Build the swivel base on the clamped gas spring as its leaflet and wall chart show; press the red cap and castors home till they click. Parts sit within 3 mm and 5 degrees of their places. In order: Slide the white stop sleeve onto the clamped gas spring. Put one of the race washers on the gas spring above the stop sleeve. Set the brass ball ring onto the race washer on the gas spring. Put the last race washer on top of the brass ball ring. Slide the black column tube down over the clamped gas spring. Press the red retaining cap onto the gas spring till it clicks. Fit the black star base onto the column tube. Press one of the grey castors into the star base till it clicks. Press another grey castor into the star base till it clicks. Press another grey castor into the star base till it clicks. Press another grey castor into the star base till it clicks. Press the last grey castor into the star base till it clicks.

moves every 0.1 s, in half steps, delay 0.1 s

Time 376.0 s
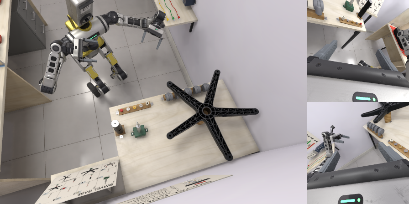C566 R417706423595530510502528404110e333744381 L496739466465548420410460515110e488767549

hold
R500496500 L500498500
R500488500e500490500 L500490500e500490500
R500480500e498478500 L500478500e500478500
R500470500e498468500 L500468500e500468500
R500460500e502460500 L500460500e500460500
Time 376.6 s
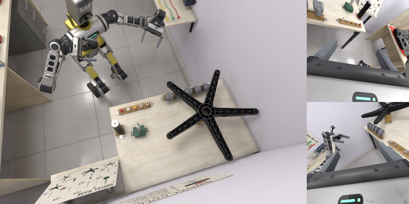C566 R418703423595530510502528404110e333741381 L496736466465548420410460516110e488764549

R500450500e506454499 L500450500e502454498
R500450500e506452499 L500450500e503454496
R500458500e500456500 L500458500e500458500
R500458500e500458500 L500458500e500458500
R500458500e500458500 L500456500e500458500
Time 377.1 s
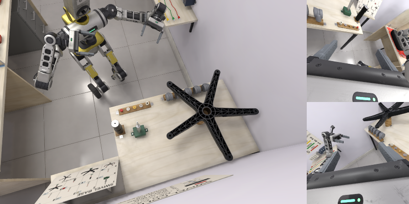C566 R418690423595530510502528404110e334729381 L496723466465548420410460515110e488752549

R500458500e500458500 L500458500e500458500
R500462500e498460500 L500462500e500460502
R500464500e498464500 L500464500e500464502
R500464500e500464500 L500466500e500466500
R500464500e500466500 L500466500e500466500
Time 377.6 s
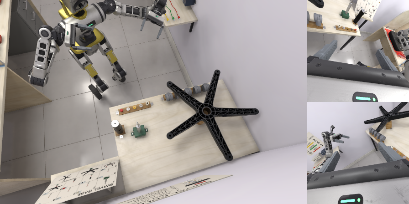C566 R417679423595530510502528404110e334717381 L496712466465548420410460515110e488741549

R500466500e500466500 L500464500e500464500
R500464500e500464500 L500462500e500462500
R500462500e500462500 L500462500e500462500
R500462500e500462500 L500462500e500462500
R500464500e500464500 L500464500e498464500
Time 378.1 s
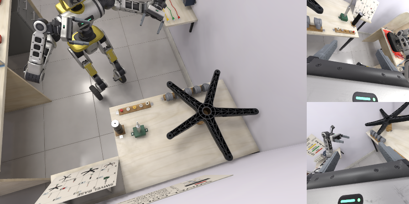C566 R417669423595530510502528404110e334707381 L496702466465548420410460515110e488731549

R500462500e500462500 L500462500e498462500
R500458500e500458500 L500460500e500458500
R500460500e498460500 L500460500e500460500
R500466500e496464501 L500466500e498464502
R500476500e494472501 L500476500e495472503
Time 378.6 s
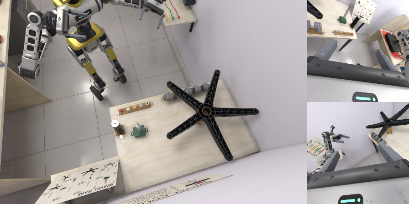C566 R418658423595530510502528404110e334696381 L496691466465548420410460515110e488720549

R500488500e496486501 L500488500e497484504
R500496500
hold
L500498500
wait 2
R500518498499500506460 L495508495505498497500
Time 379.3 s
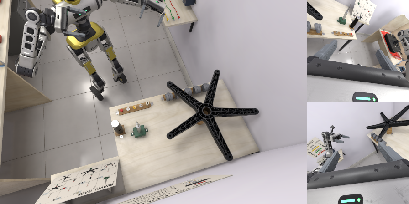C566 R418655423595530510502528404110e333692381 L496688466465548420410460515110e488716549

R499540496498502514460 L490516488507498495500
R497568491496504522460 L483526481511496492500
R498588489493504527472 L478538476518494487500
R496598489493504531500 L474544471521494485500
R496602489494504536500 L475546469523492484500
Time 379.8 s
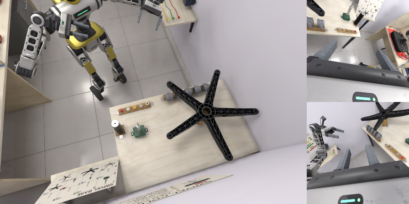C566 R417669422589544507496525403042e330695382 L493695462471558424407465509110e488715549

R496604489494506536500 L473548469523492484500
R494602489492506535500 L472548471523492484500
R492602489492504535500 L472546471523492484500
R494600489492504533500 L472546471523494484500
R494600489492506533500 L472546471523494484500
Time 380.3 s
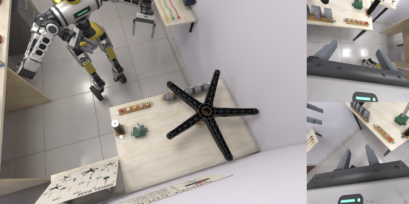C566 R416698419570571500484515402042e329699383 L485708454487577437402480496110e490713542

R492598489494506536500 L472546471523492484500
R492596489494504534500 L474542473521492485500
R493588491493504529500 L477536478518494487500
R495566493494504523500 L482526485514496490500e503490470
R497542495497502516500 L489516490509498495500e505486485
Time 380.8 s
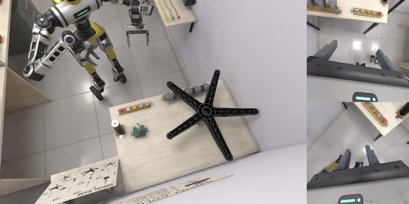C566 R414723416547588493478504403042e335706384 L478719447502588453401495487110e491713528

R498520500 L495508495e503490494
R498506500 L498504498500500498500e500498498
L500500500
hold
hold
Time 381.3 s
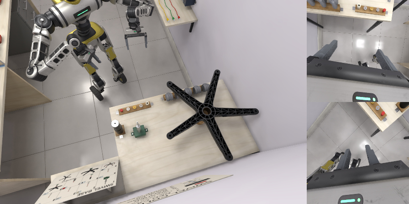C566 R413731415538592491476500403042e336708384 L476722445507590458401501485110e492711526

hold
B501500503
B502500513
B504500527
R502500500 L502500502 B506500541
B508500552
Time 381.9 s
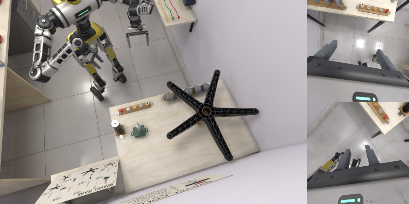C566 R419731417539592493482500402042e341708382 L480722450509590458402501480110e491711530

R502500500 B510501561
B511501567
R502500502 L502500502 B511501571
B511501571
B511500568
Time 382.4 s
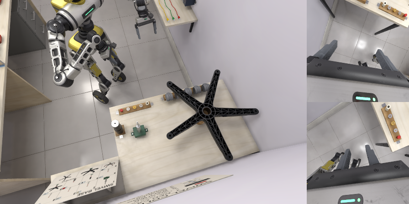C566 R444731428539592503507501400042e376708375 L494722475519590462410500456110e485711554

B510500562
B509501554
B507501544
L500500498 B505500531
R498500498 B502500517
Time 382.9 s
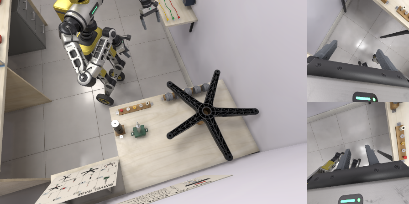C566 R462731441537592511527500404042e409708375 L501722498527590467421500438110e475711575

L499500496 B502500505
B508500500
R500500498 B518500499
B528500499
L504502499500500502500 B537500500
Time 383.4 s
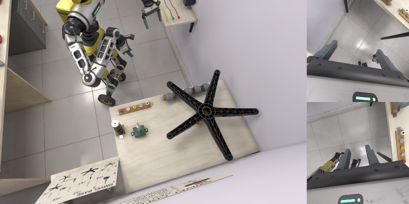C566 R468731440538592512529500404042e416708375 L506722498527590467422501437110e477711576

R502500500 L502500500 B545500500
B551500500
B557500499
B561500499
B564500499
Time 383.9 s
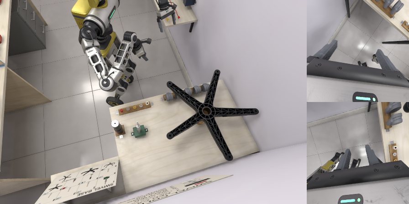C566 R494731433538592512529500404042e440708368 L533722490527591467422500437110e502711569

B566500499
B567500499
B565500500
B562500500
B558500499
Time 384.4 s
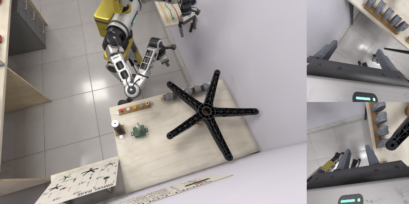C566 R530731422537592512529501404042e475708357 L569722480526591467422500437110e537711559

B553500499
B546500500
B538500500
B530500499
B521500499
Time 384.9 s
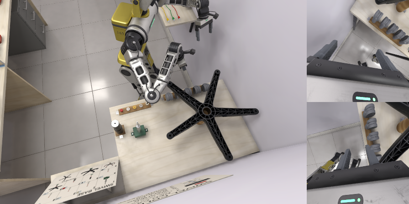C566 R553731415537592512529501404042e502708349 L592722473526591467422500437110e564711551

B512500500
B504500499
B501500492
B501500482
B504499472
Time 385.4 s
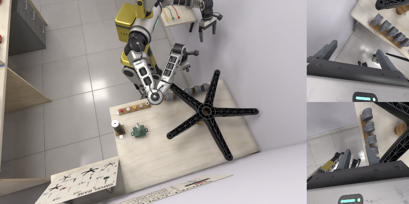C566 R558731413538592511527500404042e507708347 L598722470526591467421500438110e571711548

L500500498 B506499463
B507500455
R498500498 L500500498 B508500447
B509500440
B510500434
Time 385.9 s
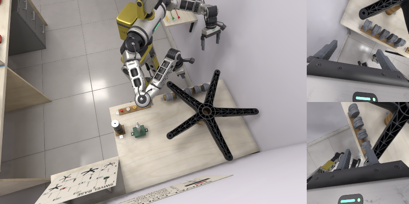C566 R550731398539592504510500400042e490707343 L600722447520591462412500453110e585711531

B510499430
L498500500 B511499426
R498500500500502500500 L498500498 B511499423
B511499421
B511499422
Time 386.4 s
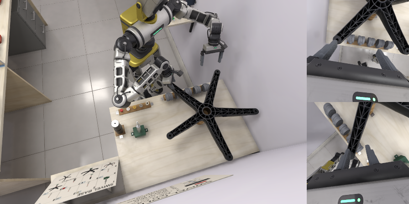C566 R533731379539592493481501402042e461707343 L594722411508591459402500480110e604711497

R500500500 B511499423
B511499426
B510500429
B509500434
B508499440
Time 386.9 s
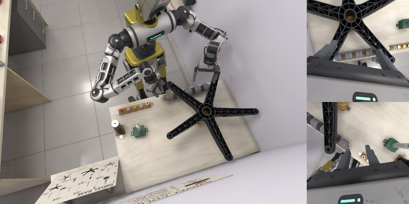C566 R513731366535592483456501410042e431708351 L580722381497591458400500506110e612711457

B508499447
B507500455
R502500500 L502500502 B505500463
B504500472
B503500481
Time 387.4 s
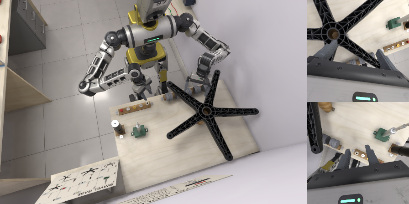C566 R495731360531592476438501421042e413708361 L564722361489591459404500526110e611711430

L502500500 B501500491
R502500500500498502500
hold
R500500500500500500500
hold
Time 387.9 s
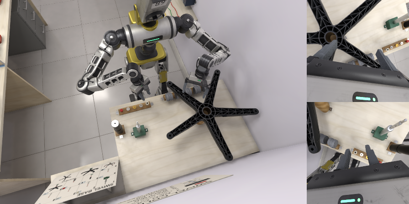C566 R493731359530592475437500422042e410707363 L562722359488591459404500529110e611711426

R500500500
hold
hold
R499518504500498500500
R500538510500496500500
R501562518500492500500
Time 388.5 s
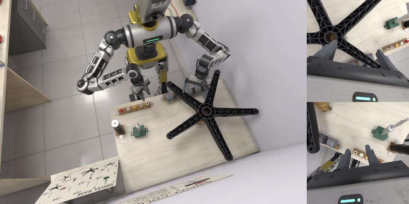C566 R493734360530592476438500422042e410708364 L562722359488591459404500529110e611711426

R502580525500490500500
R502592527500488500500
R499596528500488502500
R499598528502488502500
R501598529502488500500
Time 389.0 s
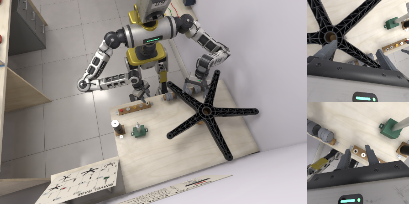C566 R493758367532593479446500416042e405718371 L562722359488591459404500529110e611711426

R501598529500488500500
R502596527500488500500
R500586522500490500500
R499574518500494500500e499518516
R500562512500496500500
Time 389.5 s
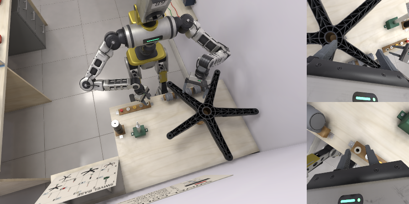C566 R494782373533593483455500411042e403727379 L562722359488591459404500529110e611711426

R501554506
R500544502
R500534500
R500518500
hold
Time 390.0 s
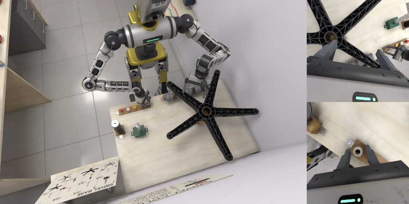C566 R494796375533593484456500410042e405731382 L562722359488591459404500529110e611711426

hold
R498500500500500500477
R498500498
hold
hold
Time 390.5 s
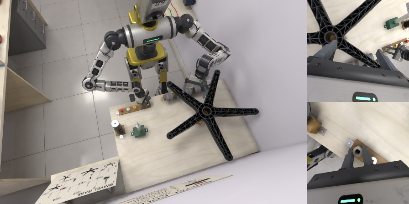C566 R494797375534593484456500410024e404731383 L562722359488591459404500529110e611711426

hold
R500500500500500500493
R500498500500500500504
R500484500
R498468498
R496456489500504500500
R489446478500510500500
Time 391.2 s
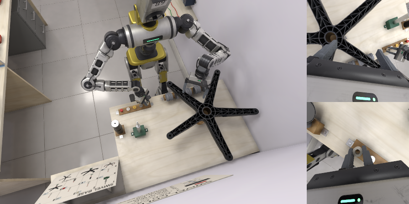C566 R493792374533593483456500410024e404730382 L562722359488591459404500529110e611711426

R482436463500518500500
R478428452500524500500
R474424447500526500500
R474422447500524500500e485456481
R474422447500524500500
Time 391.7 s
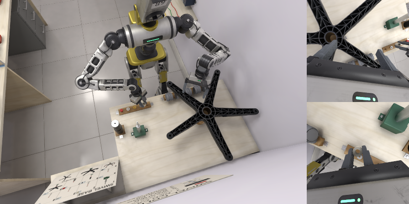C566 R487772362530593477439500421024e399722379 L562722359488591459404500529110e611711426

R474422447500526500500
R472422447500526500500
R473422445500526500500
R473424445500526500500
R474424447500526502500
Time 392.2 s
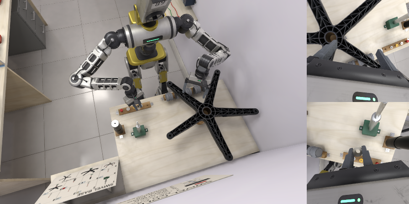C566 R480750347524593470421500438023e396711375 L562722359488591459404500529110e611711426

R477426445500524502500
R481434444500522500500
R493462442500516500500
R507490442500510500500
R514506454
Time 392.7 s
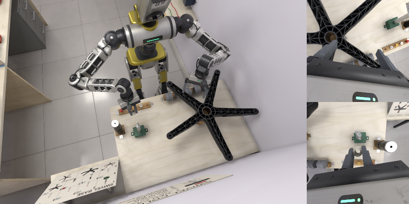C566 R475735334517593467411500454023e399705370 L562722359488591459404500529110e611711426

R513512468
R509508483
hold
hold
hold
R506502487
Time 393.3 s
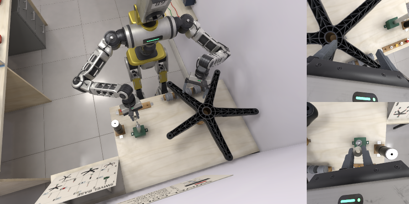C566 R478736326517593466410500455023e404706367 L562722359488591459404500529110e611711426

R514504474
R512514478
R506526487
R503528494
R502524498
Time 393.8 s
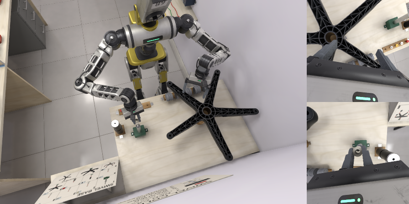C566 R480738322517593467410500455023e406708366 L562722359488591459404500529110e611711426

R500520500
R500522500
R500530500
R500542500
R500552500
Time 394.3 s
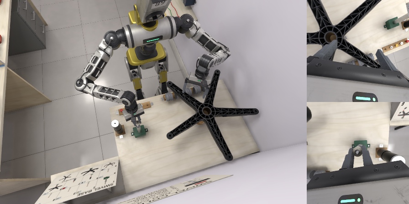C566 R480747321517593467410500455023e406710367 L562722359488591459404500529110e611711426

R500554500
R500544500
R500530500
R500514500
hold
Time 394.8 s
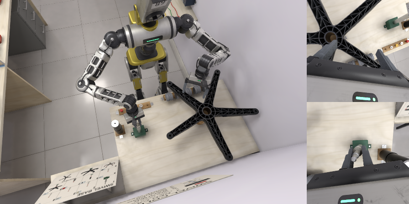C566 R480759321517593466410500455023e406715369 L562722359488591459404500529110e611711426

hold
R500500500500500500520
hold
hold
hold
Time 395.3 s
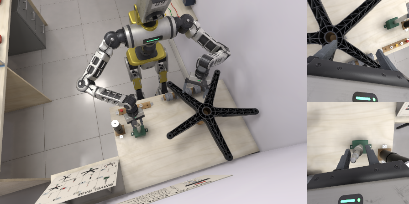C566 R480759321517593466410500455043e406715369 L562722359488591459404500529110e611711426

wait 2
R494498509
R488494524
R484496548500496500500e469486517
R482508572500490500500
R486526585500482500500
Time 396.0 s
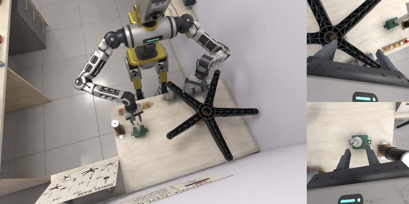C566 R478759329518593467412500453043e402713372 L562722359488591459404500529110e611711426

R500546587500474500500
R508560584500468500500
R513564583502466500500
R513566583502466500500
R513566581500468500500
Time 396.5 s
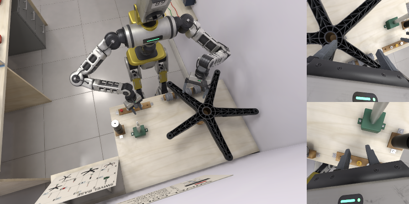C566 R479773353526593473428500431043e394715380 L562722359488591459404500529110e611711426

R512562577500470500500
R509560568500472500500
R506558550500480500500
R503554529500490500500e505516507
R502546512500496500500e506514503
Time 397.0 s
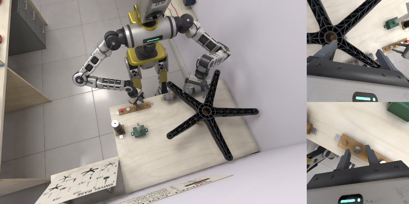C566 R481790371531593480446500416043e394722386 L562722359488591459404500529110e611711426

R500540502
R500528502
R500512500
hold
hold
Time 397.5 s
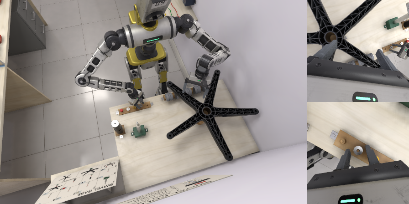C566 R481798371532593480447500415043e395726387 L562722359488591459404500529110e611711426

R498500498500500500478
hold
hold
R500496500
R500480500
R499464496500500500495
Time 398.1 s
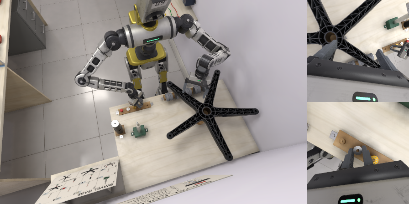C566 R481798371532593480447500415024e395725387 L562722359488591459404500529110e611711426

R499448484500506500500
R497436469502512500500
R494426452502518500500
R493418442500522500500
R492414440500524500500
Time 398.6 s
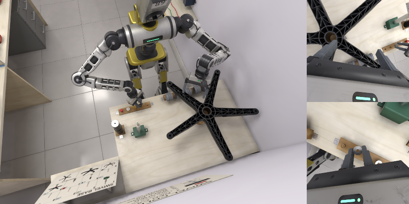C566 R480785366530593478442500419024e393719384 L562722359488591459404500529110e611711426

R492412438500524500500e502464474
R492412438500524500500
R492414438500524500500
R492414438500524500500
R494412438500524500500
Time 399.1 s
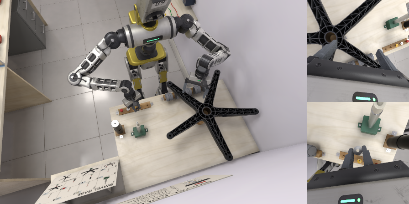C566 R478758347524593472423500436024e394710377 L562722359488591459404500529110e611711426

R494414438500524500500
R494422436500522502500
R504450436498518502500
R515480436498512500500
R517502448
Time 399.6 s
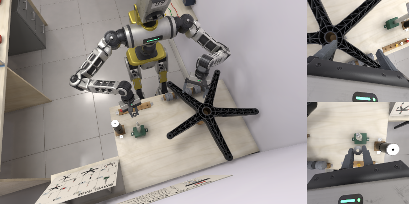C566 R477737330517593467411500453024e401706369 L562722359488591459404500529110e611711426

R516510462
R509508481
hold
hold
R500508500
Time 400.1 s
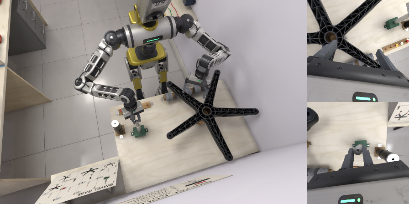C566 R480738321517593466410500455024e406707365 L562722359488591459404500529110e611711426

R500516500
R500522500
R500522500
R500522500
R500522500
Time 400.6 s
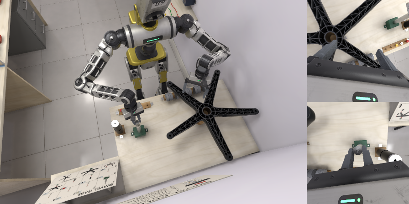C566 R480742321517593466411500455024e406708366 L562722359488591459404500529110e611711426

hold
hold
R500500500
hold
R500500500500502500518
hold
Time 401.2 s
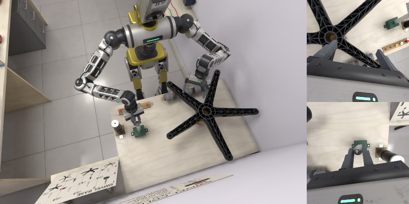C566 R480745321517593466410500456024e406709367 L562722359488591459404500529110e611711426

hold
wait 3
R499500504
R493496515
R485494530500498500500
R479508551500494500500
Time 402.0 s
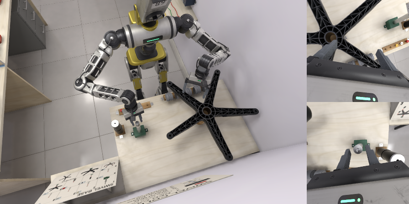C566 R480745322517593466410500456042e405709367 L562722359488591459404500529110e611711426

R476528569500490500500
R480550572502486500500
R485568566502482500500
R488576563500480500500
R489576565500480500500
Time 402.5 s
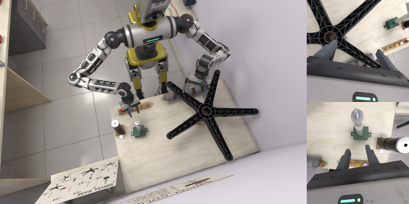C566 R474754340520593468416500446042e394710377 L562722359488591459404500529110e611711426

R489574565500480500500e475500530
R487574565500480500500
R487576565500482500500
R488576563502482500500
R489568553502484500500
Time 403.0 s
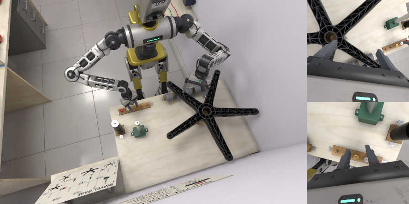C566 R471776358526593472427500432042e387711386 L562722359488591459404500529110e611711426

R491562541500488500500
R496556526500492500500
R498550514500496500500
R499542504
R500534502
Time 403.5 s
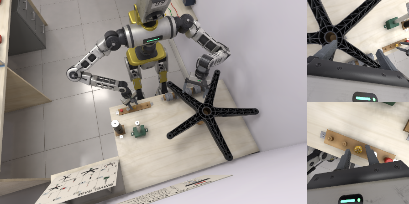C566 R469793368528593475435500424042e387716390 L562722359488591459404500529110e611711426

R500518500
hold
hold
R498500498500500500478
hold
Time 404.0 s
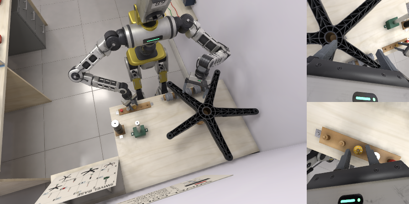C566 R469797368528593476435500424042e388719391 L562722359488591459404500529110e611711426

R498500498
R500496498
R500482500500500500495
R500464498
R502448486500504500500
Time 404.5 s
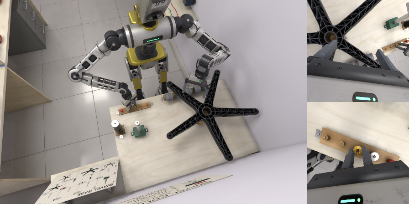C566 R469796368528593475435500424023e387718391 L562722359488591459404500529110e611711426

R505438472500508500500
R509426457500514500500
R511416447500516500500e505474472
R509412445500516500500
R509412443500518500500
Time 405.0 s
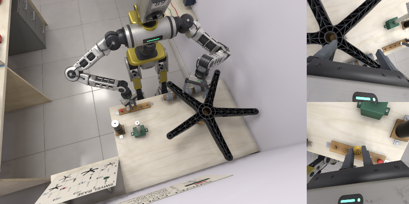C566 R471777359526593473428500431023e387711386 L562722359488591459404500529110e611711426

R511412443500518500500
R511412443500518500500
R511412443500518500500
R509414443500518500500
R511414443500516500500
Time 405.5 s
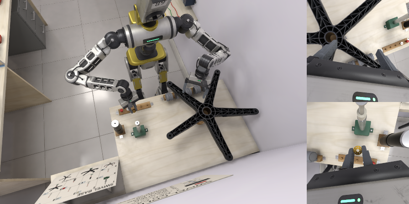C566 R473752343521593469417500444023e392707378 L562722359488591459404500529110e611711426

R514420441500516500500
R518450440500512500500
R522482439500508500500
R521502449
R516510464
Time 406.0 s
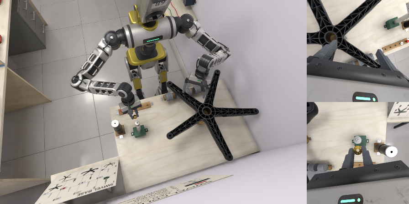C566 R478736326517593467411501455023e403706367 L562722359488591459404500529110e611711426

R509510481
hold
hold
hold
R500506502
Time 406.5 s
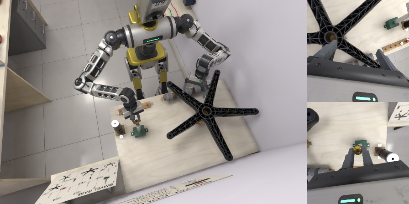C566 R480737321517593467410501456023e406707365 L562722359488591459404500529110e611711426

R500514500
R500518500
R500518500
R500520500
R500520500
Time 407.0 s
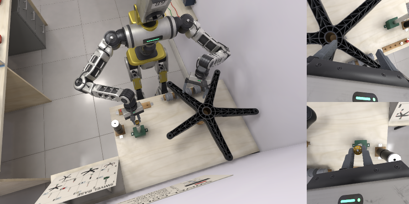C566 R480741322517593467410501456023e406708366 L562722359488591459404500529110e611711426

R500512500
hold
hold
R500502500500500502519
hold
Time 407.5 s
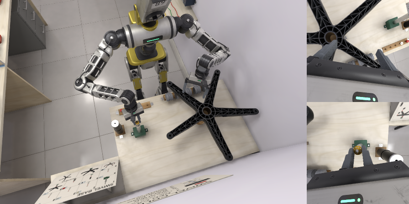C566 R480743322517593467410500456023e406709367 L562722359488591459404500529110e611711426

hold
R500498500
hold
hold
R497498508
R488494522
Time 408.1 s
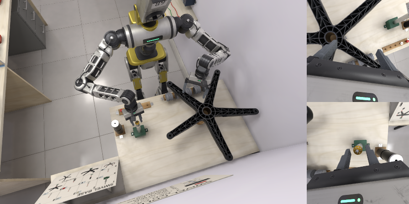C566 R480743322516593467410500456042e406709366 L562722359488591459404500529110e611711426

R477500541500498498500
R470518560500496498500
R467542567500492500500e444492543
R465564563500490502500
R468576558500488500500
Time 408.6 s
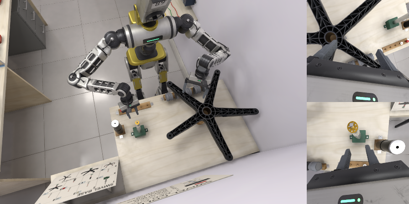C566 R473749336518593467412500452042e396707374 L562722359488591459404500529110e611711426

R468580558500488500500
R468578558502488500500
R469578556502488500500
R469578556500488500500
R468578558500490500500
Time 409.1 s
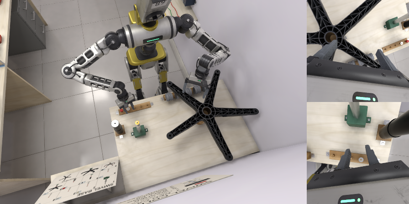C566 R464771352521593469419500442042e385706387 L562722359488591459404500529110e611711426

R471574554500490500500
R476570545500492500500
R483562532500494500500
R491554519
R495548507500498500500
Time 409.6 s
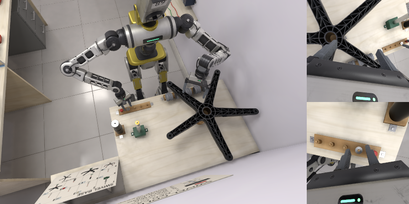C566 R458790364524593471423500436042e381707393 L562722359488591459404500529110e611711426

R500540502
R500526500
R500512500
hold
hold
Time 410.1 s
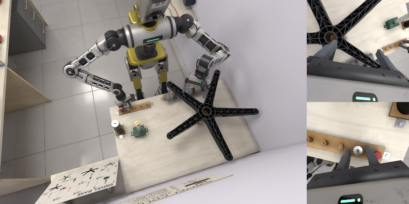C566 R457798364524593471424500435042e382712394 L562722359488591459404500529110e611711426

hold
R500498500500500500478
hold
R498500500
hold
hold
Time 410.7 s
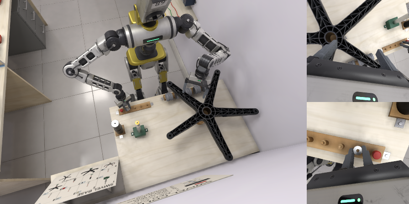C566 R457798364524593471424500435023e382712394 L562722359488591459404500529110e611711426

hold
R500490500
R500474500
R506456491500502500500
R511442480500504500500
R518430466500506500500e503480482
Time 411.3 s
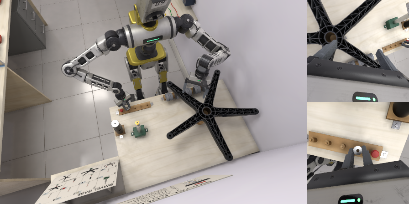C566 R457794364524593471424500436023e381709394 L562722359488591459404500529110e611711426

R525420458502510500500e508484475
R529414450502510500500
R529412448500510500500
R529412450500510500500
R529412450500510500500
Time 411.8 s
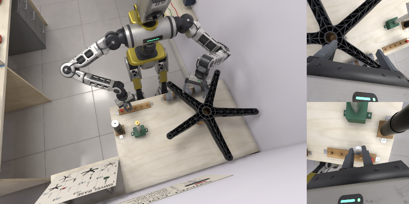C566 R464770352522593470418500443023e384705387 L562722359488591459404500529110e611711426

R529412448500512500500
R529414448500512500500
R529414448498510500500
R529416446498510500500
R529434444500510500500e549490451
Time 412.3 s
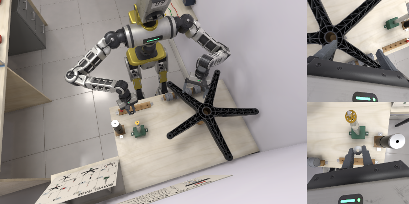C566 R472745337518593467413500451023e393706376 L562722359488591459404500529110e611711426

R530466442
R527492446500502500500
R521508457
R513512472
hold
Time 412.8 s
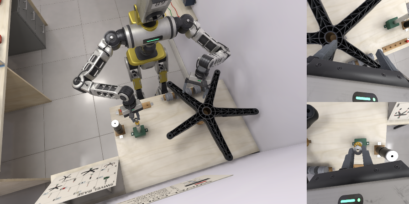C566 R479736324517593467410501455023e405706366 L562722359488591459404500529110e611711426

hold
hold
R502504500
R502510500
R500514500
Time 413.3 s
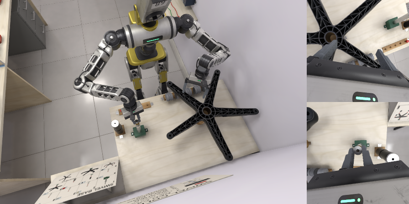C566 R480738321517593467410500455023e406706365 L562722359488591459404500529110e611711426

R500514500498502500500
R500514500
R500514500
R500510500
hold
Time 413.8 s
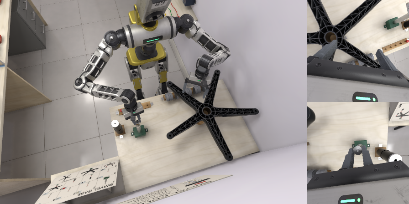C566 R480742321517592466410500456023e406708366 L562722359488591459404500529110e611711426

hold
R500504500502500500540
R500504500502500500540
R500504500502500500540
R500500500500500500516
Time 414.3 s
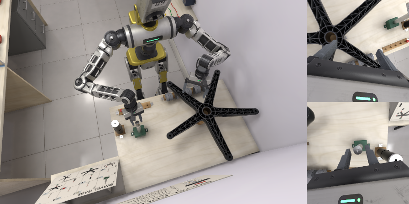C566 R480742322517593466410500456056e406708366 L562722359488591459404500529110e611711426

hold
hold
hold
hold
R497492506
R494478513
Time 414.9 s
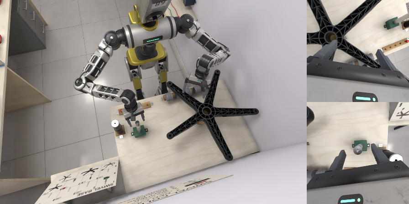C566 R480742322516593466410500456072e406708366 L562722359488591459404500529110e611711426

R475476516500502500500
R449486516498508500500
R426506508496512499500
R415528496496516497500
R413540490498518498500
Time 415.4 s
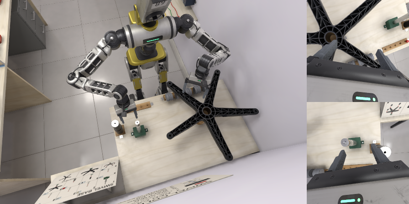C566 R467740325515592463407500463072e396704372 L562722359488591459404500529110e611711426

R411542489498518500500
R418542491496516499500
R435540491496512499500
R458542495498508500500
R482546499
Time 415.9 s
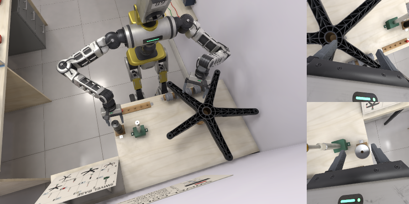C566 R446752322510591459403500476072e382699386 L562722359488591459404500529110e611711426

R494548501
R498548500
R500546500
R502540500
R500526500
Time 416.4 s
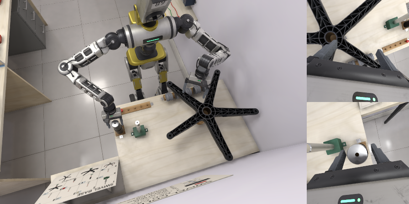C566 R444765322510591459403500477072e382701388 L562722359488591459404500529110e611711426

R500512500
hold
hold
hold
R500498500500500500460
R498498500500500500460
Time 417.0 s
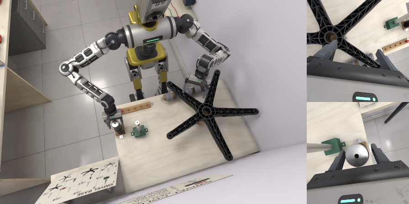C566 R445767322510591459403500477072e383703387 L562722359488591459404500529110e611711426

R498500500500500500460
R500500500500500500490
R500500500500500500490
R500500500500500500490
R500492500
R500476500
R500456498
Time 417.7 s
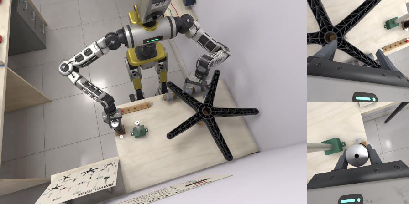C566 R444766322510591459403500477050e383702388 L562722359488591459404500529110e611711426

R500442500
R504434501
R512428500500496500500
R519420497498492500500
R527410498498490500500e509488483
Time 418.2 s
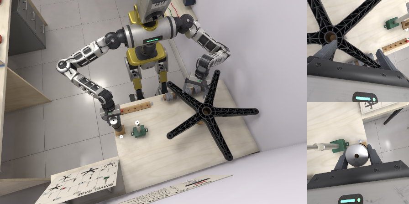C566 R446749322511591460403500475050e382698387 L562722359488591459404500529110e611711426

R529404499500488500500e514488476
R531404497500488500500e519490469
R531404497498490500500
R531402499498490500500
R531404499498488500500
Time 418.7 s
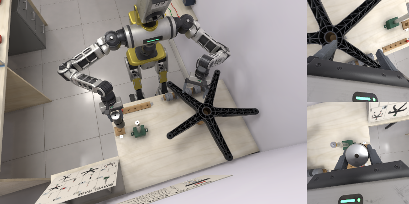C566 R454723322514591461406500465050e387696380 L562722359488591460404500529110e611711426

R533406497498488500500
R543418497500490498500
R560438496500492498500
R574466496e554480456
R578492495498498500500e555480462
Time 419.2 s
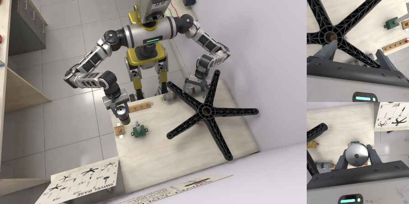C566 R467702321519591463410500456050e400692367 L562722359488591459404500529110e611711426

R567504497e550492470
R549506498
R529502499
R512498500
hold
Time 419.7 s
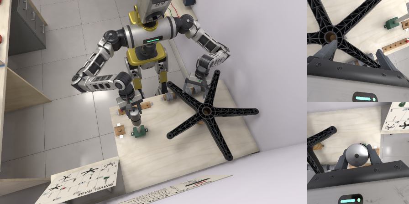C566 R481703320519591462410500456050e411690359 L562722359488591459404500529110e611711426

hold
R500510500
R500524502
R500534502
R500540502
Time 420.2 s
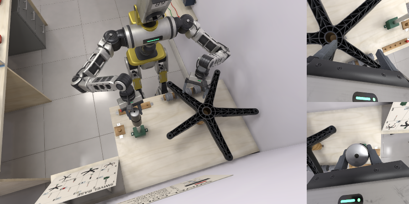C566 R481707320519591462410500456050e410691360 L562722359488591459404500529110e611711426

R500550502
R500560502
R500566500
R500570500
R498570502
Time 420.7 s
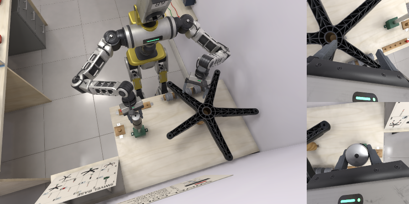C566 R481724320519590462410500456050e407698362 L562722359488591459404500529110e611711426

R498570502
R500570502
R500568502
R500554502
R500538502
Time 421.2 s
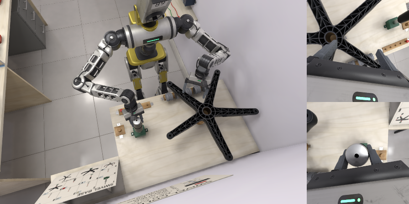C566 R481744320519590462410500456050e404706366 L562722359488591459404500529110e611711426

R500526500
R500520500
R500518502
R500516502
R500508502
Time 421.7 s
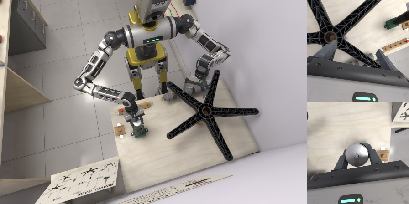C566 R481751320519591462410500456050e404709368 L562722359488591459404500529110e611711426

hold
hold
R500502500500500500512
hold
hold
hold
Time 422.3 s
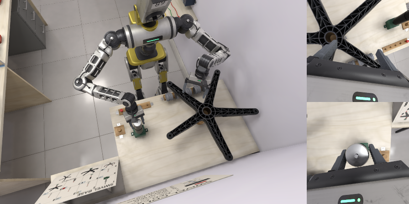C566 R481752320519590462410500456062e404709368 L562722359488591459404500529110e611711426

hold
hold
R497498508
R488492522
R477490543
R465492563
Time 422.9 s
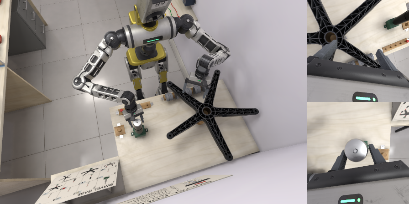C566 R479751323519590462410500456062e402709369 L562722359488591459404500529110e611711426

R456508570502498500500
R450534567
R446554558504498503500
R445566554504496503500
R447570552504496501500
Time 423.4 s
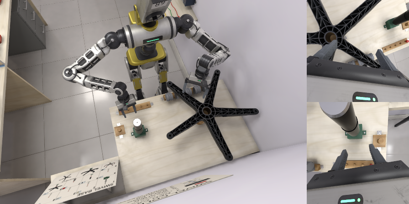C566 R467757340519591463411500455062e388705381 L562722359488591459404500529110e611711426

R447568550502496500500
R446568548502496502500
R447570550504496503500
R452566547504496501500
R457562538
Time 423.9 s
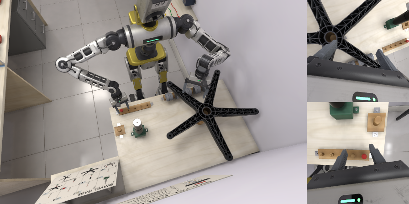C566 R453777354519592466413500451062e379699393 L562722359488591459404500529110e611711426

R469558527502498500500
R483552515
R495546507
R500538502
R500526500
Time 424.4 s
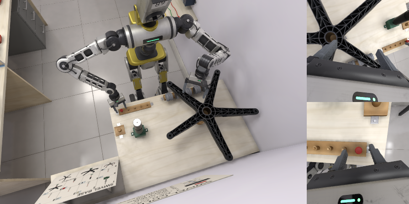C566 R446793360519593468414501450062e378700396 L562722359488591459404500529110e611711426

R498512500
hold
hold
R500500500500500500460
R500500500500500500460
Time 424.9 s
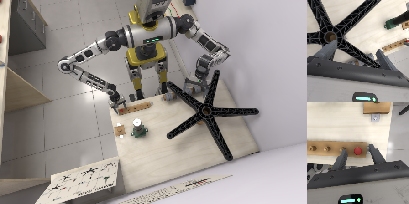C566 R445796360519593468414500450059e379703395 L562722359488591459404500529110e611711426

R500500500500500500460
R500500500500500500478
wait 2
R500496500
R500482500
R502466498
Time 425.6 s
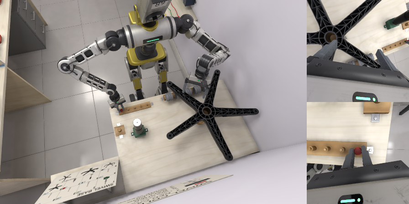C566 R445796360519593468414500450021e379703395 L562722359488591459404500529110e611711426

R510452491
R519440481
R529428472500502502500
R538420466500504502500e510492477
R543416462500504500500e512498474
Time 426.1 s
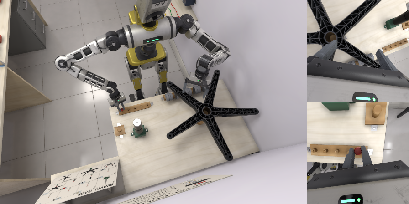C566 R449781356518593467413500450021e378698395 L562722359488591459404500529110e611711426

R541416460
R540418464500502500500
R543414462
R543414462500504500500
R541416462
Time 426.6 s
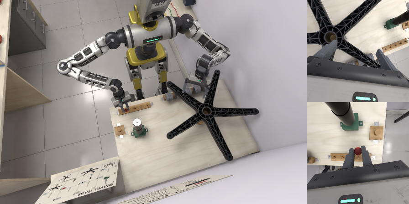C566 R461757346518593467412500453021e383699386 L562722359488591459404500529110e611711426

R541418460500504500500
R541420460
R540436456
R539458450498502500500
R535486445
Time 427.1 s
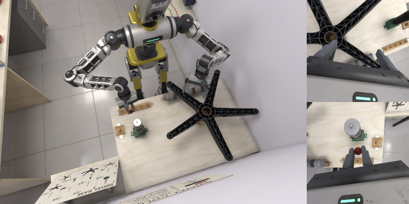C566 R472735335517593467411500455021e395701372 L562722359488591459404500529110e611711426

R531506444
R524514453
R516512466e520500487
R507506481
hold
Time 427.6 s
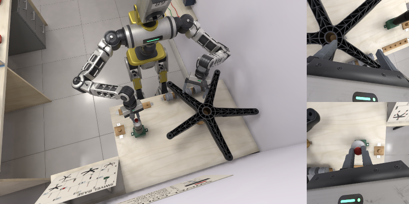C566 R480735322516593466410500456021e406703365 L562722359488591459404500529110e611711426

hold
hold
R502508500
R502514500
R500518502
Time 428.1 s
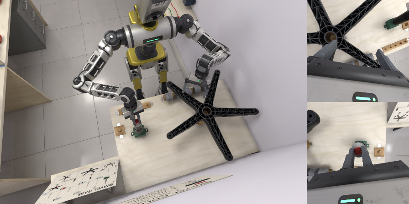C566 R480736321517593466410500456021e406703364 L562722359488591459404500529110e611711426

R500518500
R500518500
R500520500502500500500
hold
hold
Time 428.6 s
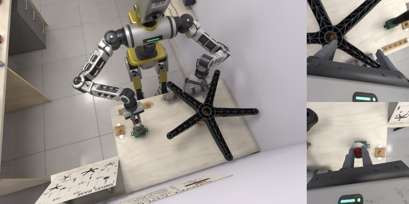C566 R480739321517592465410500456021e405704365 L562722359488590459404500529110e611711426

R500512500
R500506500
R500500500
R500496500
R500494500
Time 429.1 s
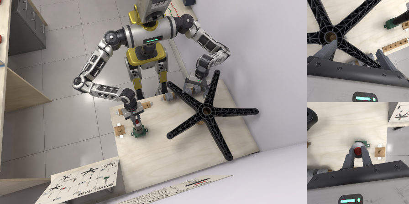C566 R480739321517593466410500456021e406704365 L562722359488591459404500529110e611711426

hold
hold
R500494500500500500540 L508504499500506500470
R500494500500500500540 L517508495500512498500
R500500502500500500538 L530514493503520496500
R500498500 L538518490503526496500
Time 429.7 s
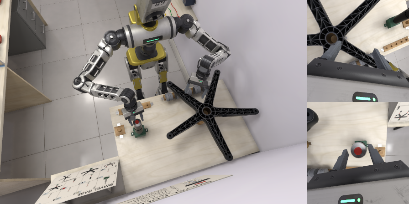C566 R480738321517593467410500456061e406704365 L564723359486591460406500533080e612711427

R497484504 L544520489503530496500
R502468511 L546520489503532494500
R526466525500496500500 L545520487503534494500
R555474535498490500500 L545520487505534495500
R579490539498488500500 L544520489505532495500
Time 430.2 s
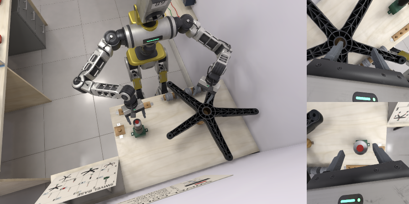C566 R483732324517593467411500455080e407702363 L576728355480593468419503559080e614710431

R590506541498488498500 L544520489503532494500
R595510540498488498500 L544520489503534494500
R595512540498486498500 L544518489503534494500
R595512540496486497500 L544518489503532494500
R594512542496486497500 L544520489503532494500
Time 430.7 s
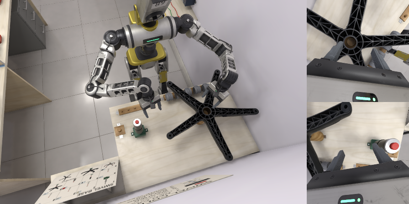C566 R507733335523592467417500444080e426705356 L588734352476595479442503582080e614708430

R594512542498486498500 L544520489503534494500
R594512542498486498500 L546520489503534494500
R594512542496486497500 L546520489503532492500
R594512542496486497500 L546520489503532492500
R595510540499486496500 L549520488503532494500
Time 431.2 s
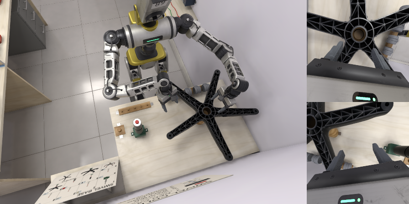C566 R534736346528590468425500434080e450707355 L601740349476596490471502596080e612706424

R595510540499486496500 L547522487503532494500
R594512542496486497500 L542528489503530494500
R592514542496486497500 L538536492503526494500
R583522536498488498500 L525548494501516496500
R568532529498490498500 L511558498
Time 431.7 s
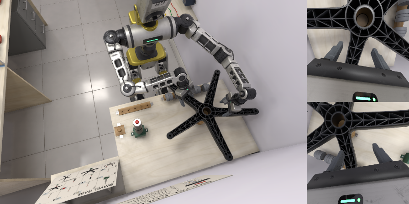C566 R560740358534589470435500424080e472707360 L613747346479598500500500600080e607702415

R541548519 L504562499500502500500
R519560509500498498500 L500558498
R506562501500498498500 L498550500
R500562500 L500536500
R498554500 L500520500
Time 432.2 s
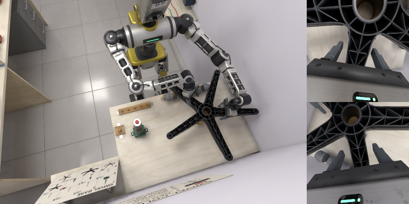C566 R571753362537588471439500421080e480712366 L615763346479598501503500600080e604707414

R498540500
R500522500
hold
hold
hold
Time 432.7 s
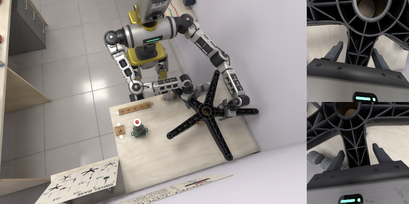C566 R571762362537588471439500421080e479716367 L615765346479598501503500600080e604708414

R500498500500500500460 L500500500500500500460
R500500500500500500460 L500500500500500500460
R500500500500500500460 L500500500500500500460
R498500500500500500460 L500500500500500500460
R498500500500500500490 L500500500500500500490
R500500500500500500490 L500500500500500500490
R500500500500500500490 L500500500500500500490
hold
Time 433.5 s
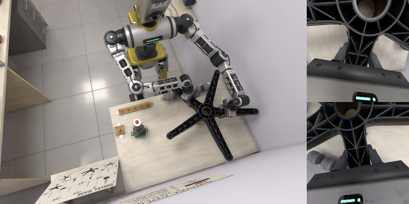C566 R571762362537588471439500421052e479716367 L615765346479598501503500600052e604708414

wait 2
R500492500 L500492500
R500478500 L500478500
R500460500 L500458500
R498444500 L498442498
R492438501 L494440499496500499500
R488442498 L490438498
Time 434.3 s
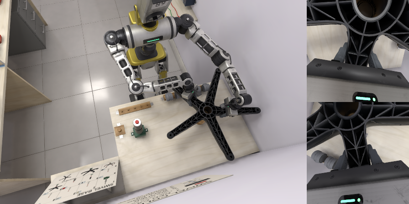C566 R571756362537589472439501421052e479713366 L615759346479598502503499600052e605705414

R471450491498498500500 L474446496498496500500
R444458483498494500500 L450456494498494500500
R424464479498492500500 L431464491498490500500
R417468476498492502500 L422466491498490502500
R415468476498492502500 L420466491496490501500e491514492
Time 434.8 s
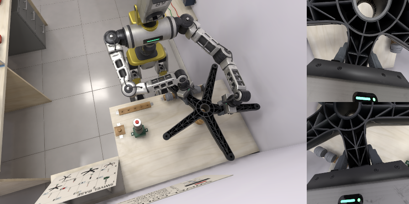C566 R560743359539588474443501418052e469709359 L604747345480598501498499600052e606703415

R415468476498492502500 L421466489498490502500e486512490
R413468475500492502500 L419466489498490502500e486504488
R415468476498490502500 L419466489498490500500e486496486
R415468476498492500500 L419466489496490499500e490486486
R415468476498492500500 L418466491498490502500e487484482
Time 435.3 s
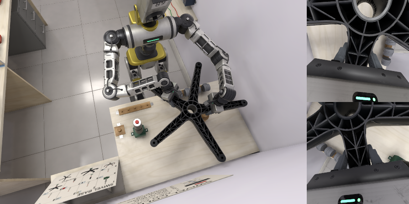C566 R536736352541588478451501413052e444706354 L582739342480598499488499599052e603705411

R415468476498492502500 L419466489498490502500e480488476
R415468474498492502500 L419466489496490501500e480480474
R415468474498490502500 L419464489496490499500e478474474
R415468476498492502500 L419466489496490499500
R415472476498492502500 L417468488496492501500
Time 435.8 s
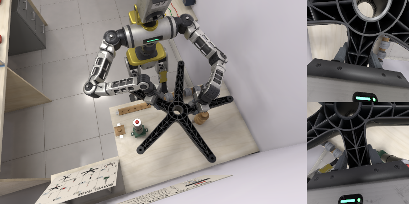C566 R513728344543588482460501408052e420702357 L559731339480598497478499598052e597699404

R415472474498492500500 L417470488498492502500
R413476474498492500500 L417474488498492502500
R413480474498492502500 L415478488496492501500
R413484474498492502500 L415482486496492501500
R413488475498494502500 L415484486496492499500
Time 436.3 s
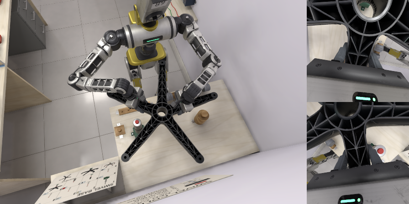C566 R489722337545588486469501405052e400698367 L536725337480598495469499595052e585696395

R413492475498494502500 L413488486496492499500
R411494473498494502500 L413492486496492501500
R417496474498494502500 L417496486496492501500
R423498477498494502500 L423496487496494501500
R438498484 L437496490496494501500
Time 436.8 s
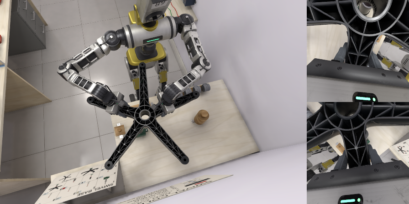C566 R465721330546588490477501403052e387694380 L512724333481598494462499592052e567693388

R455496489496498501500 L457496493
R475496494 L476494496496498501500
R490496498 L492494499
hold
hold
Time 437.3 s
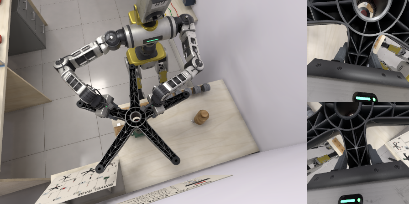C566 R454721327546588491480500402052e383692384 L501724332481598492459499591052e559691387

hold
R500506500 L502504502
R502518502 L502516502
R500524502 L502522502
R500522502 L500520502
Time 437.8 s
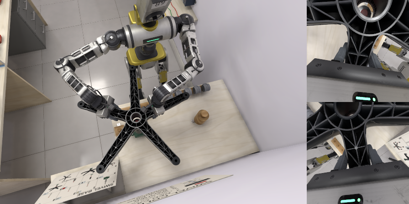C566 R455725327546588490480500402052e383692385 L502728331481598492459499591052e559693387

R500522502 L500520502e500522502
R500524500 L500522502e501524504
R498528500 L500526502e504516503
R498532502 L500530502
R500538502 L500536502
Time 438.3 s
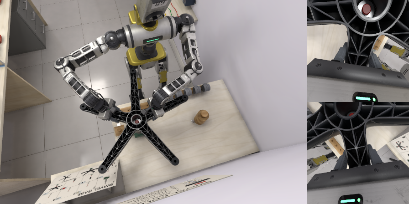C566 R455733327546588491480500402052e382693386 L502736332481598492459499591052e559698388

R500544502 L500542502
R500544500 L500542502
R498538500 L500536500
R500528502 L500526502
R500520502 L500518502
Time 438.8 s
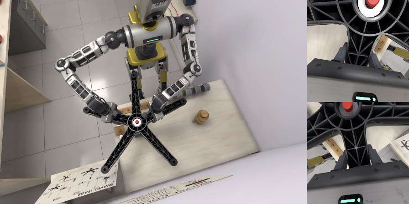C566 R455746327546588490480500402052e382695387 L502749331481598492459499591052e560704389

R500514500 L500512502
R500512500 L500510500
R500506500 L500504500
hold
hold
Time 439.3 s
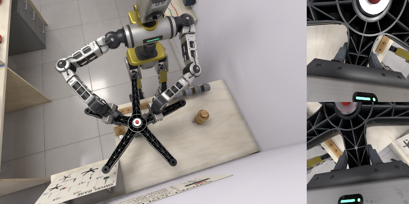C566 R455750327546588490480500402052e382697387 L502753332481598492459500591052e560706390

hold
Re501488496
hold
Re501484496
Re501482496
Re498480498 L500496502
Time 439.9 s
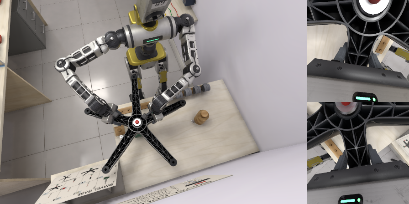C566 R455750327546588490480500402052e382694386 L502753332481598492459500591052e560706390

hold
Re498484498
hold
Re501484496
Re503480496 Le502496498
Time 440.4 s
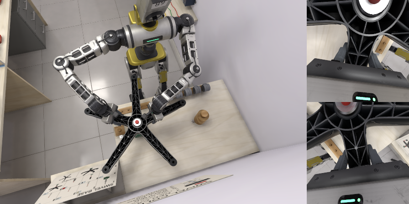C566 R455750327546588490480500402052e382690386 L502753332481598492459500591052e560707390

hold
hold
hold
R500502500500500500510 L500500500500500500513
hold
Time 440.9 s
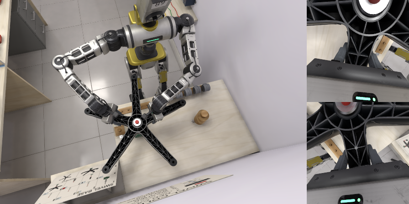C566 R455750327546588490480500402052e382687385 L502753332481598492459500591052e560706390

hold
L502502500
R500496502 L502498500
R500478502 L500482500
R500458500 L500462500
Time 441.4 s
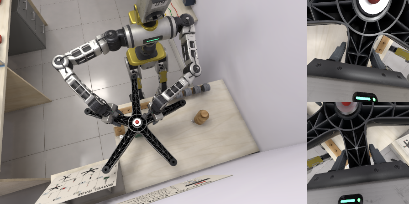C566 R455749327546588490480500402062e382687385 L502752332481598492459500591065e560706390

R500436500 L500440500
R506422503500504500500 L506426501500498500500e503472494
R526428516502512500500 L522426504498492502500
R548446530502522502500 L542436505498486502500
R566474541503530505500 L567460509495476503500
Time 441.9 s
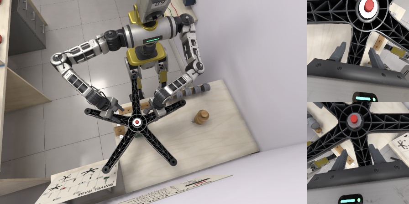C566 R459731330545588488473500404062e381685386 L505735332481598490455501589065e562700388

R573496549504534503500e521488473 L585484512495470503500
R577502549502536502500e529484462 L595496512495468503500
R577504549504536503500 L593496513495466503500
R577506549504538503500 L591496513495466503500
R575506551504538503500 L591496511495466503500
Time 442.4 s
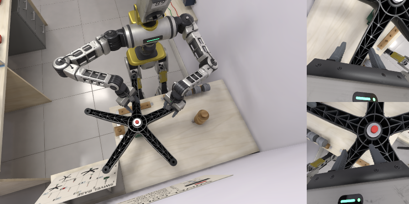C566 R479730343536590476444501417062e388681377 L529730335482596479431503572065e583701396

R575504551504538503500 L591496511493466503500
R577504551504538503500e600476431 L591494513493468503500
R579508551504536503500 L591496513495468505500
R578516553504536503500 L591496511495466505500
R576530557502534502500 L591496513495466503500
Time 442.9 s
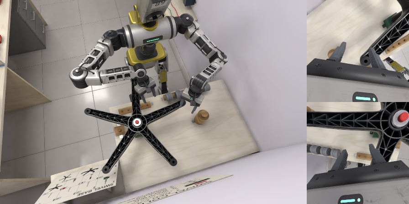C566 R501732357523592468418500442062e415677358 L555729339487594469411503546065e600704409

R574544557502530502500 L591494513495466503500
R568556554502524500500 L593496513495466503500
R563566551502518500500e610534498 L593496513493468503500
R555576550500514500500 L589494513493470503500
R549582547500510498500 L581496511495472503500
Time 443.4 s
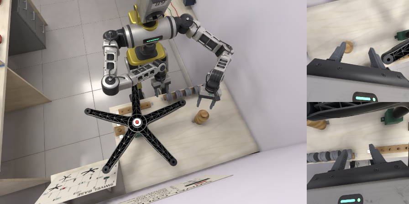C566 R520747372513593465407499463062e451682352 L580728342495592460401501515065e612704423

R547584544500508498500 L561498508498478502500
R544584542500508500500 L537498506498486500500
R539580537500508500500 L518498503
R532576530500506498500
R521568520e529536521
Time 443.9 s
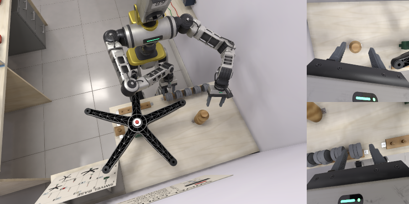C566 R532770383510593464404499471062e472699358 L593727344500591458400500501065e616703430

R511562510
R504562503500500500500
R500560502
R500550500
R500538500
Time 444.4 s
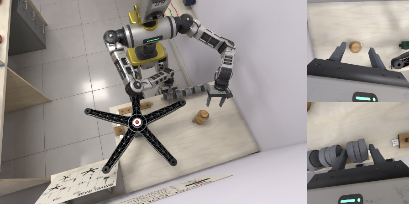C566 R534788385510593464404500472062e477709363 L592727344500591458400500501065e616703430

R498520500
R500504500
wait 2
R500500500500500500460
R500500500500500500460
R500500500502500500460
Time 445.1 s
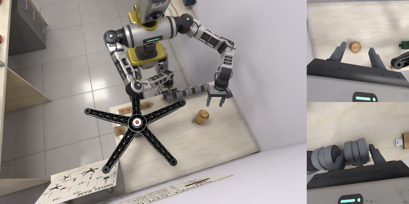C566 R534791385510593464404500472050e477712364 L592727344500591458400500501065e616703430

R498500500502500500490
R498500500500500500490
R498500500500500500490
R500496500
R500480500
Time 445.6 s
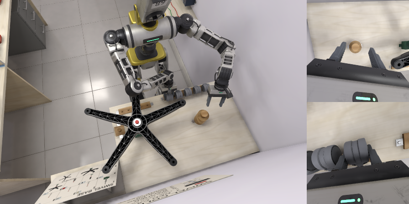C566 R534791385511593464404501472050e476712364 L592727344500591458400500501065e616703430

R500460498
R498448498
R497440495500502500500
R494430489498506500500e493456483
R485424481498508502500
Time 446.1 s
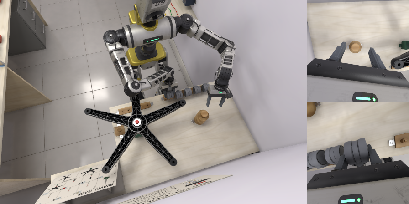C566 R534778384510593464404501473050e475706361 L592727344500591458400500501065e616703430

R478414474498510502500
R475406469498512500500 L500500500
R475404469498514500500
R475406469498514500500
R473406469498514500500
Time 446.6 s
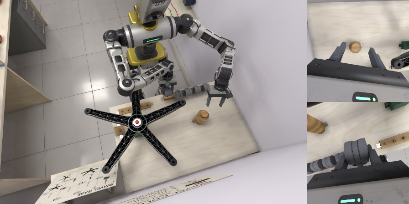C566 R527753377507592462401500484050e468692355 L592727344500591458400500501065e616703430

R469406467500512502500e461442490 Le500500500
R461410463500512502500e451444490
R452418462498512500500e438434494
R440430458498510500500e427430500
R429444454498508502500
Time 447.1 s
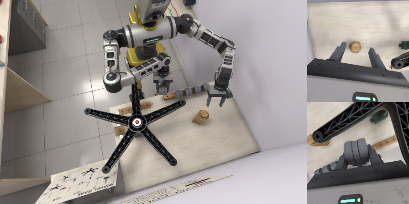C566 R516729367502592460400501495050e455676353 L592727344500591458400500501065e616703430

R419460452500506500500
R413474451500504500500
R409488452
R408496454
R408500454
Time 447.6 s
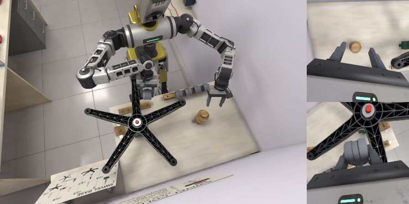C566 R495721355501591460400500499050e426671355 L592727344500591458400500501065e616703430

R406500456
R403500460500504502500e399514556
R402498466500508500500e408514564
R401498472498512500500e418518568 Le498508500
R398500479498518502500e428520569
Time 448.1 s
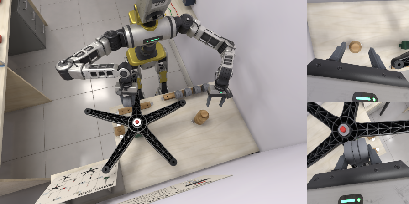C566 R465721343499591460400501503050e396676370 L592727344500591458400500501065e616703430

R394500489500522502500
R395500497500526500500
R396500505498532502500
R397500511498534502500
R404500515500534502500
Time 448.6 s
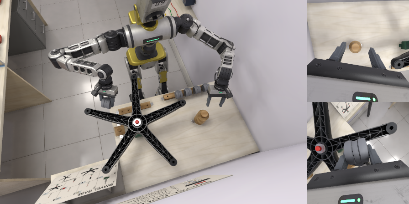C566 R436721342489591460404500528050e379683391 L592727344500591458400500501065e615704430

R414500516500532500500
R437500512500524500500
R460500508500514502500
R481500503500506502500
hold
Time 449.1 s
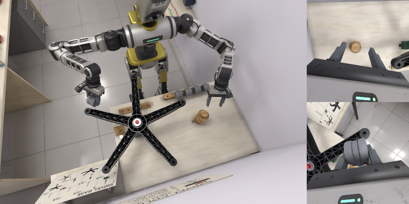C566 R418721345480591463412500548050e372686407 L592727344500591458400500501065e615704430

hold
R498500498
R486500488
R470502475
R454506458
R445508450
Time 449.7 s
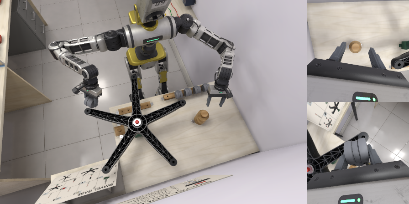C566 R415721342480591463412500548050e372686408 L592727344500591458400500501065e615704430

R451508455
R463508466
R479512480
R493516493
R498520500
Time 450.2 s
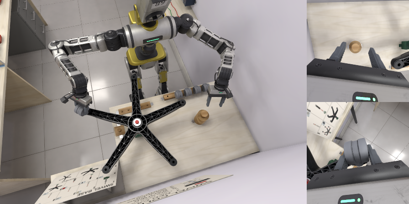C566 R403724332480591463412500548050e372686409 L592727344500591458400500501065e615704430

R502522502
R502514502
R500504500
hold
hold
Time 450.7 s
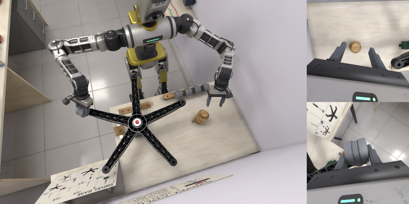C566 R403729332480591463412500548050e372686410 L592727344500591458400500501065e615704430

R500508500
R500518500
R500524500
R500526500
R502528500
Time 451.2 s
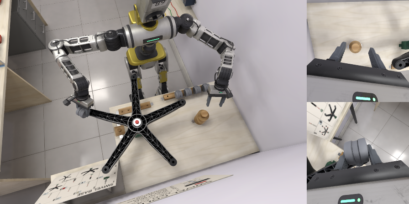C566 R403732331480590463412500548050e372686410 L592727344500591458400500501065e615704430

R502536500
R504536501
R504532503
R504518501
R504502501
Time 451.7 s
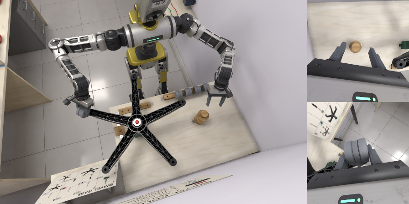C566 R402732332480590461412501548050e371686411 L592727344500591458400500501065e615704430

R504486501
R506476501504500501500e504504488
R504478501e503504494
Re502500500
hold
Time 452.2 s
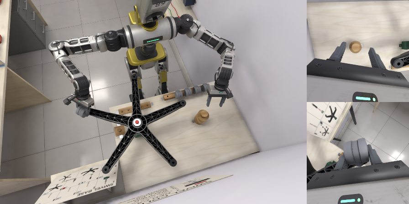C566 R403729331477590463412498548050e372687409 L593727344500591458400500501065e616704430

hold
R498494502501500494513
hold
R500496502501500496500
R504484503
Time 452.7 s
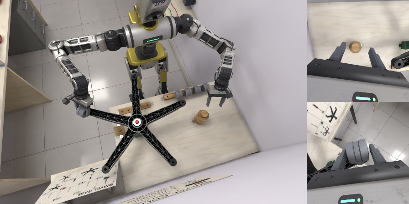C566 R403728332479590463412500548063e372687410 L592727344500591458400500501065e615704430

R505466507
R510444512
R522434514502498500500
R554456515502492498500
R585488516502488498500
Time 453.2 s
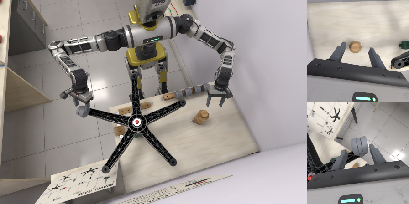C566 R407715334480591463412500547063e372686408 L592727344500591458400500501065e615704430

R599508516504488499500
R601516517504488499500
R602520519504486499500
R602520523504486499500e535484435
R599516528502488498500e541480434
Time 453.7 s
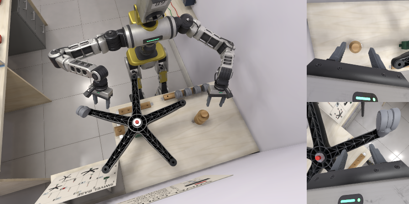C566 R435718339486592464407499536063e378683392 L592727344500591458400500501065e615704430

R598514532502488498500e546484433
R597516538502486498500e556482432
R595514540500488498500e566484432
R592514542500488498500e576486433
R592514546502488500500
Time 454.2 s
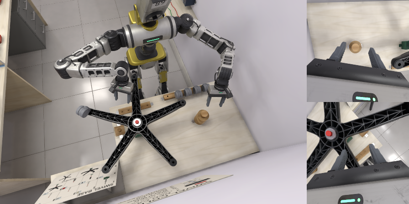C566 R459722348490593463403500526063e393678372 L592727344500591458400500501065e615704430

R594514546500488500500
R594514546500488498500
R588512543500488498500
R581510540500490500500e598478470
R562510530502492500500e574470484
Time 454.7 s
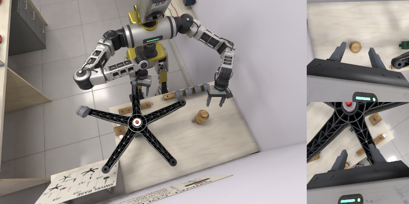C566 R487726361495593463401500513063e420676356 L592727344500591458400500501065e615704430

R539506519e546480493
R519502509500498498500
hold
hold
hold
B501500504
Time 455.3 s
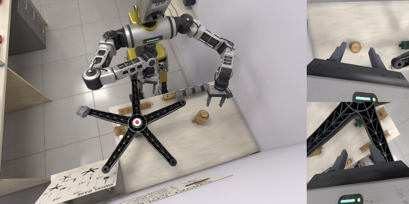C566 R495727365496593463401500511063e433671354 L592727344500591458400500501065e615704430

B502500516
B504500533
R502500500 L504500503 B506500548
B508500558
R502500500 B509501563
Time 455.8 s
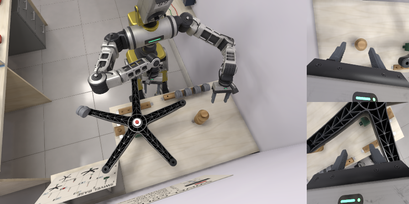C566 R504727364500593463400500501063e443671347 L603727352504591458400500492065e618704440

B509501564
B508501560
R500500500 B507500552
B505500539
B503500522
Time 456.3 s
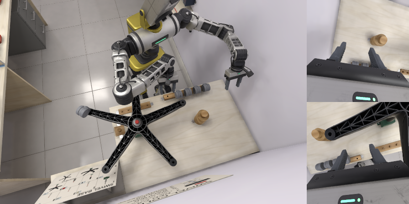C566 R527727365508593464402500478063e471671334 L626727376513591460405500469065e620704465

R498500500 L498500498
R496500499
hold
hold
hold
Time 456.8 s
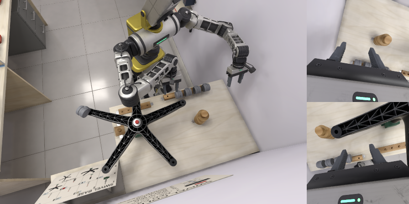C566 R530727365510593464403500474063e476671332 L629727380515591461406500465065e620704469

R507514507
R517530519
R529548531500498500500
R538564541
R541572545500498500500
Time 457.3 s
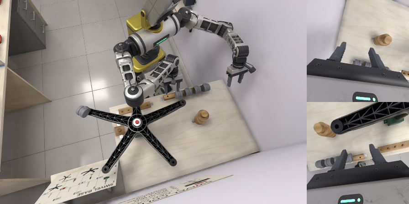C566 R534734369510593464403500474063e483675334 L629727380515591461406500465065e620704469

R543576546
R543580548500498498500
R541580547
R538582543500498500500
R536584540e548548540
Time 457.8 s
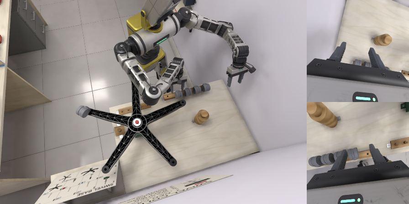C566 R545755382510593464404500473063e503689342 L629727380515591461406500465065e620704469

R529580533
R520572526
R510564514
R505560507
R502560502
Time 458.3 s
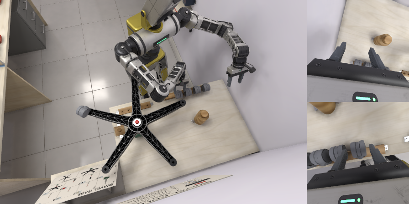C566 R552776390510593464404499472063e512702352 L629727380515591461406500465065e620704469

R500556500
R500548500
R500538500
R500520500
hold
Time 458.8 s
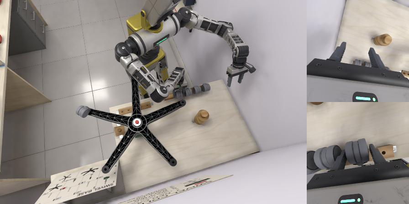C566 R553790390510593464404499472063e512710355 L629727380515591461406500465065e620704469

hold
R498500500500500498460
R498500500500500498460
R498500500500500500460
R500498500500500500490
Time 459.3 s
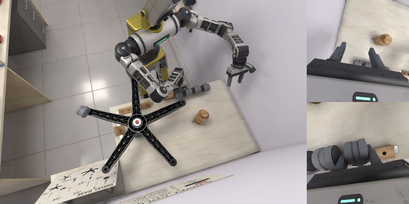C566 R552791390511593464404501472050e511711355 L629727380515591461406500465065e620704469

R500482500500500500490e505484497
R500462500500500500490
R498448498
R495440495
R484434487
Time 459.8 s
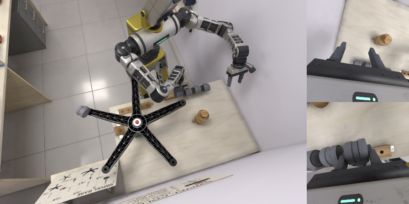C566 R552784390511593464404501472050e512706353 L629727380515591461406500465065e620704469

R471428477
R462422469498498500500
R455416466498496500500e458438459
R451414466e454432462
R451414466498498502500e447440463
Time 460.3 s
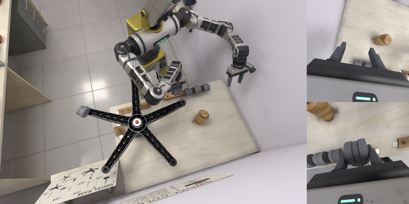C566 R544763384512592464405501470050e503692343 L629727380515591461406500465065e620704469

R451414466498498502500e440442468
R451414464498498502500
R452416460498498500500
R455418454498498500500
R461426443498496502500
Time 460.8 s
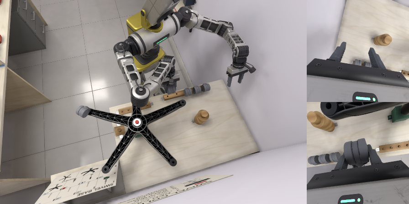C566 R530739374513592463405501468050e485676334 L629727380515591461406500465065e620703469

R467434432
R477446417500496500500
R487458405498496500500
R497476398498496500500
R507488398
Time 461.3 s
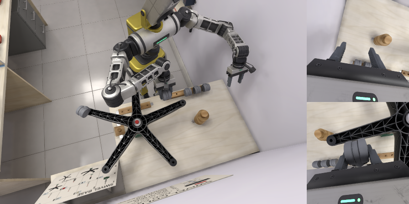C566 R522723353514592462407500464050e456670331 L629727380515591461406500465065e620703469

R511496396498496500500
R513498395498496500500
R513500395498496500500
R515500395498496498500e491504503
R515500395498496498500
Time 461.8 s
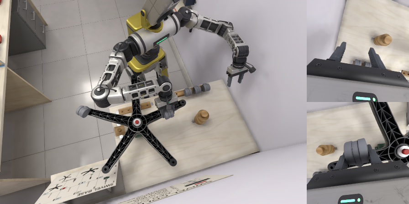C566 R524721324516591462408500461050e445675332 L629727380515591461406500465065e620703469

R515498395498496500500
R515500397498496500500
R515502397498496500500
R516502401498496500500
R515500409496496499500
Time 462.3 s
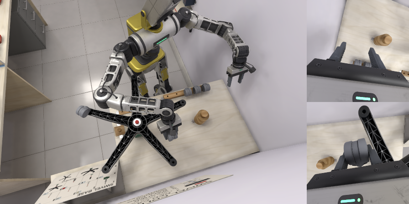C566 R528721295517591463409500458050e448676332 L629727380515591461406500465065e620704469

R513500431
R509500455498498500500
R506498479
hold
hold
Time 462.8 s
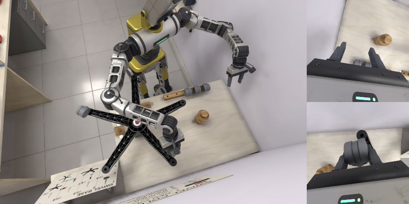C566 R530721278519591462410500456050e455677330 L629727380515591461406500465065e620704469

hold
R505502483
R508504463
R513504443
R516504430
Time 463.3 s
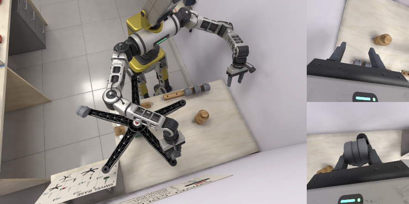C566 R531722274518591462410500456050e458677330 L629727380515591461406500465065e620704469

R512506437
R509508457
R506510477
R501514492
R500520498
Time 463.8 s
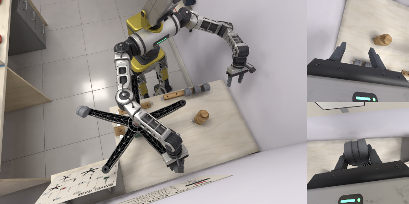C566 R534724260519591462410500456050e471679331 L629727380515591461406500465065e620704469

R498522500
R500514500
R500504500
hold
hold
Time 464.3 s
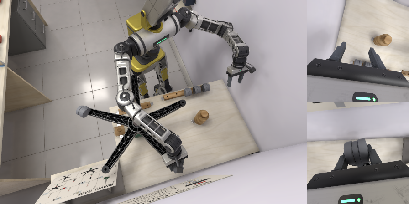C566 R534728260519591462410500456050e471681330 L629727380515591461406500465065e620704469

R500510500
R500520500
R500526500
R500528500
R498532502
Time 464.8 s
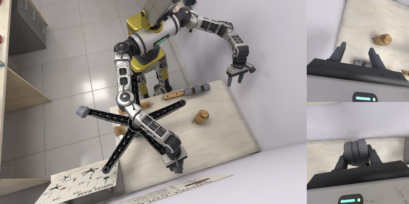C566 R534731260519590462410500456050e471683330 L629727380515591461406500465065e620704469

R496536501
R496536499
hold
R494518501
R492502501
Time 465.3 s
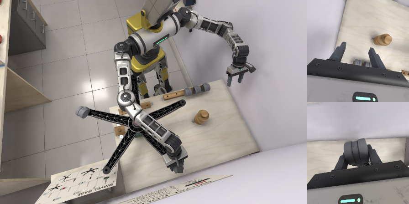C566 R535732260519590461411500455050e472683330 L629727381515591461406500465065e620704469

R492488501
R494474501
R498478502
hold
hold
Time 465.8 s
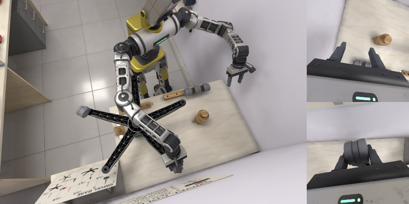C566 R533729260520590461410501456050e470682330 L629727380515591461406500465065e620704469

R502494502502500502513
hold
R500498502
hold
R498492502
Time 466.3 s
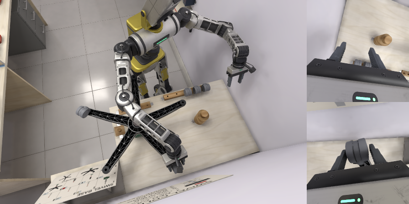C566 R534728260519590461410500456063e470682330 L629727380515591461406500465065e620704469

R497474504
R496452512e494470499
R495434519
R493442539502500500500
R497468568502502500500
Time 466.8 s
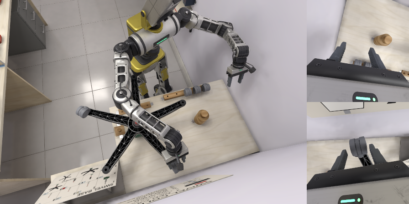C566 R533719262519590462410500456063e468676331 L629727380515591461406500465065e620704469

R499492589502504500500
R502506600502506500500
R501514602
R503516602502504500500
R503516604504506501500
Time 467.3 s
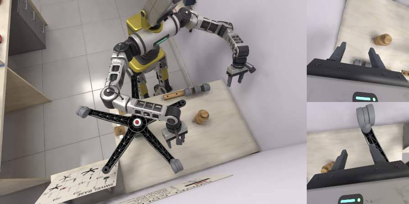C566 R533716289517591462409500459063e455674331 L629727380515591461406500465065e620704469

R501514604
R503514602502504502500
R503514602504506503500e506488501
R503516604504504501500
R503516604502504500500
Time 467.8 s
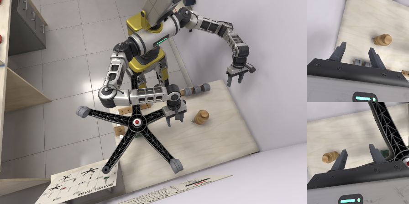C566 R534720318515591462407500464063e453672331 L629727380515591461406500465065e620704469

R503514602502504500500
R503514602504504501500
R503514602504506501500
R503514602
R507518603502504502500
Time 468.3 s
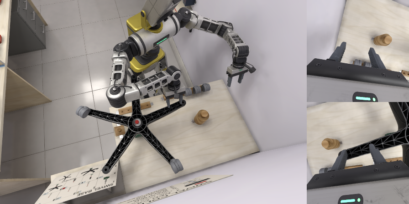C566 R534724346513592463405501468063e463671331 L629727380515591461406500465065e620704469

R512526599502504502500e583492512
R519534592502504500500
R528544586502504500500
R538554577
R545560568502502500500
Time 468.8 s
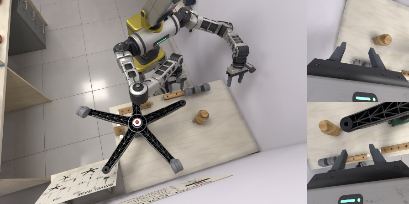C566 R540733372511592463404500471063e487671335 L629727380515591461406500465065e620704469

R549566557
R553572545
R556574540
R559576538
R559576536
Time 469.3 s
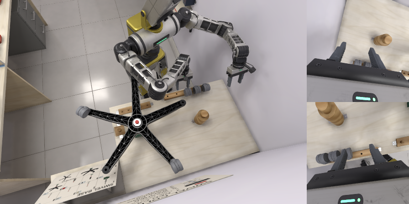C566 R555753386510593464404500472063e509683346 L629727380515591461406500465065e620704469

R559576534
R554572531
R544570526e531538546
R532566517
R519562509
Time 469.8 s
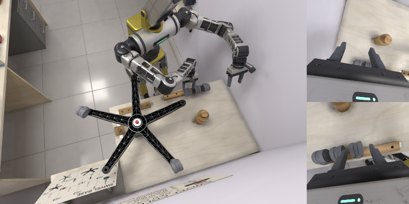C566 R569773395510593464404500472063e521696360 L629727380515591461406500465065e620704469

R508560501
R502558498
R500552498
R500544500
R500530500e495526507
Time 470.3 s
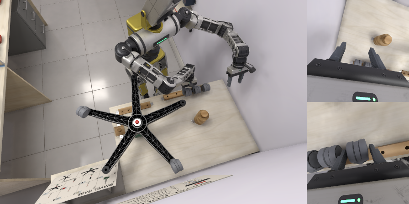C566 R571789395510593464404500472063e522706366 L629727380515591461406500465065e620704469

R500512500e494516501
R500502500
hold
hold
R500500500500500500460
R500500500500500500460
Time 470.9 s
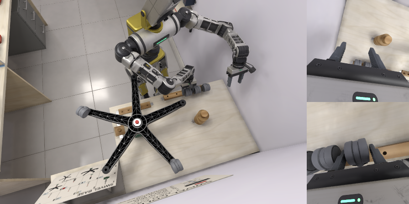C566 R571792396511593464404500472063e521710367 L629727380515591461406500465065e620704469

R500500500500500500460
R500500500500500500490
R500500500500500500490
R500500500500500500490
R500490500
R500472498
R498456498
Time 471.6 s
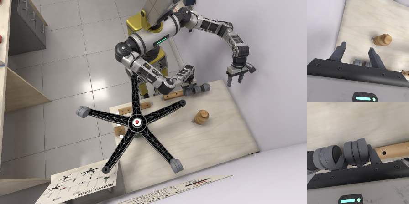C566 R571790396511593464404500472050e521709367 L629727380515591461406500465065e620704469

R497444495
R488438488
R471436479
R454434470498498500500
R443430464
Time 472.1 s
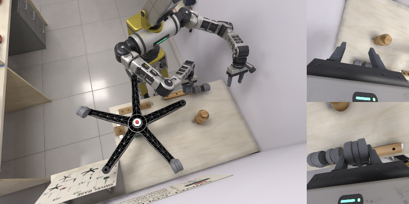C566 R566774392511593464404501472050e519700359 L629727380515591461406500465065e620704469

R437428461
R436428459
R436426459498500502500e445446450
R436426459498498500500e438442455
R436426459
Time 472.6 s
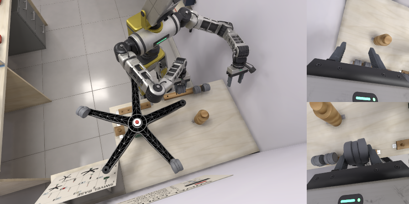C566 R548753381512592463405501470050e506686344 L629727380515591461406500465065e620704469

R436428459
R436428457498500502500
R436430455
R435434451498498502500
R435440441
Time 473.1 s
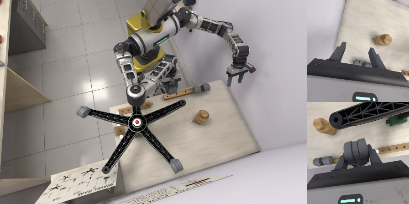C566 R531733369513592462405501469050e483673334 L629727380515591461406500465065e620704469

R438450433
R439460425e365494498
R440470419e367506510
R445480414e375522518
R448490410e388528526
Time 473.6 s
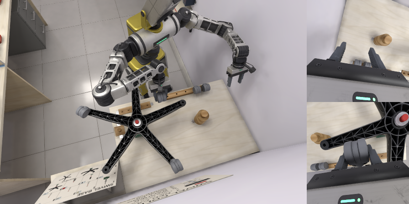C566 R513722349513592462405500468050e448670333 L629727380515591461406500465065e620704469

R451496407498500500500e403528533
R451498407
R448500410
R444500412
R441498413498498500500
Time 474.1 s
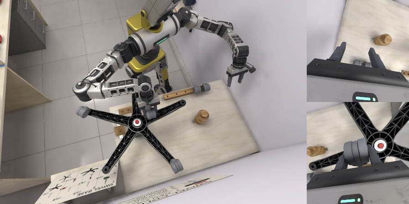C566 R499721324513591462405501468050e421679342 L629727380515591461406500465065e620704469

R439498417
R434500418
R432500420498498500500
R430500424498496500500
R427500427
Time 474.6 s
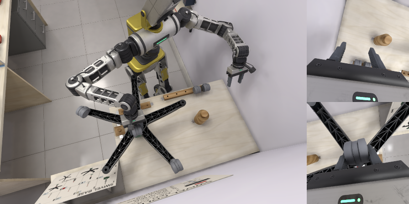C566 R480721301514591461406501467050e409684351 L629727380515591461406500465065e620704469

R427498427498498502500
R427498427498496502500
R425500427498496500500
R427500427
R430500432498498500500
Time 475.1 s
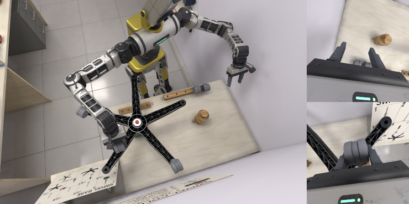C566 R459721280516591461407501464050e405685356 L629727380515591461406500465065e620704469

R444500444
R462498461500498500500
R478498476
R491498490
R500498498498500502500
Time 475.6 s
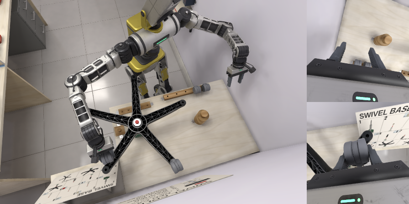C566 R447721269517591461407501462050e407685354 L629727380515591461406500465065e620704469

hold
hold
R497502483
R494506461
R494508440
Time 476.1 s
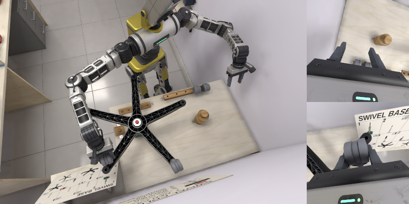C566 R447721267516590460407500462050e408684353 L629727380515591461406500465065e620704469

R494510428
R494508436
R493508454
R496512475
R499516492
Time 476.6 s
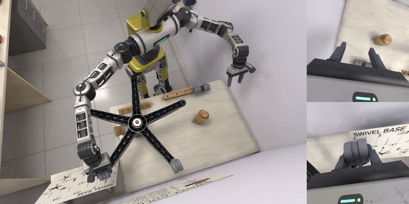C566 R445725250516591461407500462050e420683342 L629727380515591461406500465065e620704469

R500520498
R500522500
R500514502
hold
R500500500
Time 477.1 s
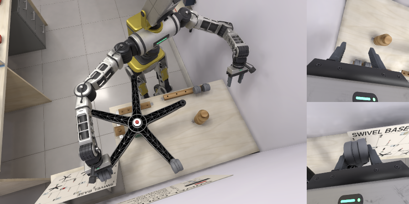C566 R445729250516590461407500462050e421684342 L629727380515591461406500465065e620704469

hold
R500500500
R500508500
R500518500
R500522500
R500524502
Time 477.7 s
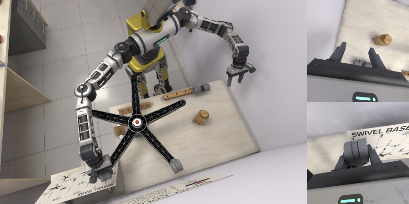C566 R445732250516590460407500462050e421685342 L629727380515591461406500465065e620704469

R500532502
R500536502
hold
hold
R501520504
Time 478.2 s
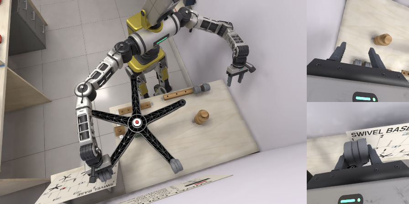C566 R445732249517590459408500462050e421685342 L629727381515591460406500465065e620704469

R501502504
R501488504
R501476504
R502478502
hold
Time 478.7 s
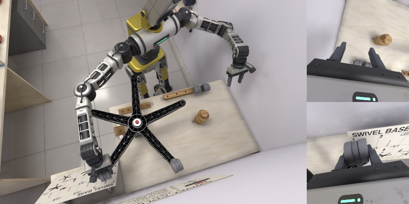C566 R446730250516590459408499462050e420685342 L629727381515591461406500465065e620704469

hold
R498492500504500499513 L489512506500500500497
R498490502 L476526512
R497478506 L463544518502502500500
R497464508 L451558524502504500500
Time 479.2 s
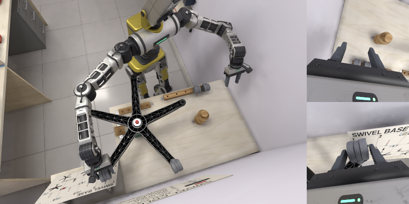C566 R445728250516590460408499462063e420684342 L625731382515591461406500465062e620705471

R494444513 L443566529502504502500
R486430522500504500500 L438568530
R463442539500510500500 L438570532502502500500
R443460553500516500500 L438570530504504501500
R429476563502520498500 L438570530
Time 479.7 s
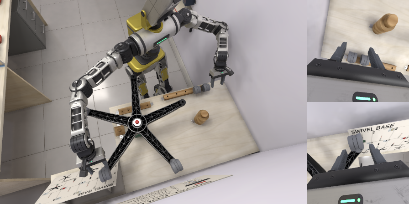C566 R439713257514590460406500467063e416682345 L609750390513592462405500468062e617712480

R424482567502522498500 L438570530502504502500
R424484569500522500500 L438570530502504502500
R424486570500522500500e454524559 L442568531502504500500e488516510
R422486570502522500500 L451566524502502500500e484526512
R424486569502522500500 L467562517
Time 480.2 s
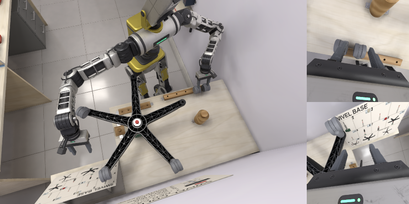C566 R420708274506590457401500485063e400687362 L594767398511592463404500471062e614719485

R424486569502524500500 L480558511
R424486569502524500500 L491556505500502500500
R426486565500520500500e480520549 L498556502
R434486558500518500500e485518542 L500556502
R450490544502514500500e491512529 L500546500
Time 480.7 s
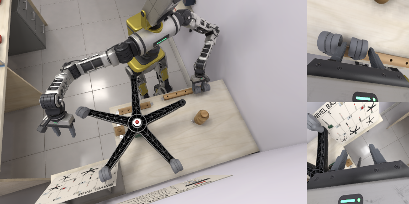C566 R399704293497590457400500507063e392693377 L589784401510593464404500472062e609726488

R467494529502510500500e492500521 L498536500
R484496514500506500500 L500520500
hold
hold
hold
L500500500502500500460
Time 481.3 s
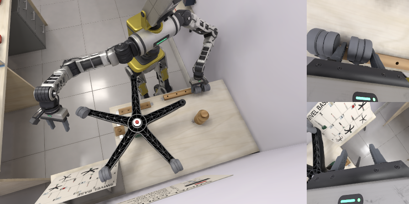C566 R391702301494591458401500515063e391694383 L589792401510593464404500472062e608729488

L500500500502500500460
L498500498500500500460
L500498500500500500490
L500482498500500500490
L500464498500500500490
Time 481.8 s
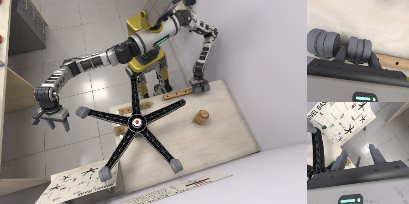C566 R391702301494591458401500515063e391694383 L588791401510593464404500472050e608729487

L498450498
L497442495
L492434487500504500500
L483426479498508500500e513482472
L474418471498510500500e513482458
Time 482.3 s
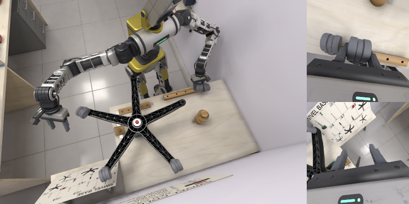C566 R391702301494591458401500515063e391694383 L588777399510593464404500473050e610725485

L469410465498512500500
L468408462500514500500
L467408464500514500500
L467408464498514500500
L468408462498514500500
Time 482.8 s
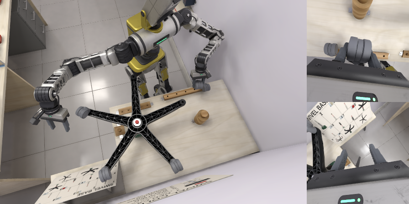C566 R391702301494591458401500515063e390693383 L579753390506592462401500485050e613721470

L466410462498514500500
L464412460498514502500
L458422450498514502500e497442420
L449434441498514500500e489440417
L444454434496514499500
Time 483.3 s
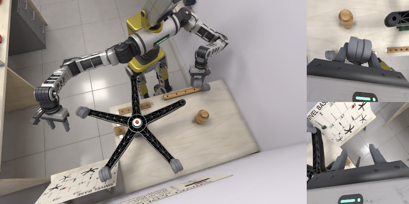C566 R391702301494591458401500515063e390693383 L571730380501592460400500497050e613710448

L444474436496514499500
L456488450498510500500
L471494467498506502500
L486498484498504502500
hold
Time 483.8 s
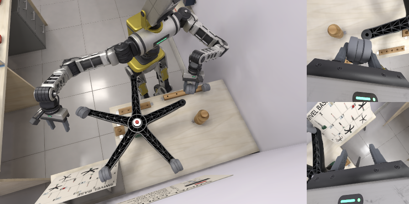C566 R391702301494591458401500515063e390693383 L556721364496591459400500509050e606704431

hold
L493500483
L484502463
L475502443
L470504434
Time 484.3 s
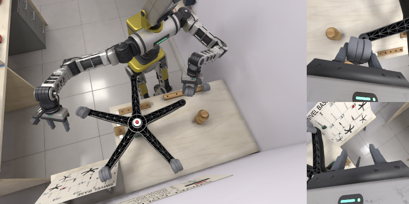C566 R391702301494591458401500515063e390693383 L554722359496591458401500510050e603703427

L473504441
L479506456
L490512476
L497516491
L500520500
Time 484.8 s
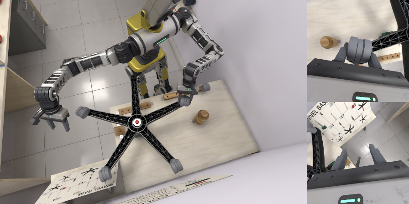C566 R391702301494591458401500515063e390693383 L548724346496591458401500510050e595701419

L500522502
L500516500
L500504500
hold
hold
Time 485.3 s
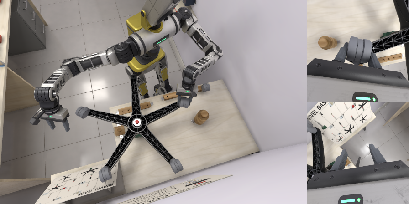C566 R391702301494591458401500515063e390693383 L548728346496591458401500510050e595704419

hold
L500510500
L500520500
L500526500
L498528500
L496530499
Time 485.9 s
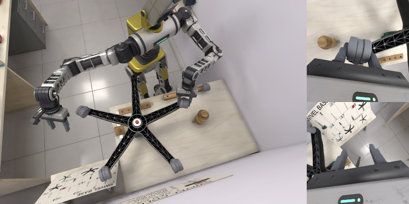C566 R391702301494591458401500515063e390693383 L548731346496591458401500510050e595705420

L496534499
L494534497
L494530497
L494516497
L494500497
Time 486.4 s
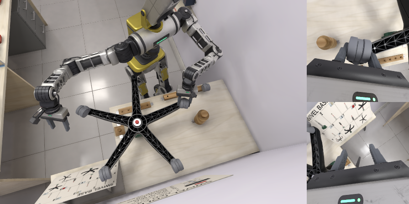C566 R391702301494590458401500515063e390693383 L549732346495590457400500510050e596706421

L494484499
L494474499
L496480499
hold
hold
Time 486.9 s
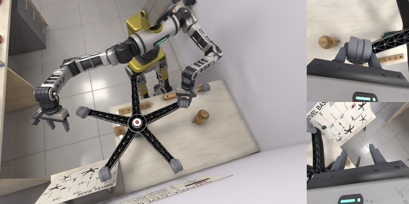C566 R391702300494591458401500515063e390693383 L548729346497591459400502510050e595703419

hold
L503500492497504504500
L507506483497508504500
L509506471499512504500
L510504461500516502500
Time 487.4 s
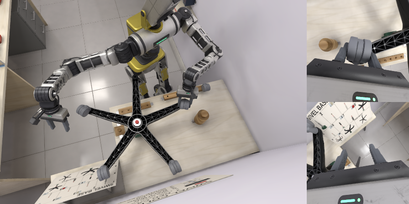C566 R391702301494591458401500515063e390693383 L549730344496591458401501513050e595703419

L510502453498520502500
L508500449500522502500
L507500444500522502500
L503500446500524502500
L501500445500522502500
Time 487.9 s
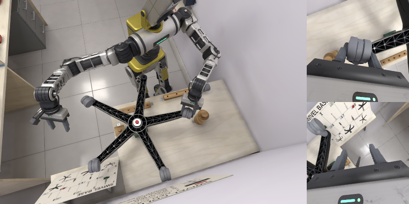C566 R391702301494591458401500515063e390693383 L552730330487591460405500531050e590700414

L499500447500522502500
L498500451500520502500
L497500459500518502500
L495498471500512500500
L495500481500508500500
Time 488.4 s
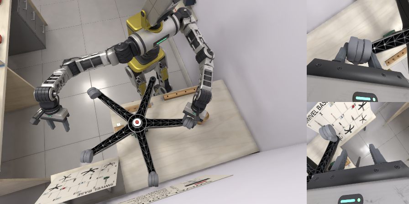C566 R391702301494591458401500515063e390693383 L552730315479591463413501550050e577694406

L497500491
L498500498500502502500
hold
L498500502
hold
hold
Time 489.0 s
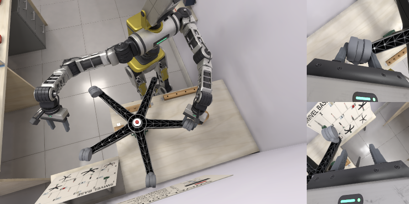C566 R391702301494591458401500515063e390693383 L552730313478591464415501552050e572691404

L498500500500502502513
hold
L498500502
hold
hold
L500500500500500500500
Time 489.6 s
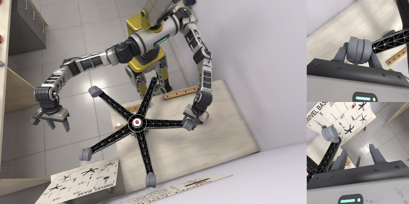C566 R391702301494591458401500515063e390693383 L552730314478591464415500553063e572692404

L502498500
L504484503
L505464507
L508442513
L515434523500496500500
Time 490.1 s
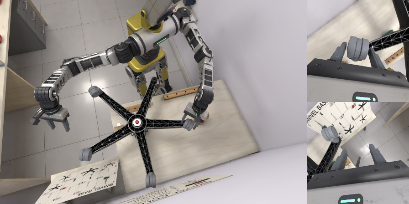C566 R391702301494591458401500515063e390693383 L552725315478591464415500553063e574690404

L525456545502490500500
L538486567502482500500e578532541
L546508580502478500500
L549518585502476500500
L548522589502476500500
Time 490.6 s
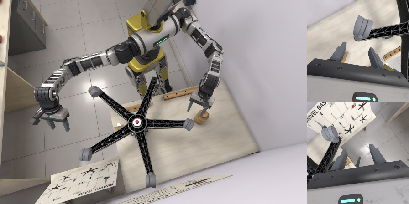C566 R391702301494591458401500515063e390693383 L561718331484591461408500540063e591693414

L548524591504474501500
L548526589504474501500
L548528587504476501500
L548532587504476501500
L549538585504476501500
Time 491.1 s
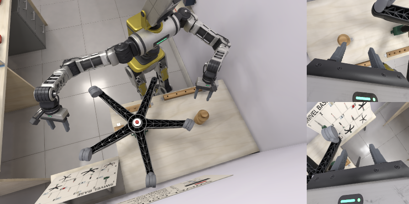C566 R391702301494591458401500515063e391693383 L575724355493591460401500517063e608702434

L547546581502478500500
L546552579502480500500
L545558574502480500500
L541562570502482500500
L542568566502484498500
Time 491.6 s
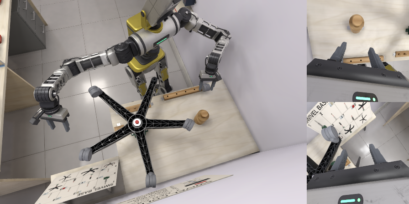C566 R391702301494591458401500515063e390693383 L588738377501592461400500496063e617709458

L541572561502484500500
L539574561502486500500
L539574561502486500500
L539574559502486500500
L539574559502486500500
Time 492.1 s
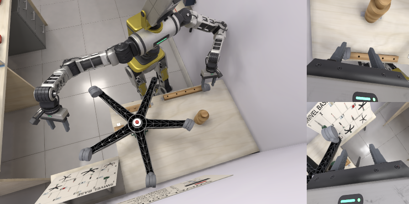C566 R391702301494591458401500515063e390693383 L599758395507592463402500482063e617713482

L534572552500486500500
L528568541500490500500
L518564525500494500500
L508560513500496498500
L503558507
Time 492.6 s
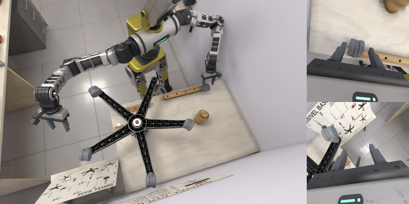C566 R391702301494591458401500515063e390693383 L607778406510593464404500472063e614713495

L500558502
L500552500
L500540500
L500522500
hold
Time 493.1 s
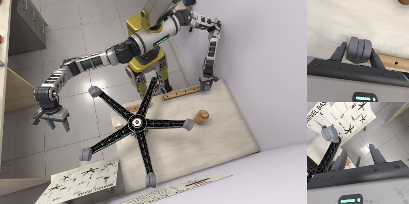C566 R391702301494591458401500515063e390693383 L607791406511593464404500472063e611719494

hold
L500500500
hold
L500500500500500500460
L498500500500500502460
L498500500502500502460
L500500500502500500490
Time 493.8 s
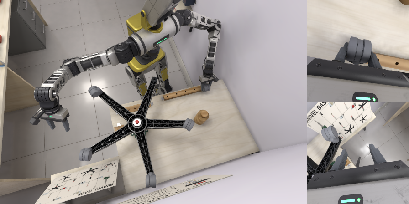C566 R391702301494591458401500515063e390693383 L607791406510593464404500472050e611720494

L500494500500500500490
L500478500500500500490
L500458500
L498446498500502500500
L490440496500506500500
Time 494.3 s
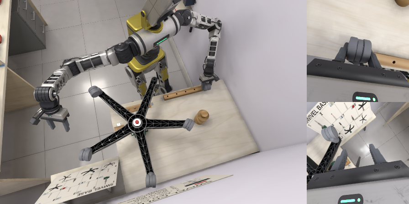C566 R391702301494591458401500515063e390693383 L607788406510593464404500472050e612718495

L475438494500514500500
L459438493500524500500
L447438491500532500500
L441438490500534502500
L439438490498534502500
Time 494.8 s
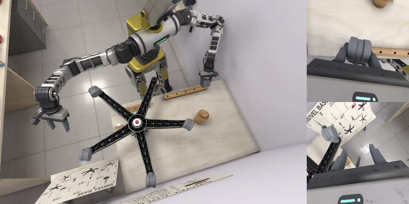C566 R391702301494591458401500515063e390693383 L598770404504593463401500489050e614713494

L441438490498536500500e510486477
L443440491500536500500e513486472
L441440490500536502500
L440440492500536502500
R500500500 L442440493498534500500
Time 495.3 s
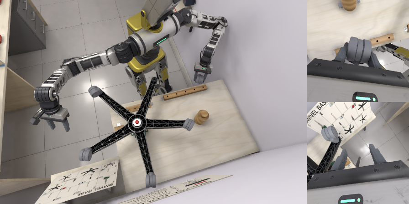C566 R391702301494591458401500515063e390693383 L581753402491592463403499523050e617710487

L442440493498534500500
L440438492500536502500
L440438492500536502500
L439440492500534502500
L437442492500534500500
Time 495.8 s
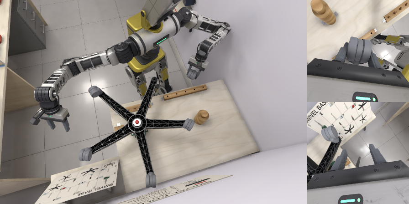C566 R391702301494591458401500515063e390693383 L565735400478592467416500555050e619708472

L429448490498534500500
L419460489498534502500
L409472487500536502500
L403482486500534502500
L401490486500532502500
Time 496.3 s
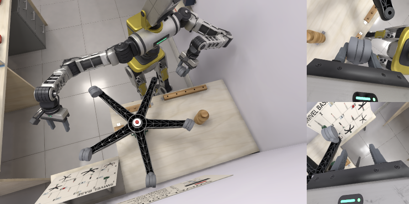C566 R391702301494591458401500515063e390693383 L543723397468592476439500579050e615704447

L403494488497530504500
L416494490497526504500
L440496492500518502500
L463498494500510500500
hold
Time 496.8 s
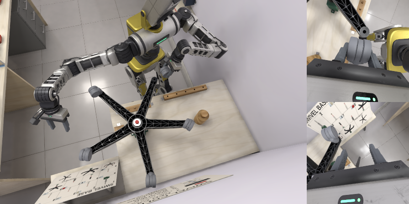C566 R391702301494591458401500515063e390693383 L520721394461591484462499592050e602703426

hold
L500500500500500502500
hold
L494500499
L478502496
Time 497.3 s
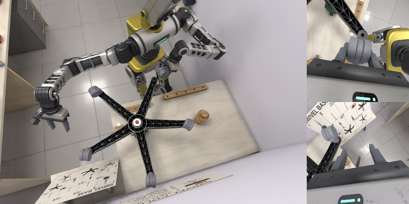C566 R391702301494591458401500515063e390693383 L518721394461591485463500593050e600703424

L457504491
L435506487
L429508486
L441508488
L461510493
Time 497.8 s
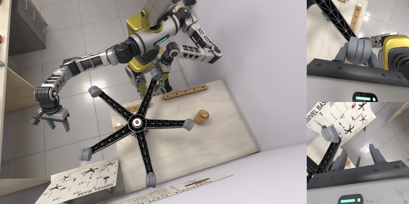C566 R391702301494591458401500515063e390693383 L504723391461591485463499593050e591701415

L482514497
L494518499
L500522500
L500520500498502500500
L500510500
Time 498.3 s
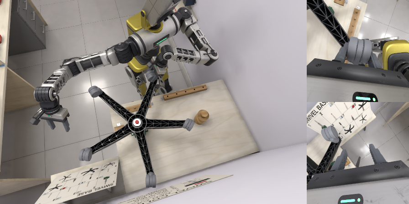C566 R391702301494591458401500515063e390693383 L499727390461591485463500593050e587703413

L502502500500500500500
L502500500
hold
L500504500
L500512500
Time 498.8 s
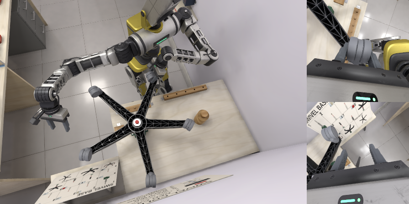C566 R391702301494591458401500515063e390693383 L499729390460591485464500593050e587704414

L500520500
L500524500
L500526500
L500530498
L500534498
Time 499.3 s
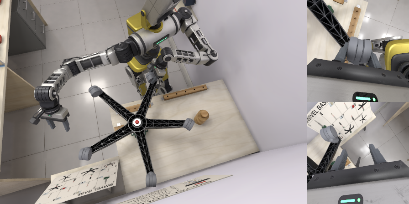C566 R391702301494591458401500515063e390693383 L499732391460590484464501593050e588705415

L501534496
L501528496
L501512496
L501496496
L500482498
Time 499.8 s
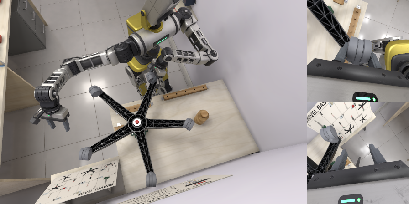C566 R391702301494591458401500515063e390693383 L499732391459590483464501593050e588706415

L500476498
L500484500
hold
hold
hold
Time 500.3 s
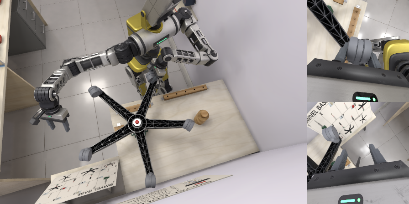C566 R391702300494591458401500515063e390693383 L499729390460591486464499593050e587704413

L501492504498500500531
hold
hold
hold
L500496498
L504480501
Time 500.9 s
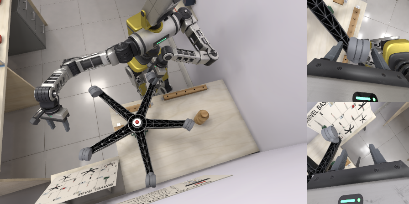C566 R391702301494591458401500515063e390693383 L499728390460591485464499593081e587703413

L508460503
L513442504
L528436505500496500500
L552446503500488500500
L575458500500480500500
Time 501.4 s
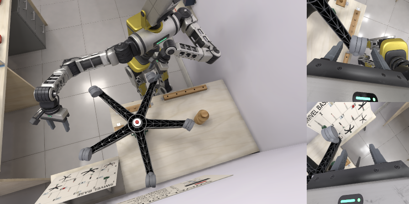C566 R391702301494591458401500515063e390693383 L503716391461591484463500593081e589697413

L590470497500476500500
L594480495500474500500
L596484496500474500500e555506560
L596482496500474498500e549504559
L598482496500472498500
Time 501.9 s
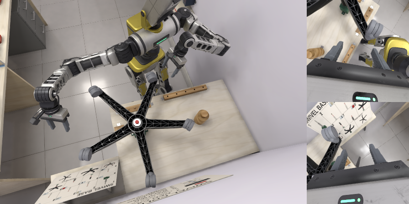C566 R391702301494591458401500515063e390693383 L527708390465590475443500582081e604695427

L596482496500474500500
L590482497502476500500
L576486496502478498500e530478554
L555490497500484498500e525476547
L535492500500490500500e515488531
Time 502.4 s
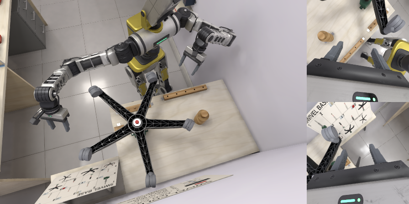C566 R391702301494591458401500515063e390693383 L552703389472591469425500566081e615693443

Le506492513
L502500498
hold
hold
L500500500
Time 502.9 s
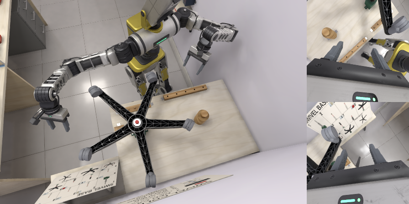C566 R391702301494591458401500515063e390693383 L557702389473591467422500563081e617690447

hold
hold
hold
hold
hold
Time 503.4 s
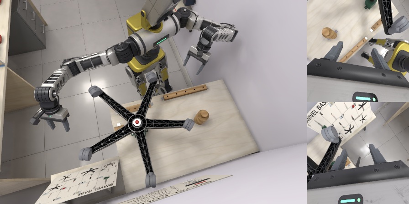C566 R391702301494591458401500515063e390693383 L557702389473591467422500563081e617690447

hold
hold
hold
hold
hold
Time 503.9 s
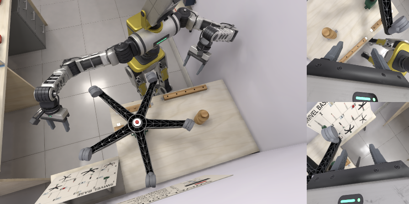C566 R391702301494591458401500515063e390693383 L557702389473591467422500563081e617690447

done
